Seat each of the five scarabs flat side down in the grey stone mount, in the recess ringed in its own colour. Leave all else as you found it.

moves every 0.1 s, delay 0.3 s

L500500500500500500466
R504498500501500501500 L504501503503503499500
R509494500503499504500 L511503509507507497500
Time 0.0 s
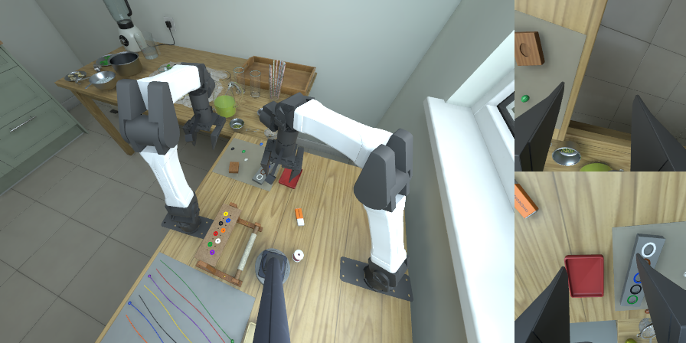C555 R521635337500600497403501526075 L450634374501600499404502527075

R519492497504499505500 L519510516509512495500
R530490492 L526519522510517494500
R540486488 L532523528512522493500
R547486485505499505500 L535524531513524492500
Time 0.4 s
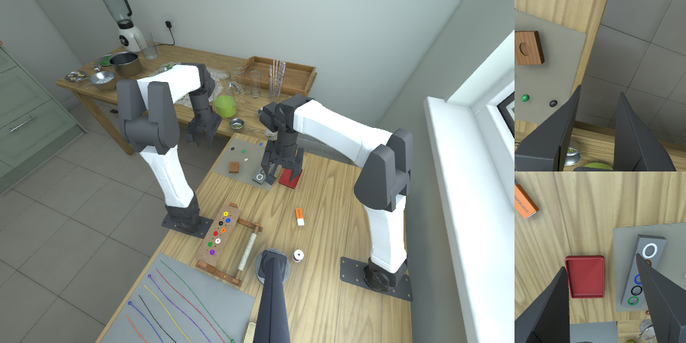C555 R523637337501600496403502526075 L451635374502600501404502529041

R550490481 L536525533514525492500
R549494480502498503500 L536526533514525493500
R543496482 L537527533514526493500
R534496486501497503500 L538527532514526493500
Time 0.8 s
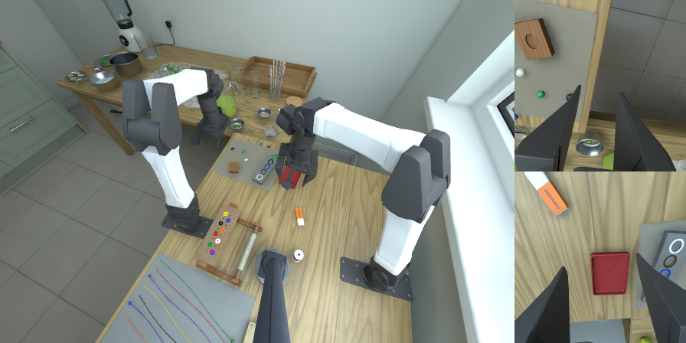C555 R536635331499600498404500527075 L459639381508599510411503546041

R523496491 L538528531514526493500
L537529529513526493500
R505497498 L531529524511524494500
L523527517508521496500
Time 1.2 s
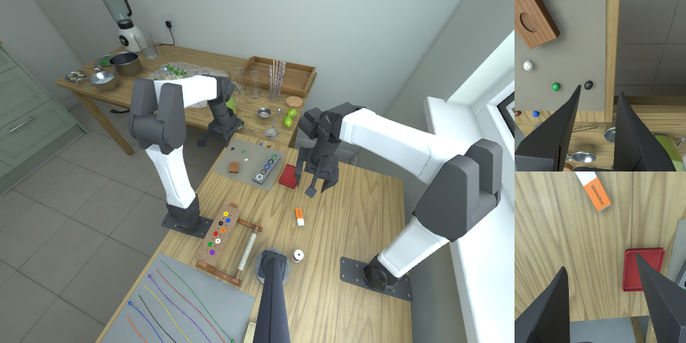C555 R548634326499600497404500528075 L469645388516597519423500563041

L515522510504517498500
R500497500501499502500 L509515504499512500500
L507511502497508501500
L506510501496506501500
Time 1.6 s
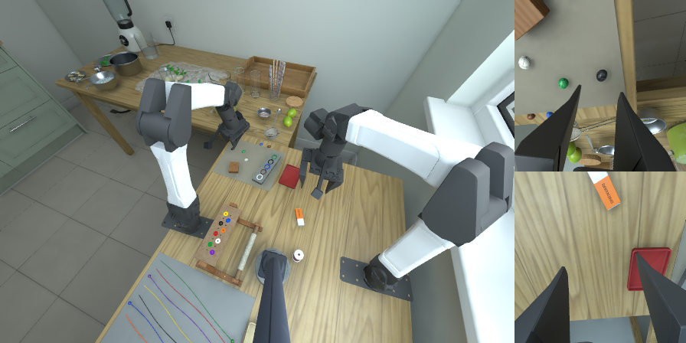C555 R549634326499600498403500526075 L475650392523594524434498575041

L507507502
hold
hold
hold
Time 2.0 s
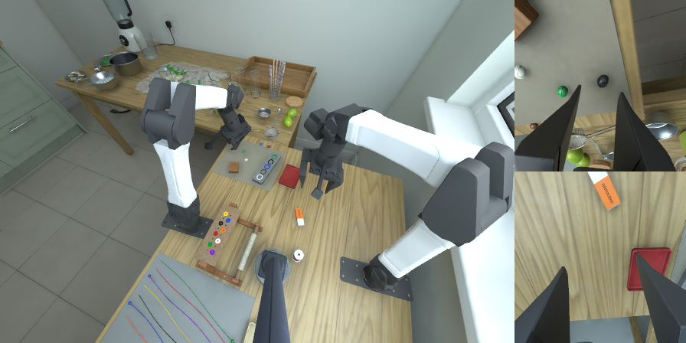C555 R549634326499600498403500526075 L476654393524595521439498579041

L504502500498503500486
L500505499497504499500
L496508499495505498500
L496510500
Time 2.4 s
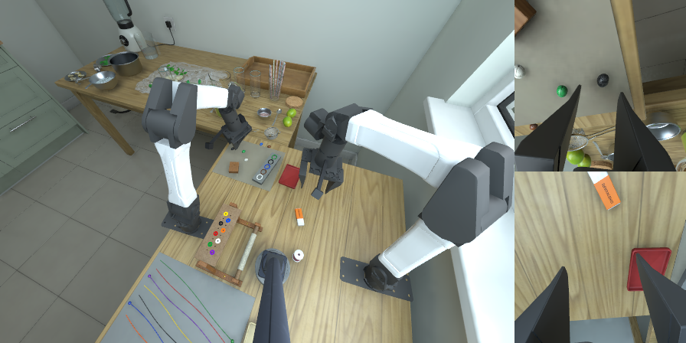C555 R549634326499600498403500526075 L476654393524595521439498579027

L497511501495505499500
L498509502
L500507503497503500500
hold
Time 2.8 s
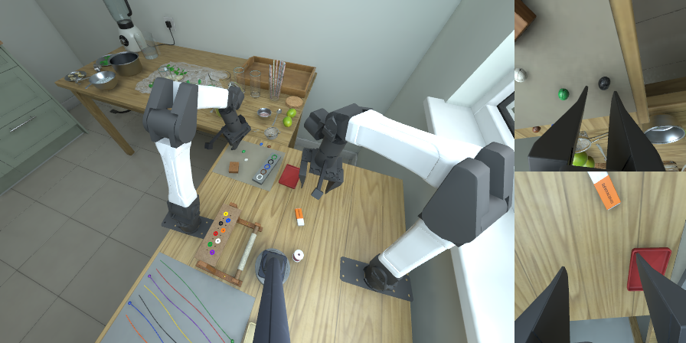C555 R549634326499600498403500526075 L475655393525595518441500581027

hold
hold
hold
L501502501498502499483
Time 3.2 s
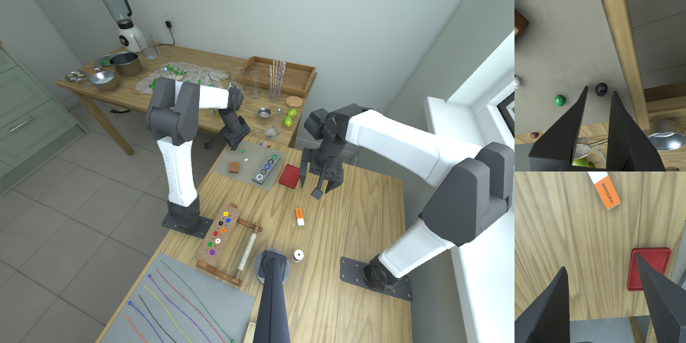C555 R549634326499600498403500526075 L475657394524596516442501581027

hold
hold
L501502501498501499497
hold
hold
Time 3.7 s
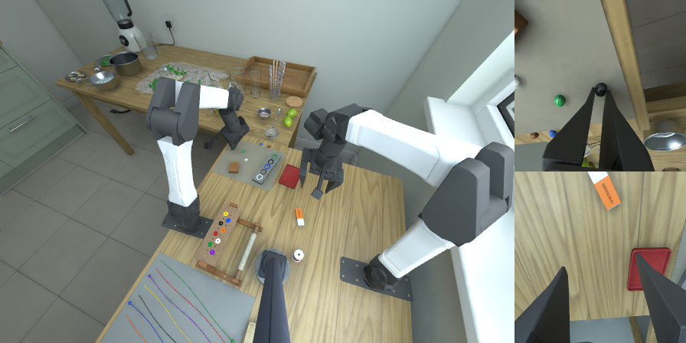C555 R549634326499600498403500526075 L475657394524596516442501582011

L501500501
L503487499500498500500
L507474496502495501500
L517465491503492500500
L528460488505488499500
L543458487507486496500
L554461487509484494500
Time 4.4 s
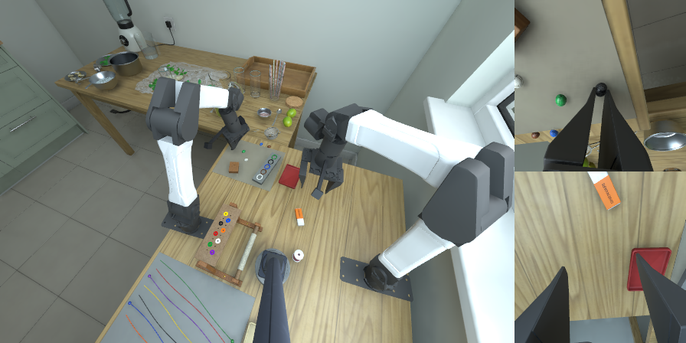C555 R549634326499600498403500526075 L475656393524596515442502581011

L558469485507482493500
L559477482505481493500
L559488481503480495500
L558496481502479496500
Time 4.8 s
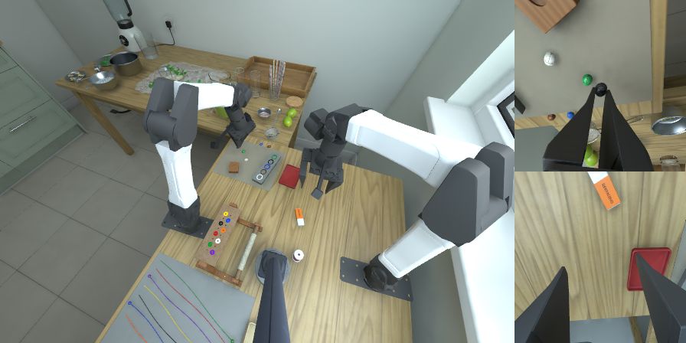C555 R549634326499600498403500526075 L486648388525595520436500577011

L560501482501479495500
L558507482501480495500
L547517480499481497500
L534523479497484500500
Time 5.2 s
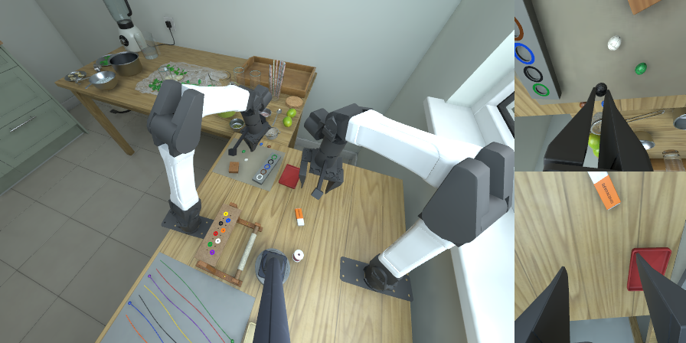C555 R549634326499600498403500526075 L502646379525594523428502569011

L521519485496487502500
L512514493496490503500
L506511499496493504500
L504508503
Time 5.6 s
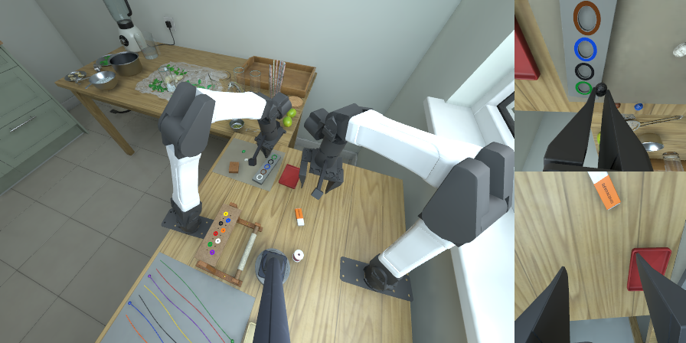C555 R549634326499600498403500526075 L515649372525594524420505560011

hold
hold
hold
L499505502499498503500
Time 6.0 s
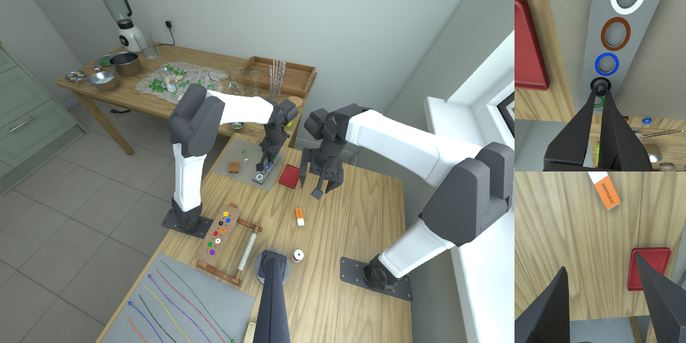C555 R549634326499600498403500526075 L517652370522595522417506556011

L499507502499498504500
L499508503498498505500
L499508502
L499508502
L499508501498499504500
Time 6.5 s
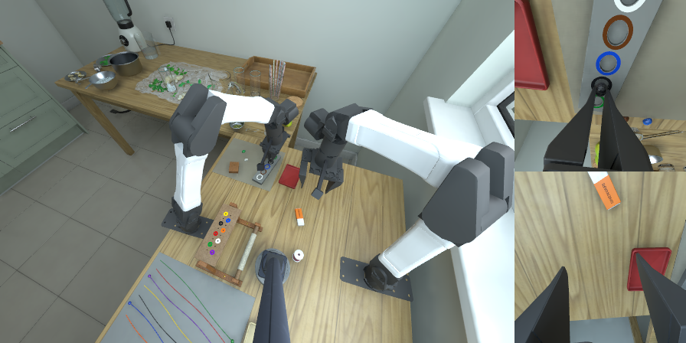C555 R549634326499600498403500526075 L517652370521595522417506555011

L499507501
hold
hold
hold
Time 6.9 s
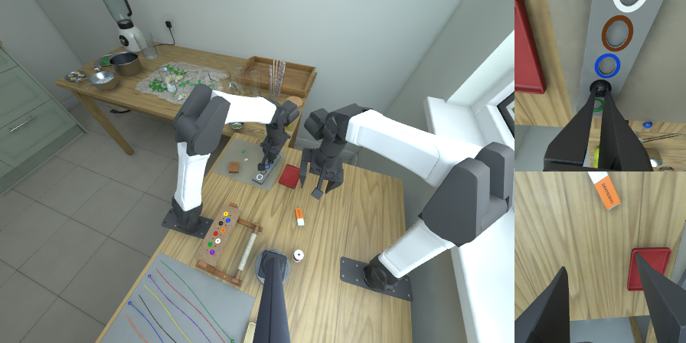C555 R549634326499600498403500526075 L517654371519596520417505555011

L500502500500499501506
L500497500500500500500
L499485502501503498500
L495474505502507496510
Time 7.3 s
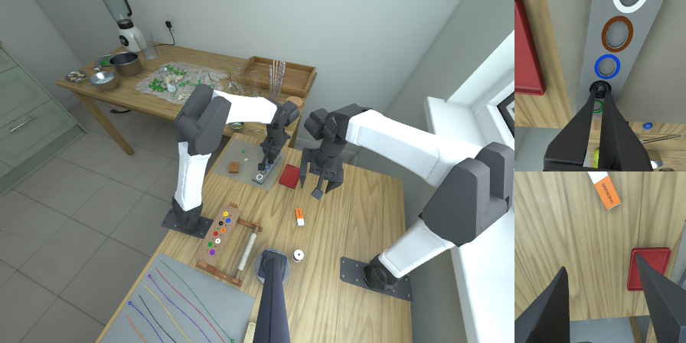C555 R549634326499600498403500526075 L517654371518596520417504555015

L485471511504513495500
L474471519506518493500
L460474530509521492500
L448485536510524493500
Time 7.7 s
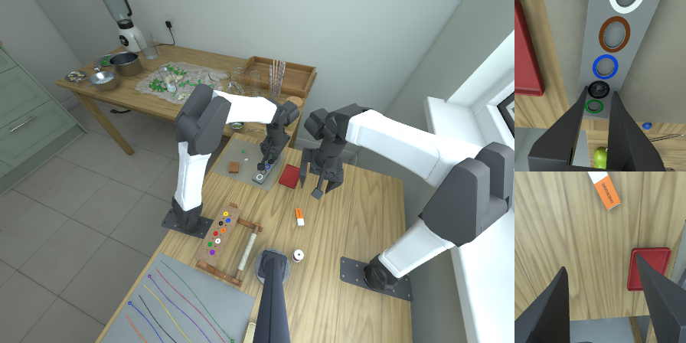C555 R549634326499600498403500526075 L516653371519596519418505557027

L443497539511526496500
L445507539511527497500
L454518532508526499500
L465525522505523501500
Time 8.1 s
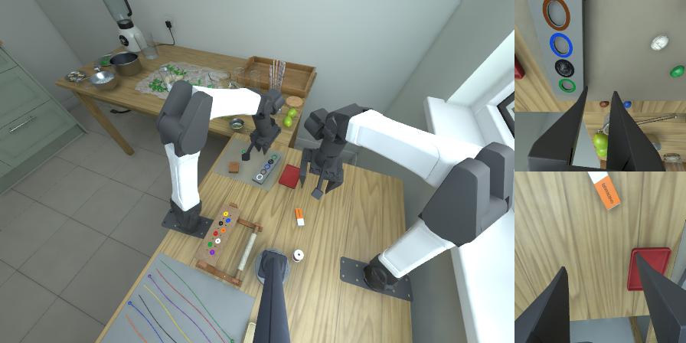C555 R549634326499600498403500526075 L503647380526594522427505568027

L479521514502518501500
L490517508499514502500
L498515504496509502500
L501514501
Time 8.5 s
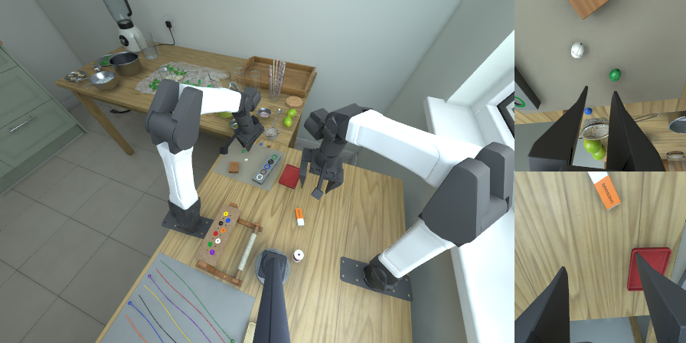C555 R549634326499600498403500526075 L489652388529593522439500579027

hold
hold
hold
L498503504498501502500
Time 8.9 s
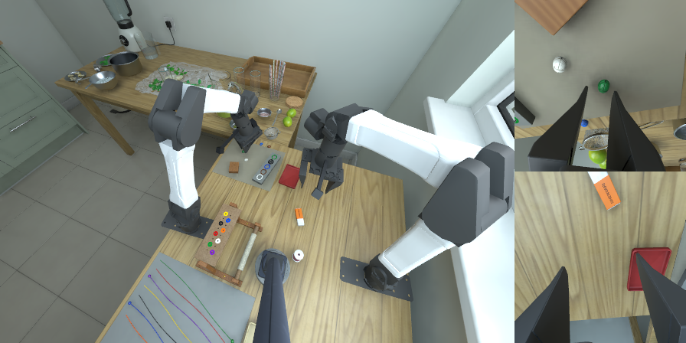C555 R549634326499600498403499526075 L488656389528594518443501582027

L495505505498500505500
L494506505
L494507504498500505500
hold
hold
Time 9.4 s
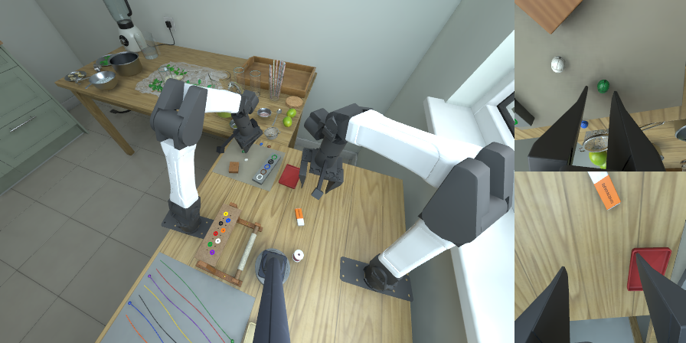C555 R549634326499600498403499526075 L488656389527595518443500583027

hold
hold
L497502503499500502483
hold
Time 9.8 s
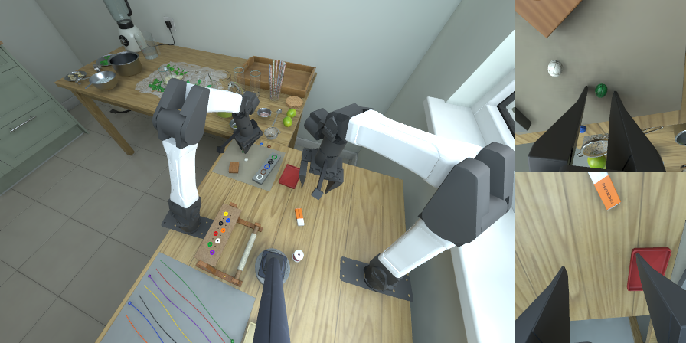C555 R549634326499600498403499526075 L487657389525595517443500582027

hold
L497502503499500502497
hold
hold
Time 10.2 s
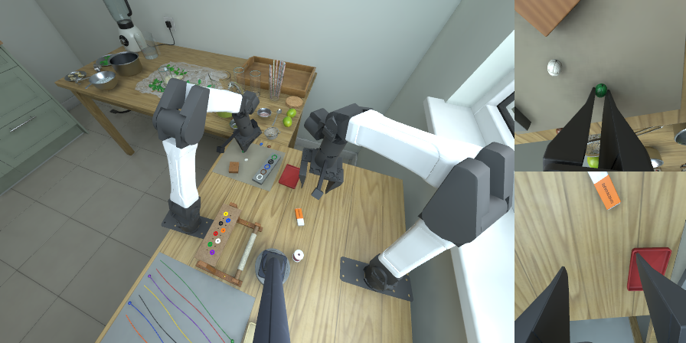C555 R549634326499600498403499526075 L487657389525595517443500582011

L498500503
L502488500501498501500
L507474498502495500500
L515465495502491499500
L524459493503487498500
L538464490502484498500
L547475487501482499500
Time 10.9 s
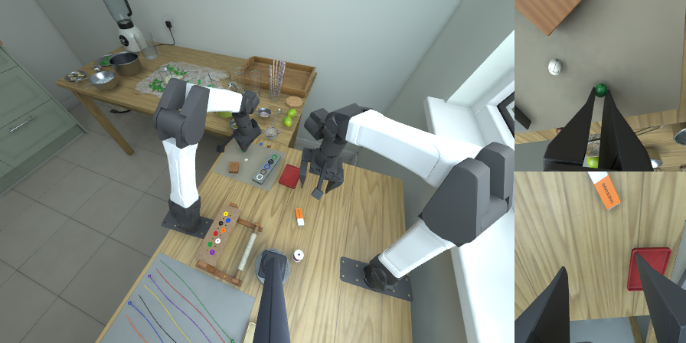C555 R549634326499600498403499526075 L488656389524596516442501581011

L553487484500480499500
L555496482499479499500
L558503484499478497500
L558509488500478496500
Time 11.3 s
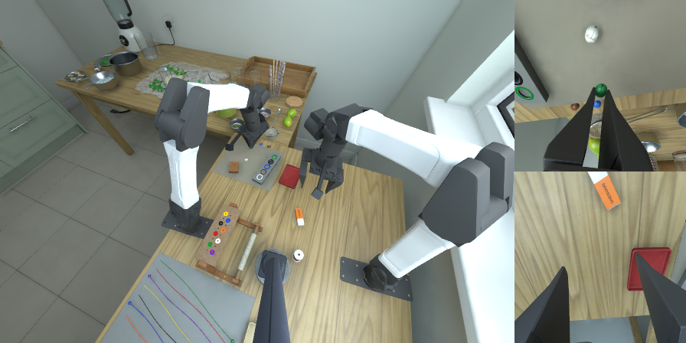C555 R549634326499600498403499526075 L500647386525594521434500575011

L551512491500479496500
L540513494500482496500
L525514496498486499500
L510515496496490503500
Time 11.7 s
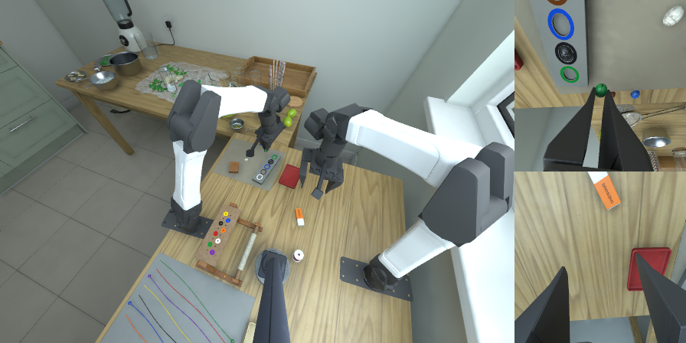C555 R549634326499600498403499526075 L516648380524594523424503565011

L504514499496493504500
L502512500
L500509500
hold
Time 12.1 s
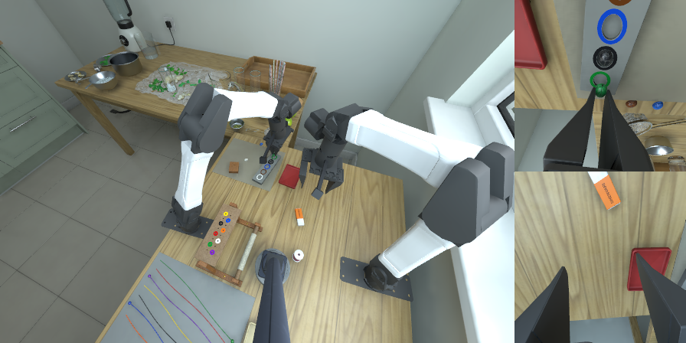C555 R549634326499600498403499526075 L521651378523595523419505558011

hold
L501503501
L501503500499498502500
L503504498497499502500
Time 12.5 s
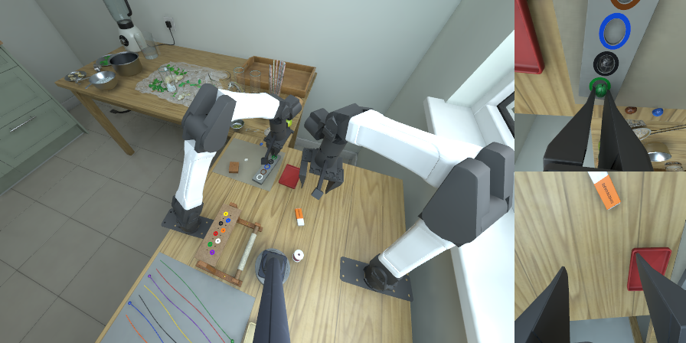C555 R549634326499600498403499526075 L521653377521595522418505557011

L504505495495500502500
L505506495
L504507495
L503508495495500502500
L504508495
hold
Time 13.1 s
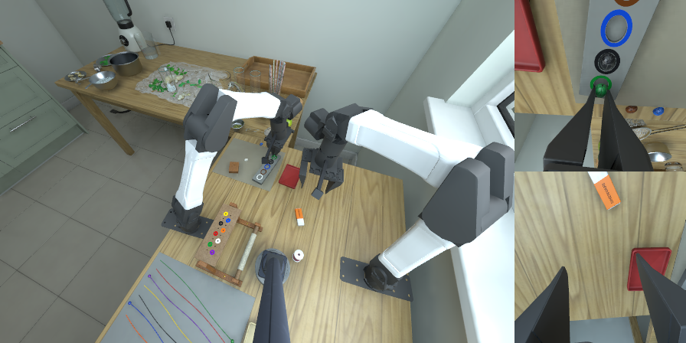C555 R549634326499600498403499526075 L522653378521596521418505557011

hold
hold
L503502499499500500505
L501497501500500500500
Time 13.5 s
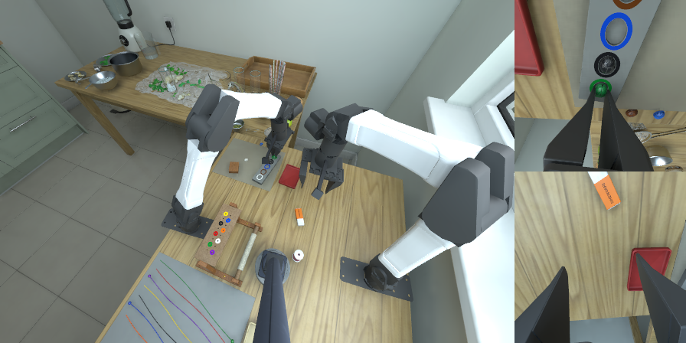C555 R549634326499600498403499526075 L522654377520596519418505557011

L498485502500502499500
L494474504499504498510
L489476512496507499500
L484482521495510500500
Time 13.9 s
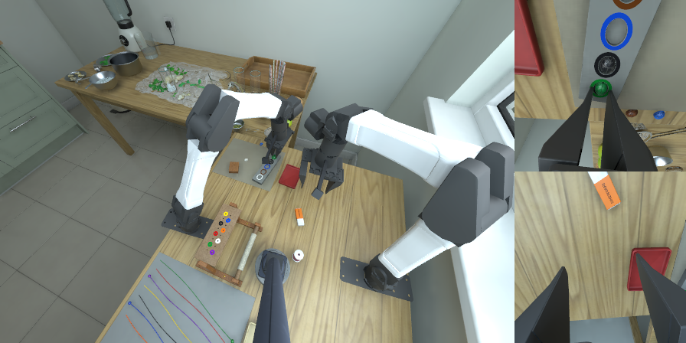C555 R549634326499600498403499526075 L522654377519596519418505557016

L478489535496512499500
L472502543496513500500
L468518545496514502500
L467528542496515502500
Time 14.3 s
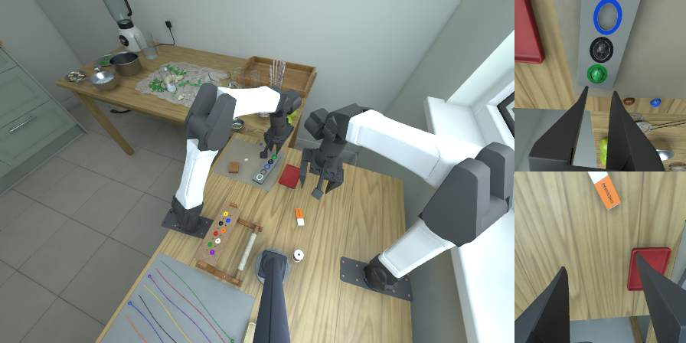C555 R549634326499600498403499526075 L519647383523596518420507560026

L472533533497515502500
L478533522497513501500
L487525513497511501500
L495517508496508501500
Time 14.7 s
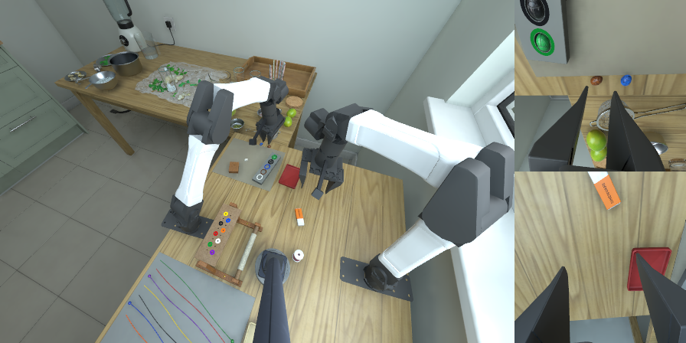C555 R549634326499600498403499526075 L510652396522596515425507566026

L502512507
L505509506497504500500
hold
hold
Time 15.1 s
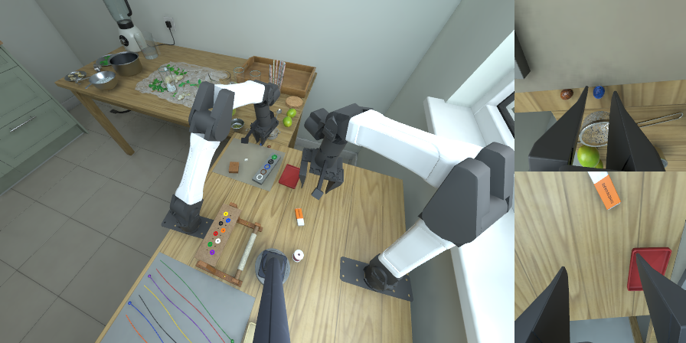C555 R549634326499600498403499526075 L506657399521597511430507571026

hold
L501507497495502501492
L502508496494502501500
L503509498
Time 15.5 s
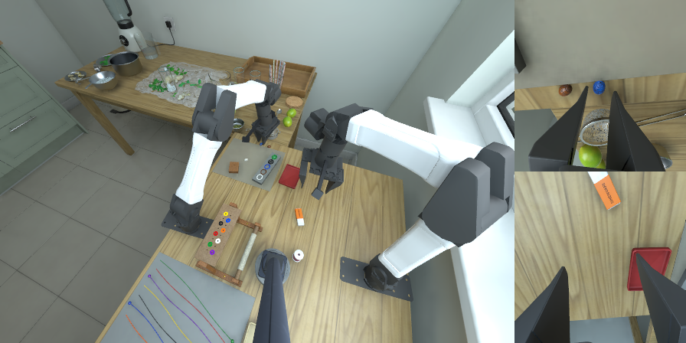C555 R549634326499600498403499526075 L507657400521597511430507571026

L502509498
L501508497496501500500
hold
hold
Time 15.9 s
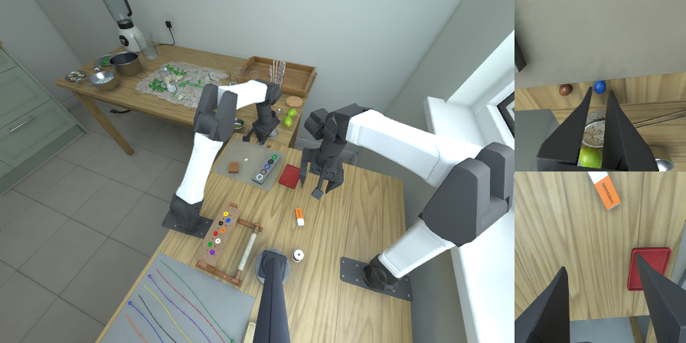C555 R549634326499600498403499526075 L508658401521597509430508571018

L501506498497501500491
hold
hold
hold
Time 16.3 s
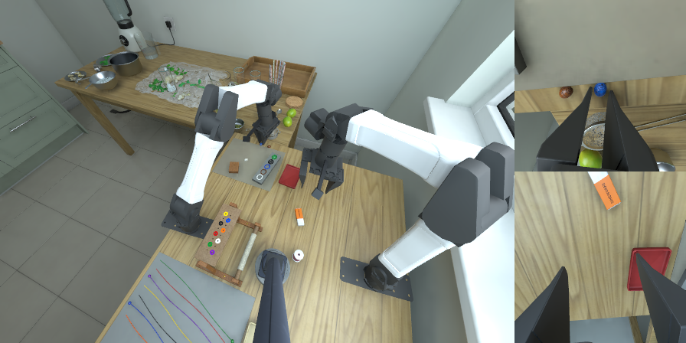C555 R549634326499600498403499526075 L508658400521597508430509571014

L501503498498501500500
L501491496501499500497
L502478492504496500500
L505469487507494497500
L509462481511491495500
L515458471513490492500
L519460464515489491500
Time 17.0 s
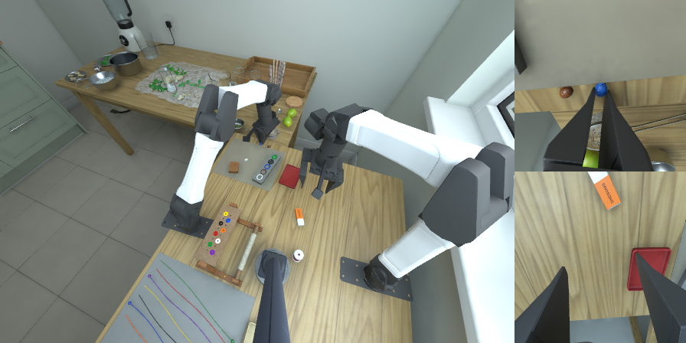C555 R549634326499600498403499526075 L508657400520598508430509571011

L519470458514488491500
L517481452511487491500
L516492449509486492500
L515499448508486492500
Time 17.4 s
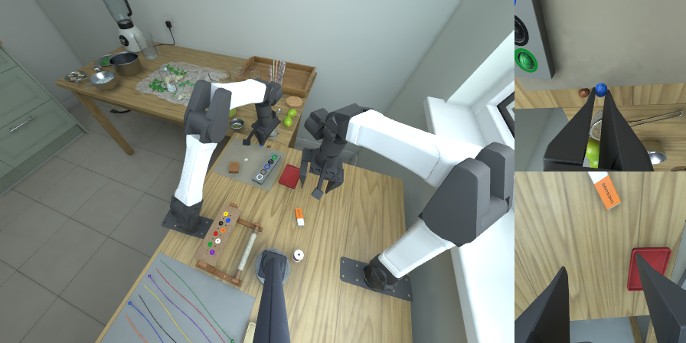C555 R549634326499600498403499526075 L509648389523596516426506567011

L513503454506487493500
L511505465504488495500
L508508481501490498500
L505511494498491502500
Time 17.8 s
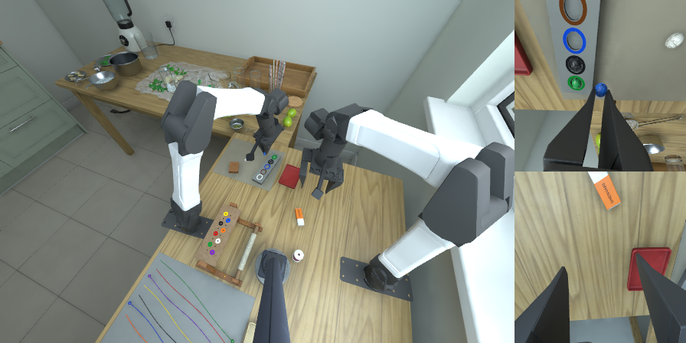C555 R549634326499600498403499526075 L512647372526594522422507562011

L503512500498494503500
L501512502498495504500
L501511503
hold
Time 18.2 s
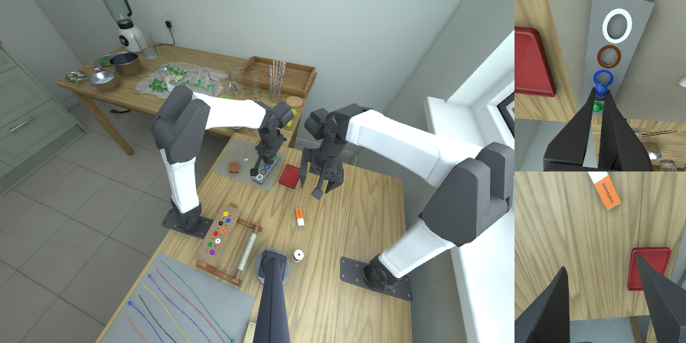C555 R549634326499600498403499526075 L514650364526594523418508557011

hold
hold
L503500503496503497500
L503500503492506495500
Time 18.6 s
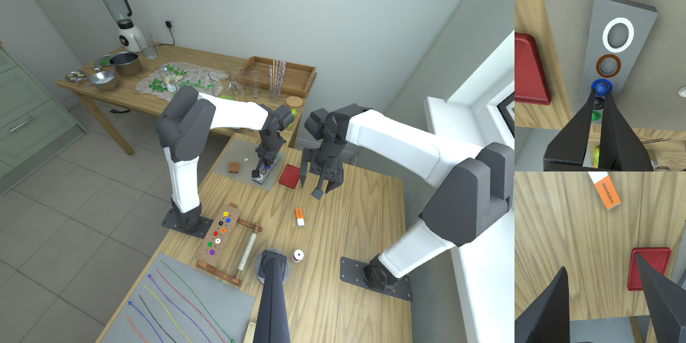C555 R549634326499600498403499526075 L513653364522595522417507555011

L502501504491507495500
L500503504493506497500
L499505503494505500500
L500506499
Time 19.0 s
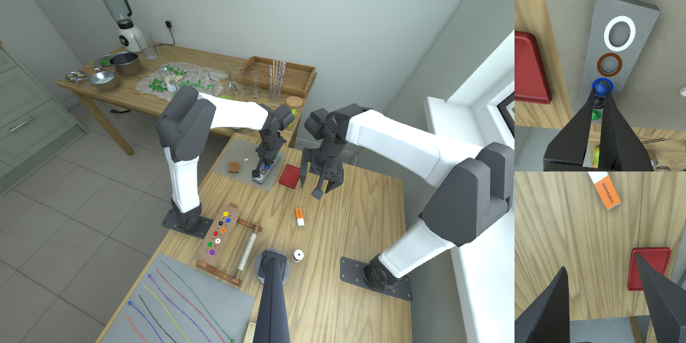C555 R549634326499600498403499526075 L514652364525595520418510556011

hold
hold
hold
hold
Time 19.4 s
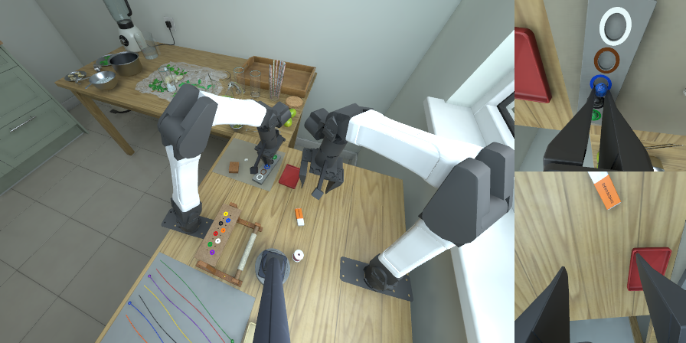C555 R549634326499600498403499526075 L513653365526595515420513558011

L501503497496502501500
L501504494494502501500
L501505493
L500505493494502501500
L500504493
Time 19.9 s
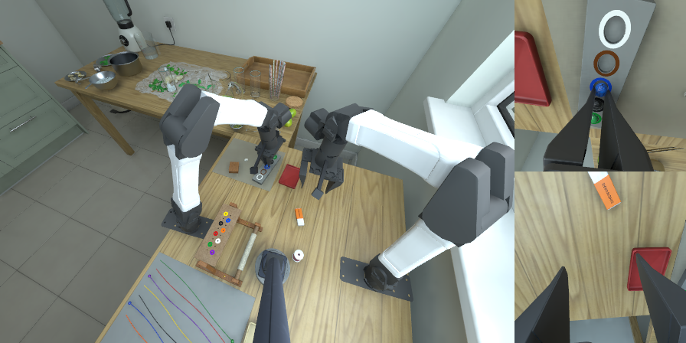C555 R549634326499600498403499526075 L513654365526596514420513558011

hold
L499504494
hold
hold
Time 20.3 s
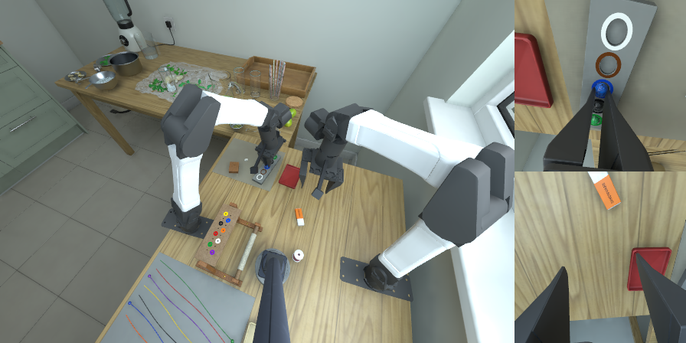C555 R549634326499600498403499526075 L514654364526596512420515558011

L500496503503501498500
L500490509509501496500
L499486510511500494500
L499484510512500494500
L498488509509500497500
L499495508505501500500
L499501506502501502500
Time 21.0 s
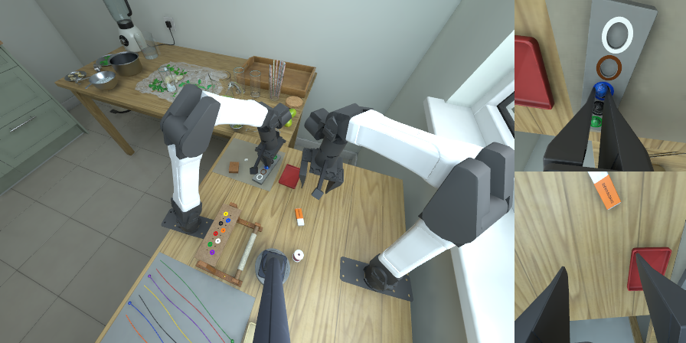C555 R549634326499600498403499526075 L513653364528595514420515559011

L498504505
hold
hold
L499504504499501503500
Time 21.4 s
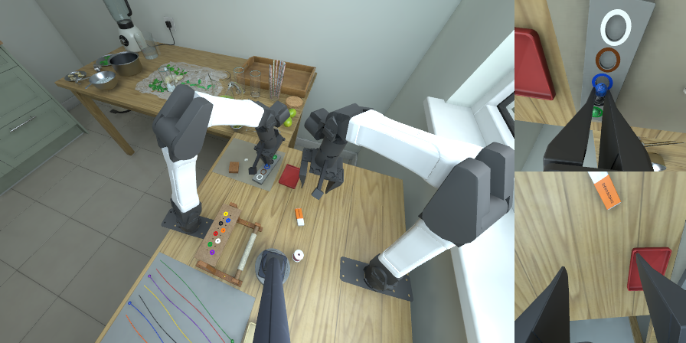C555 R549634326499600498403499526075 L513651365529594517420514559011

L499505503498500504500
L499507503
L499508503497500504500
L498507502
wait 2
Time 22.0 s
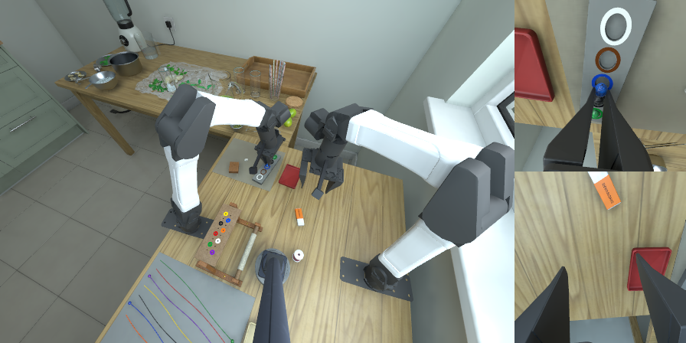C555 R549634326499600498403499526075 L513653365528595516420514559011

hold
L500501501498501502500
L502501499497501501500
L502502499
L502503499497501501500
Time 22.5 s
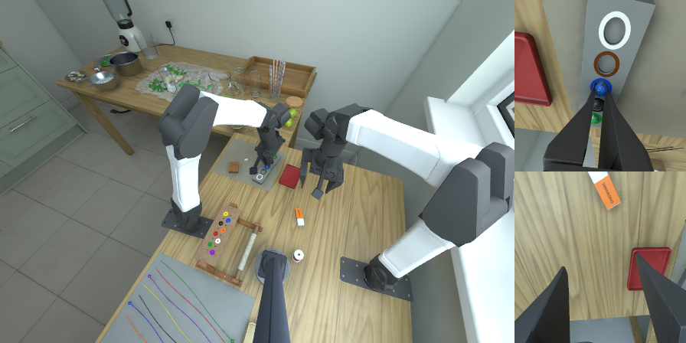C555 R549634326499600498403499526075 L513654365527595515420513559011

hold
hold
hold
L502500500499501500505
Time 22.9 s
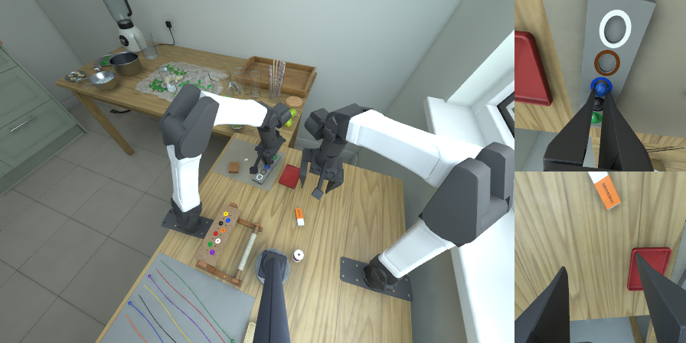C555 R549634326499600498403499526075 L513653365526595514420514559011

L501497500500501499500
L499492499499504500500
L498487499497508499510
L498485503495514500500
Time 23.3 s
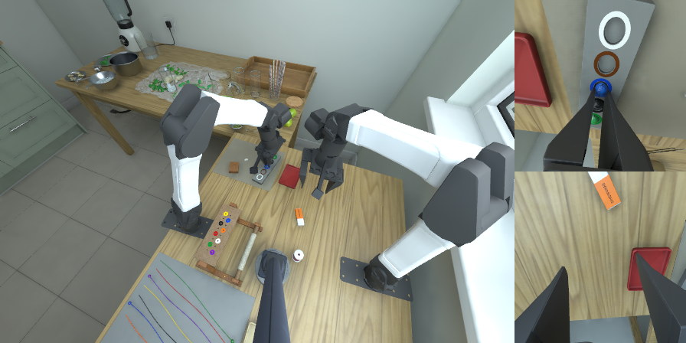C555 R549634326499600498403499526075 L514654365526596514420514559016

L499484510495520500500
L501487520495524499500
L501494526495527499500
L498501527495528500500
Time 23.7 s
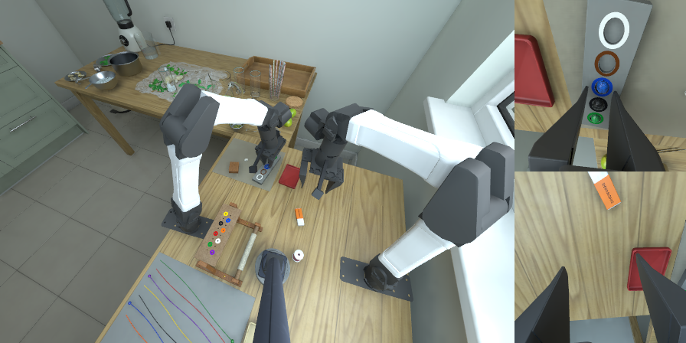C555 R549634326499600498403499526075 L513651365527596511423515562026

L497505528495529500500
L497506528496530500500
L499507529496530499500
L499510529496530499500
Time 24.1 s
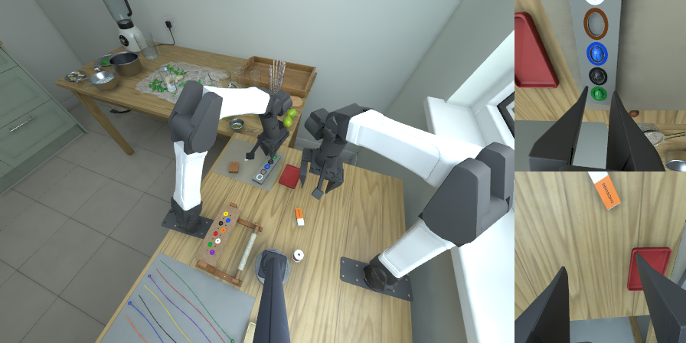C555 R549634326499600498403499526075 L515648374531595505437516576026

L498512529496530499500
L498516530497530499500
L498519529497529499500
L498520524498526499500
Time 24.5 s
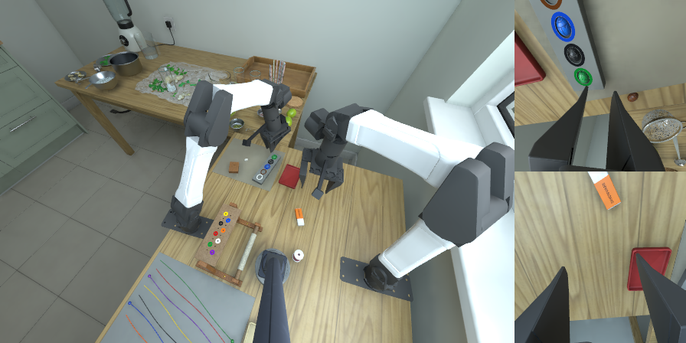C555 R549634326499600498403499526075 L516649384532595498456517588026

L497521517498522499500
L496520508496517501500
L497518502
L499515501495507501500
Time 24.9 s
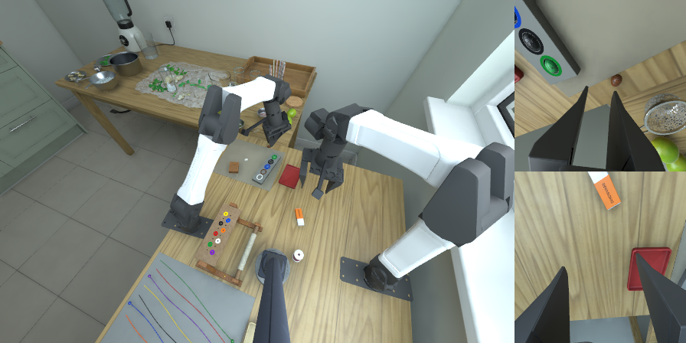C555 R549634326499600498403499526075 L517652394532594492477516596026

L499514500
L499511500
hold
hold
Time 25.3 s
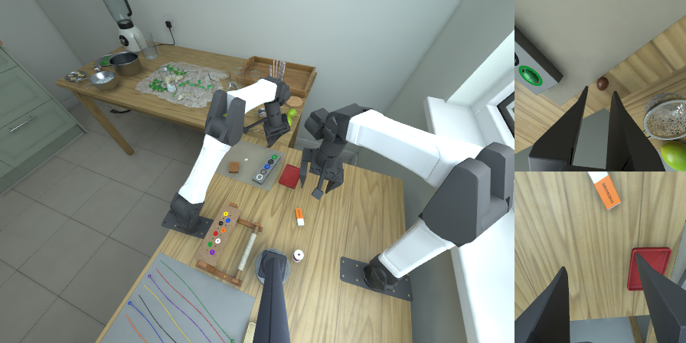C555 R549634326499600498403499526075 L517656396530595488487517598026

hold
L506498506505500497493
L511492512512499495500
L514489514515499494500
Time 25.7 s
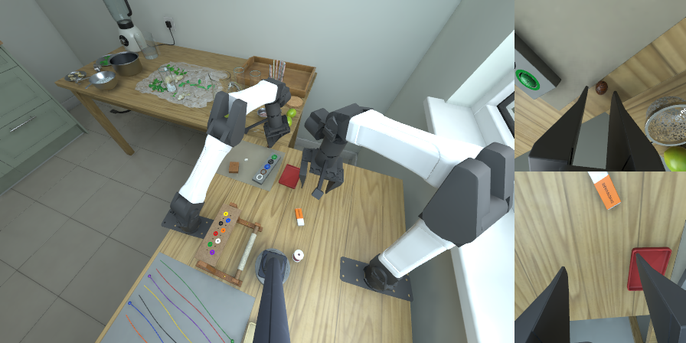C555 R549634326499600498403499526075 L517657396529595486488518598026

L513485513517498493500
L510485510516498494500
L507487503515498494500
L502495497508498498500
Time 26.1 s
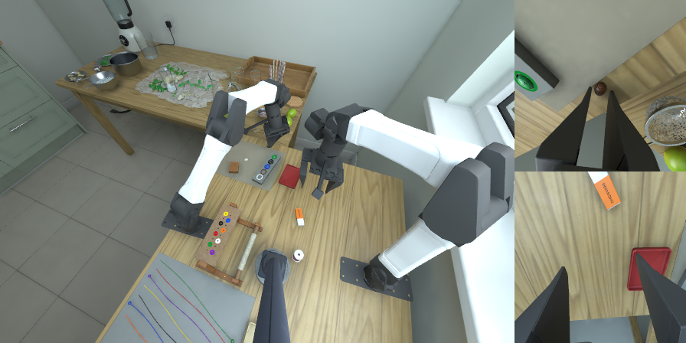C555 R549634326499600498403499526075 L518657396531595490488515598019

L498503493502498502500
L499506497499498503500
L500506499
hold
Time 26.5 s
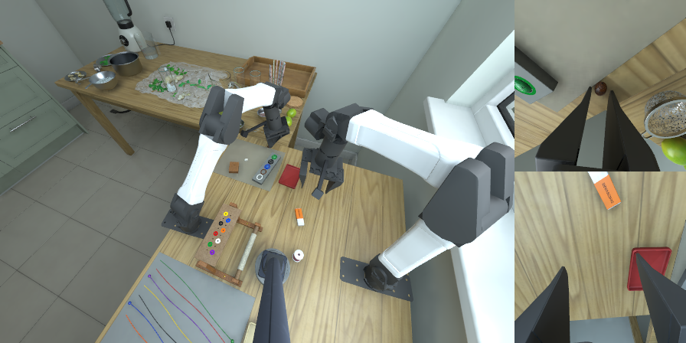C555 R549634326499600498403499526075 L517657395533594497488508599019

L501505500499499502500
hold
L501505500
hold
L499506500498499504500
L497506501498499505500
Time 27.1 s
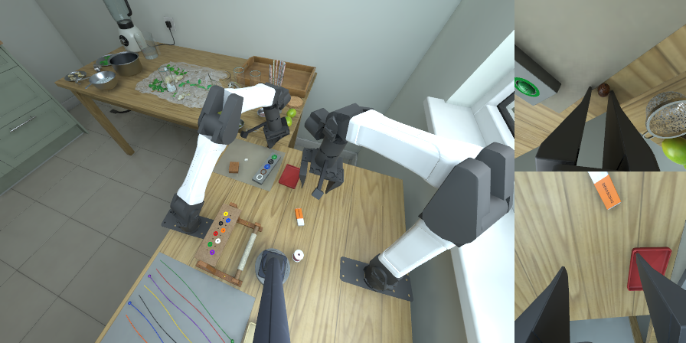C555 R549634326499600498403499526075 L517657395532595497487507599019

L498506502
hold
hold
hold
hold
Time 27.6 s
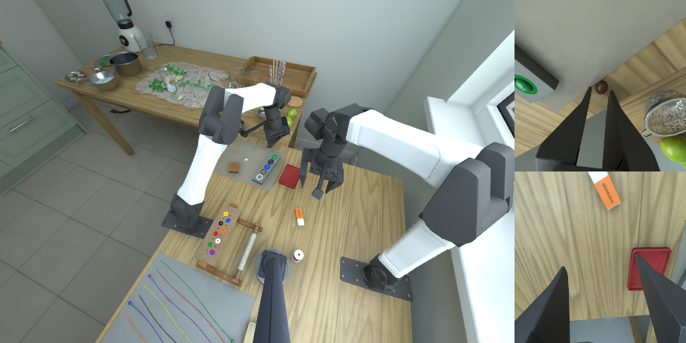C555 R549634326499600498403499526075 L518657396531595497487507599019

L499507499
hold
L500509499
L500511499498499502500
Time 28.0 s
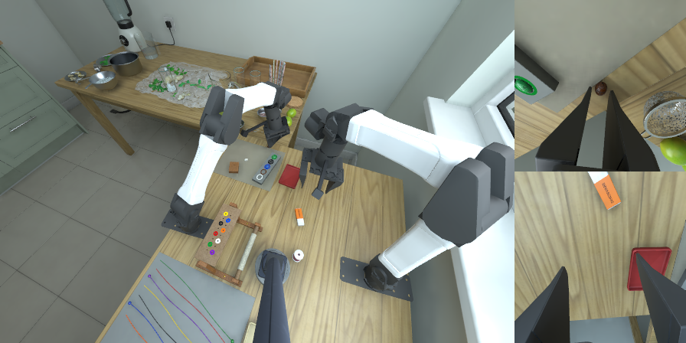C555 R549634326499600498403499526075 L517657396530595497487508599019

L500512498
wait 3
L500511499498499502490
hold
hold
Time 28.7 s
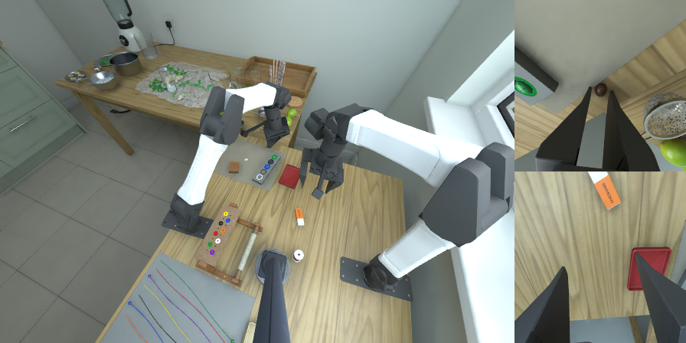C555 R549634326499600498403499526075 L517658396530595496487508599019

L500510499
L497502499499497502497
L492489500500493501500
L493479497502488499500
L499472492504483496500
L502467483505479494500
L501463473504475494500
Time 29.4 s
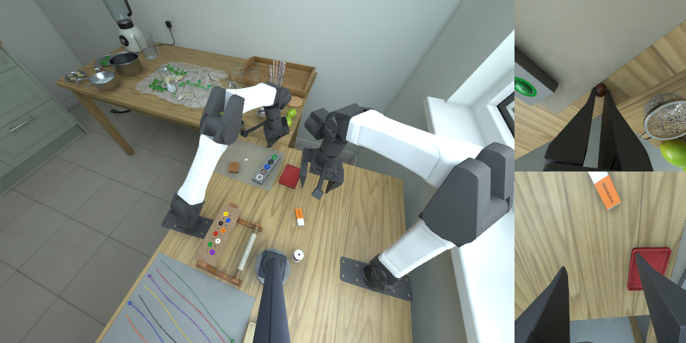C555 R549634326499600498403499526075 L517657396530595497486508599011

L499465467503472494500
L500472465503471494500
L499481462503470494500
L497488460501469495500
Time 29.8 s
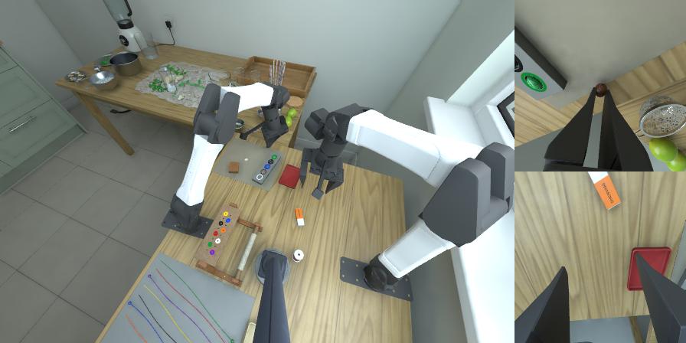C555 R549634326499600498403499526075 L515652391532595502471507595011

L496491459501469495500
L496491461502468494500
L497492462502468494500
L499495462502468493500
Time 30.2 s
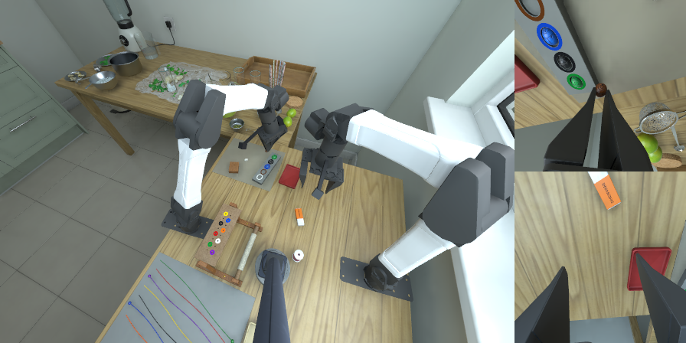C555 R549634326499600498403499526075 L513648378533594509450509586011

L500499466501470494500
L501504471500474495500
L500507479498479497500
L501510489496485501500
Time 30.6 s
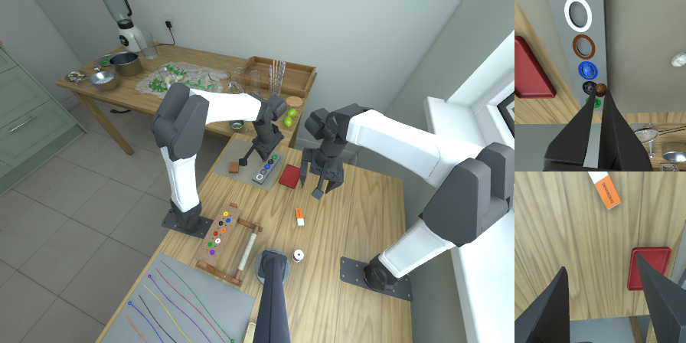C555 R549634326499600498403499526075 L510647365532593516431511572011

L501510496496490503500
L502508500497493503500
L502509501497496503500
L502507501498497503500
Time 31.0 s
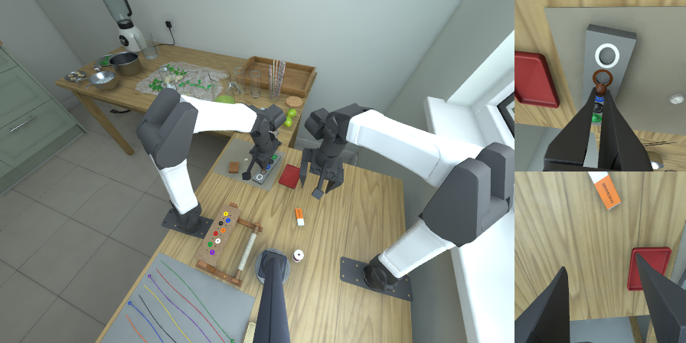C555 R549634326499600498403499526075 L509650358530594518421514559011

hold
L503500502
hold
L502500502
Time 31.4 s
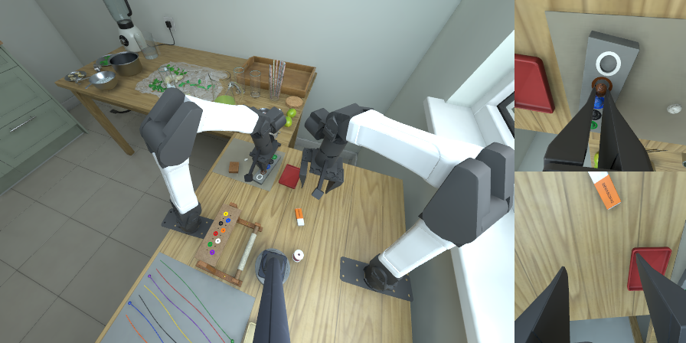C555 R549634326499600498403499526075 L509652357527595516418514556011

L501501502499499503500
L500503502
L500504502499499504500
L500505501
L500506500498499504500
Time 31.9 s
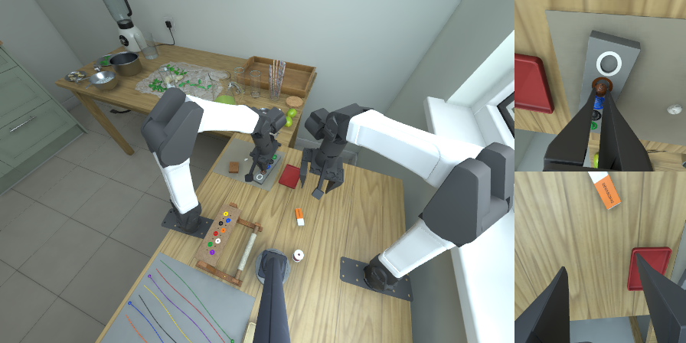C555 R549634326499600498403499526075 L509652358527595516418514556011

L501505500
L501504501
hold
hold
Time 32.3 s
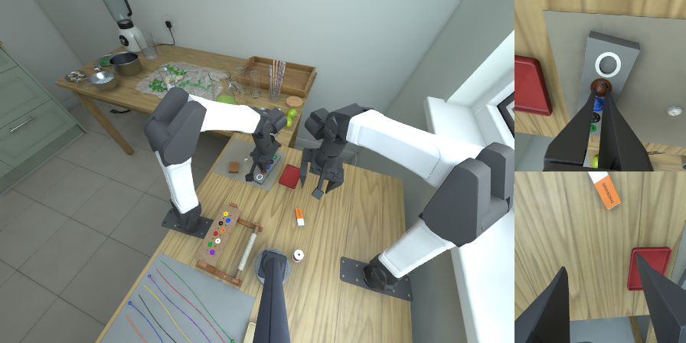C555 R549634326499600498403499526075 L509653358526595515418513556011

L501501501500500501506
L501498501500501500500
L500489501501504499500
L497480503502508498510
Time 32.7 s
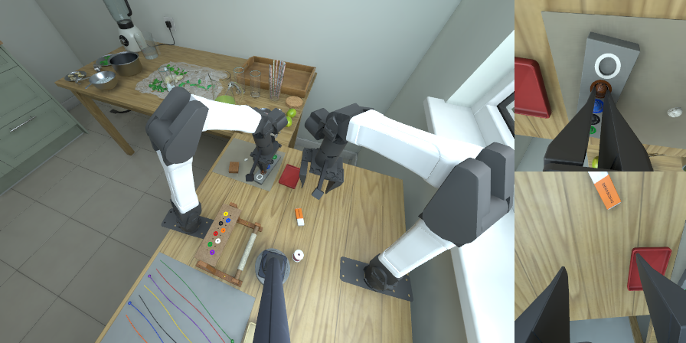C555 R549634326499600498403499526075 L509654358525596515418513556011

L493473508504514498500
L488469515507520497500
L483472524509524496500
L478480530511526496500
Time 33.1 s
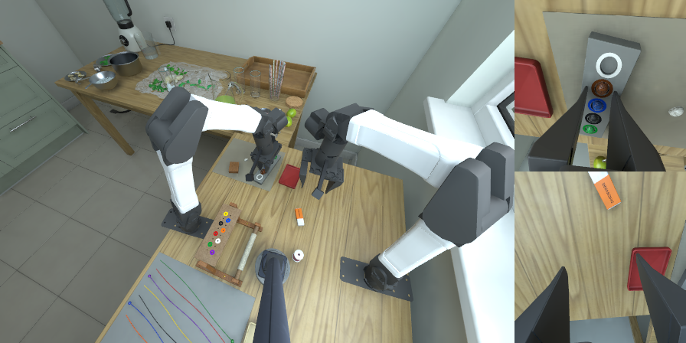C555 R549634326499600498403499526075 L509653358525596514420513558027

L475490533512528497500
L473498534512530498500
L472510533511531499500
L471520531510531500500
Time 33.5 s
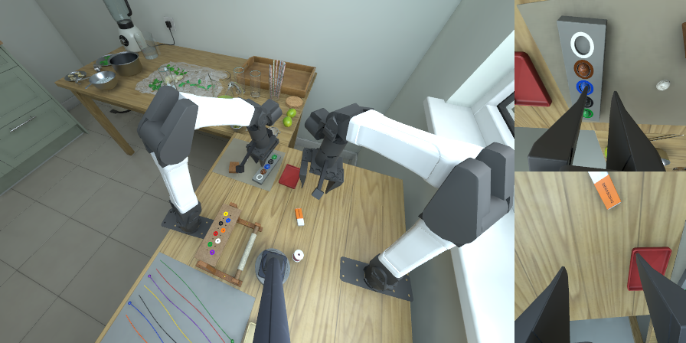C555 R549634326499600498403499526075 L503648365530594516431509572027

L475524523508528501500
L482524516506524502500
L491519510503518502500
L497513506499513502500
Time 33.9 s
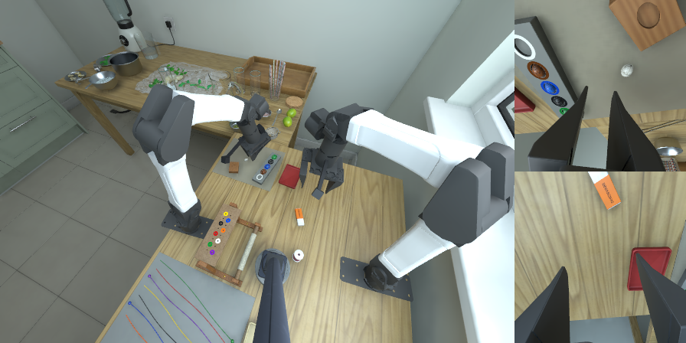C555 R549634326499600498403499526075 L494650374532593517448502585027

L500510504
L501509504497505501500
hold
L502502504
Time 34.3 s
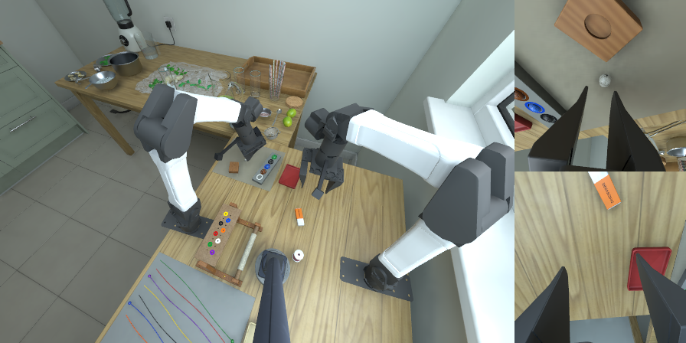C555 R549634326499600498403499526075 L492654376532594515460499592027

hold
hold
L498502503499501503500
L495504504499500505500
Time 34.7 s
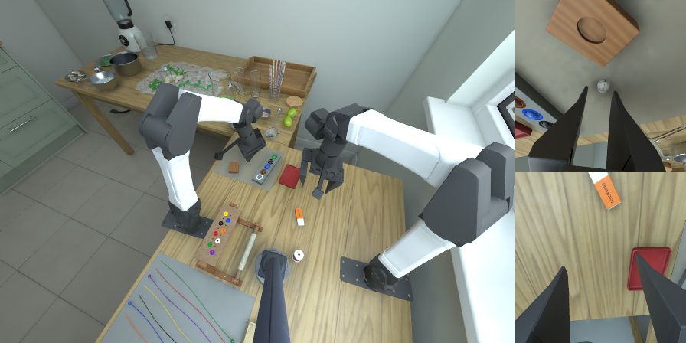C555 R549634326499600498403499526075 L492656376531594513461500592027

L495505505
L496506505499500505500
hold
hold
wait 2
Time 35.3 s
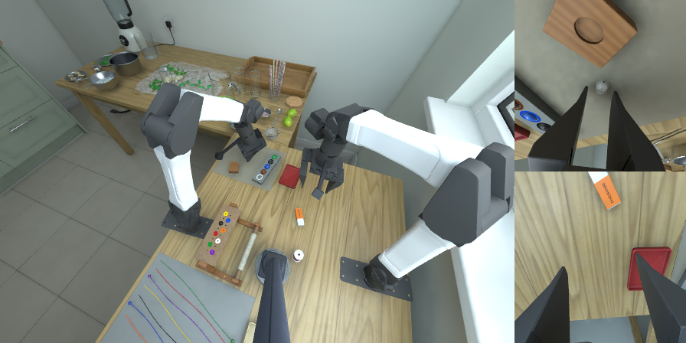C555 R549634326499600498403499526075 L491657377529595512461500592027

L498501503500500502483
hold
hold
L498501503500500502497
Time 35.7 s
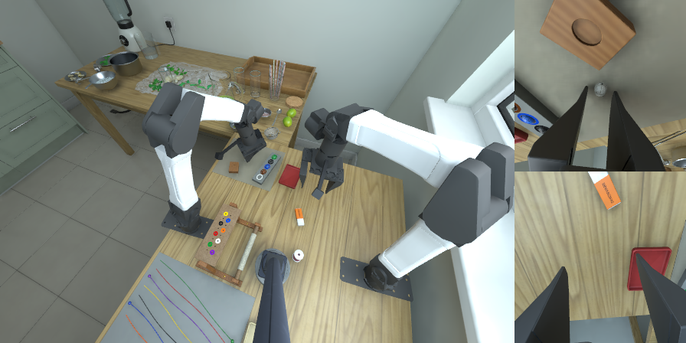C555 R549634326499600498403499526075 L491657377528595512461500592018

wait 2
L499499503
L501489500501497501500
L503478497502493500500
L506469492502487499500
L509462486503480498500
L513464475502476498500
L516471466501473497500
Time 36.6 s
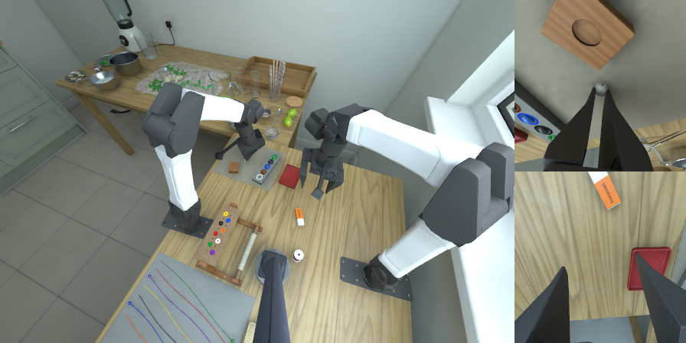C555 R549634326499600498403499526075 L491657376527595512459500591011

L520481462501471496500
L522491460500470495500
L523500459499469495500
L525503464500468494500
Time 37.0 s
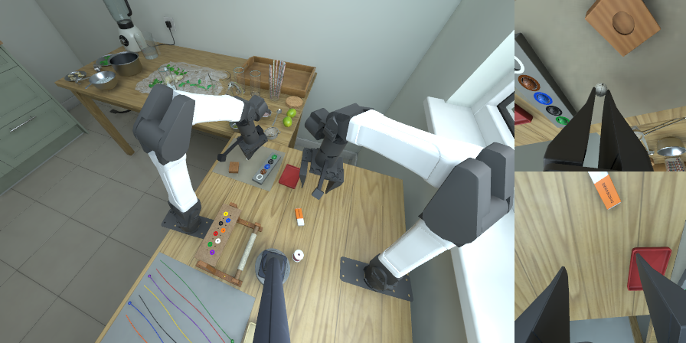C555 R549634326499600498403499526075 L496647371528594519446499584011

L524505471500471493500
L519508477500475494500
L513510485498481497500
L507511493497486501500
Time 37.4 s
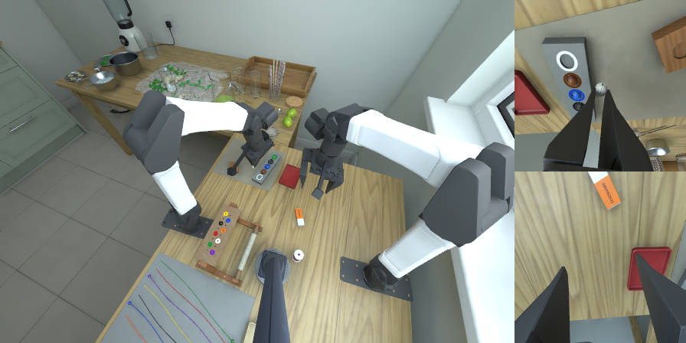C555 R549634326499600498403499526075 L502648357526594522429503570011

L505510498497491503500
L503511500
L503508501498496504500
hold
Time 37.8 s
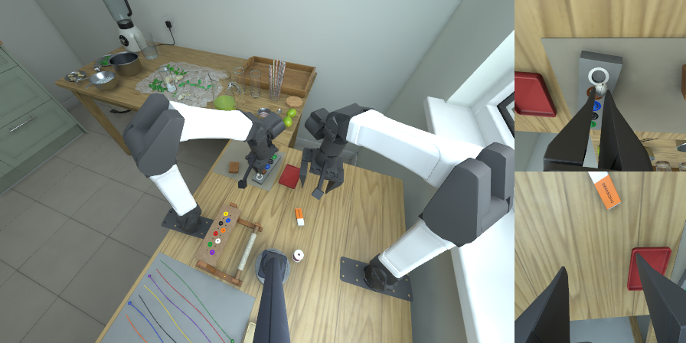C555 R549634326499600498403499526075 L505650352525594523420506560011

hold
L503498502
L502500501500499501500
L503501499498502501500
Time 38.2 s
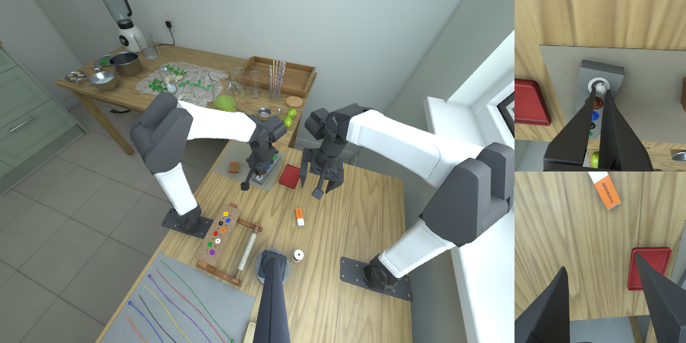C555 R549634326499600498403499526075 L505653352521595521418506556011

L504501497496505501500
L504502496496506501500
L504502497
L503502497497505502500
L503502498
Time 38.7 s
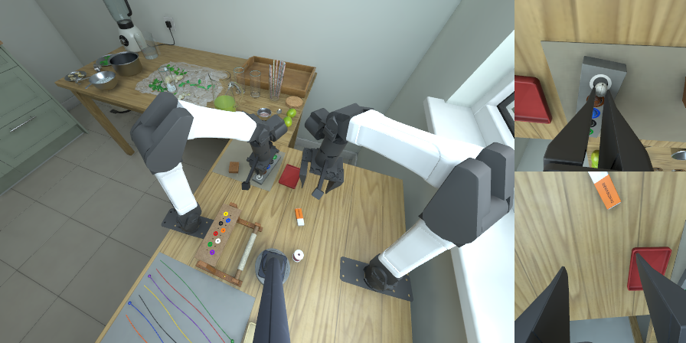C555 R549634326499600498403499526075 L506653352521595521418506557011

L503502498
hold
hold
hold
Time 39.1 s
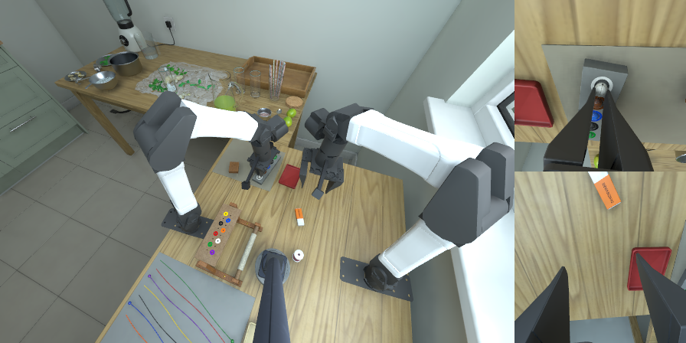C555 R549634326499600498403499526075 L506653352521596519419506558011

L502500497497500501500
L501500496497498501500
hold
L502500497497498501500
L503501498497498501500
L504502498
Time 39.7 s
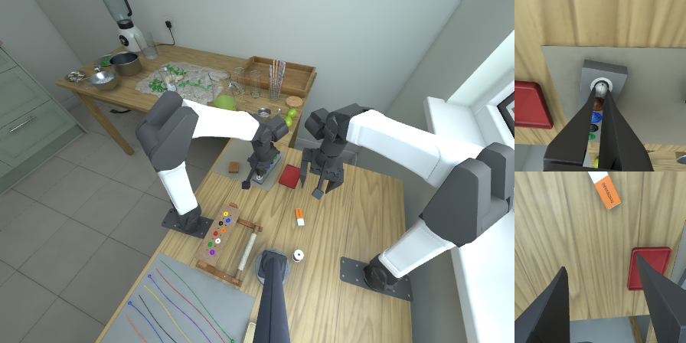C555 R549634326499600498403499526075 L506654351520596518419506558011

hold
hold
L503500498498499501500
hold
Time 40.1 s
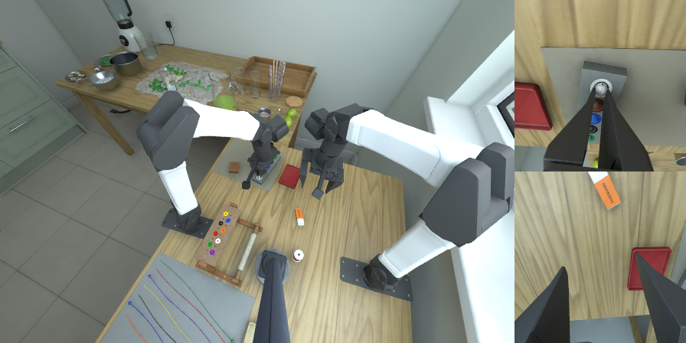C555 R549634326499600498403499526075 L506654351519597518418506557011

hold
L502500500499500500506
L501498501500500500500
L498488499
L495476496499500501540
L495461496499500501540
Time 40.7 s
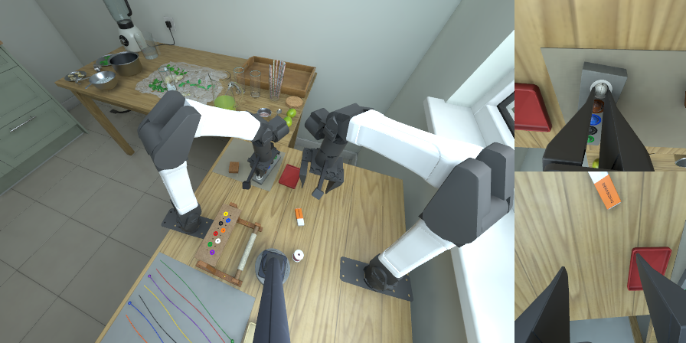C555 R549634326499600498403499526075 L506654351519597517418505557017

L497448498500500500535
L503444502502500497500
L506450503503500496500
L503465501502500497500
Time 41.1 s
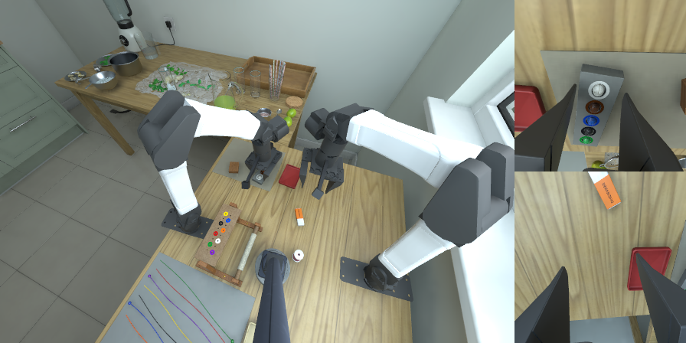C555 R549634326499600498403499526075 L504651351516597516418505557068

hold
hold
hold
hold
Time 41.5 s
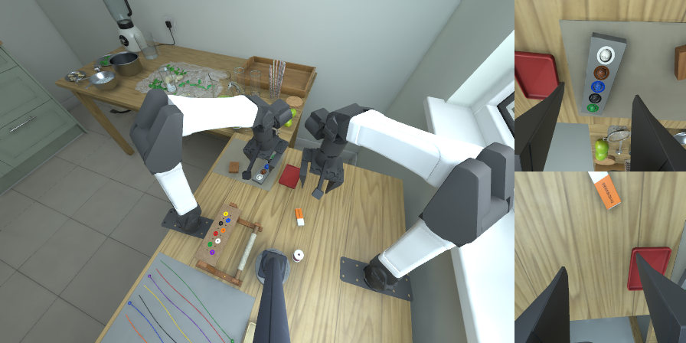C555 R549634326499600498403499526075 L507638353521596519418506557074

hold
hold
hold
hold
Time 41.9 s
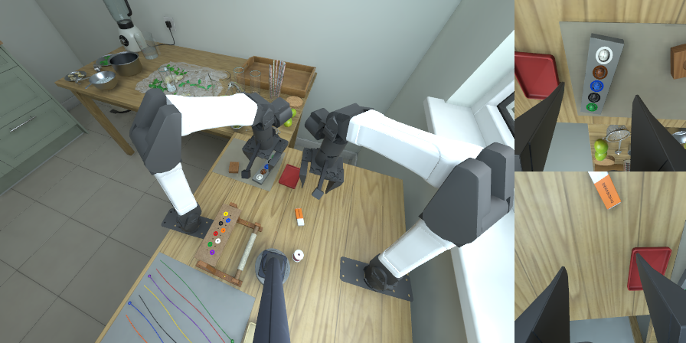C555 R549634326499600498403499526075 L506638352519596518418506557074

hold
hold
hold
hold
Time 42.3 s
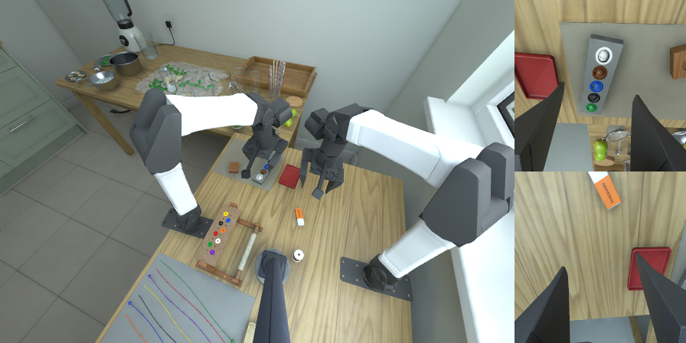C555 R549634326499600498403499526075 L506638352519596518418506557074

hold
hold
hold
hold
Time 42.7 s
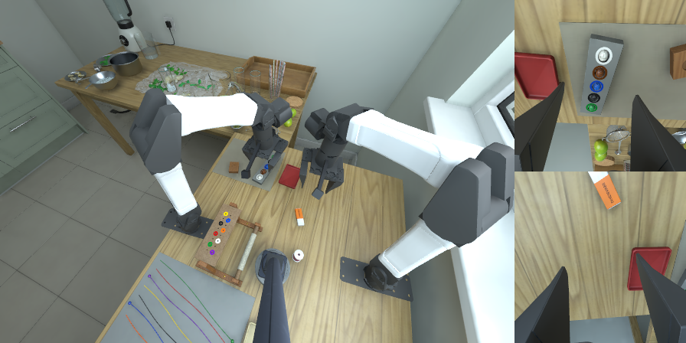C555 R549634326499600498403499526075 L506638352519596518418506557074

done
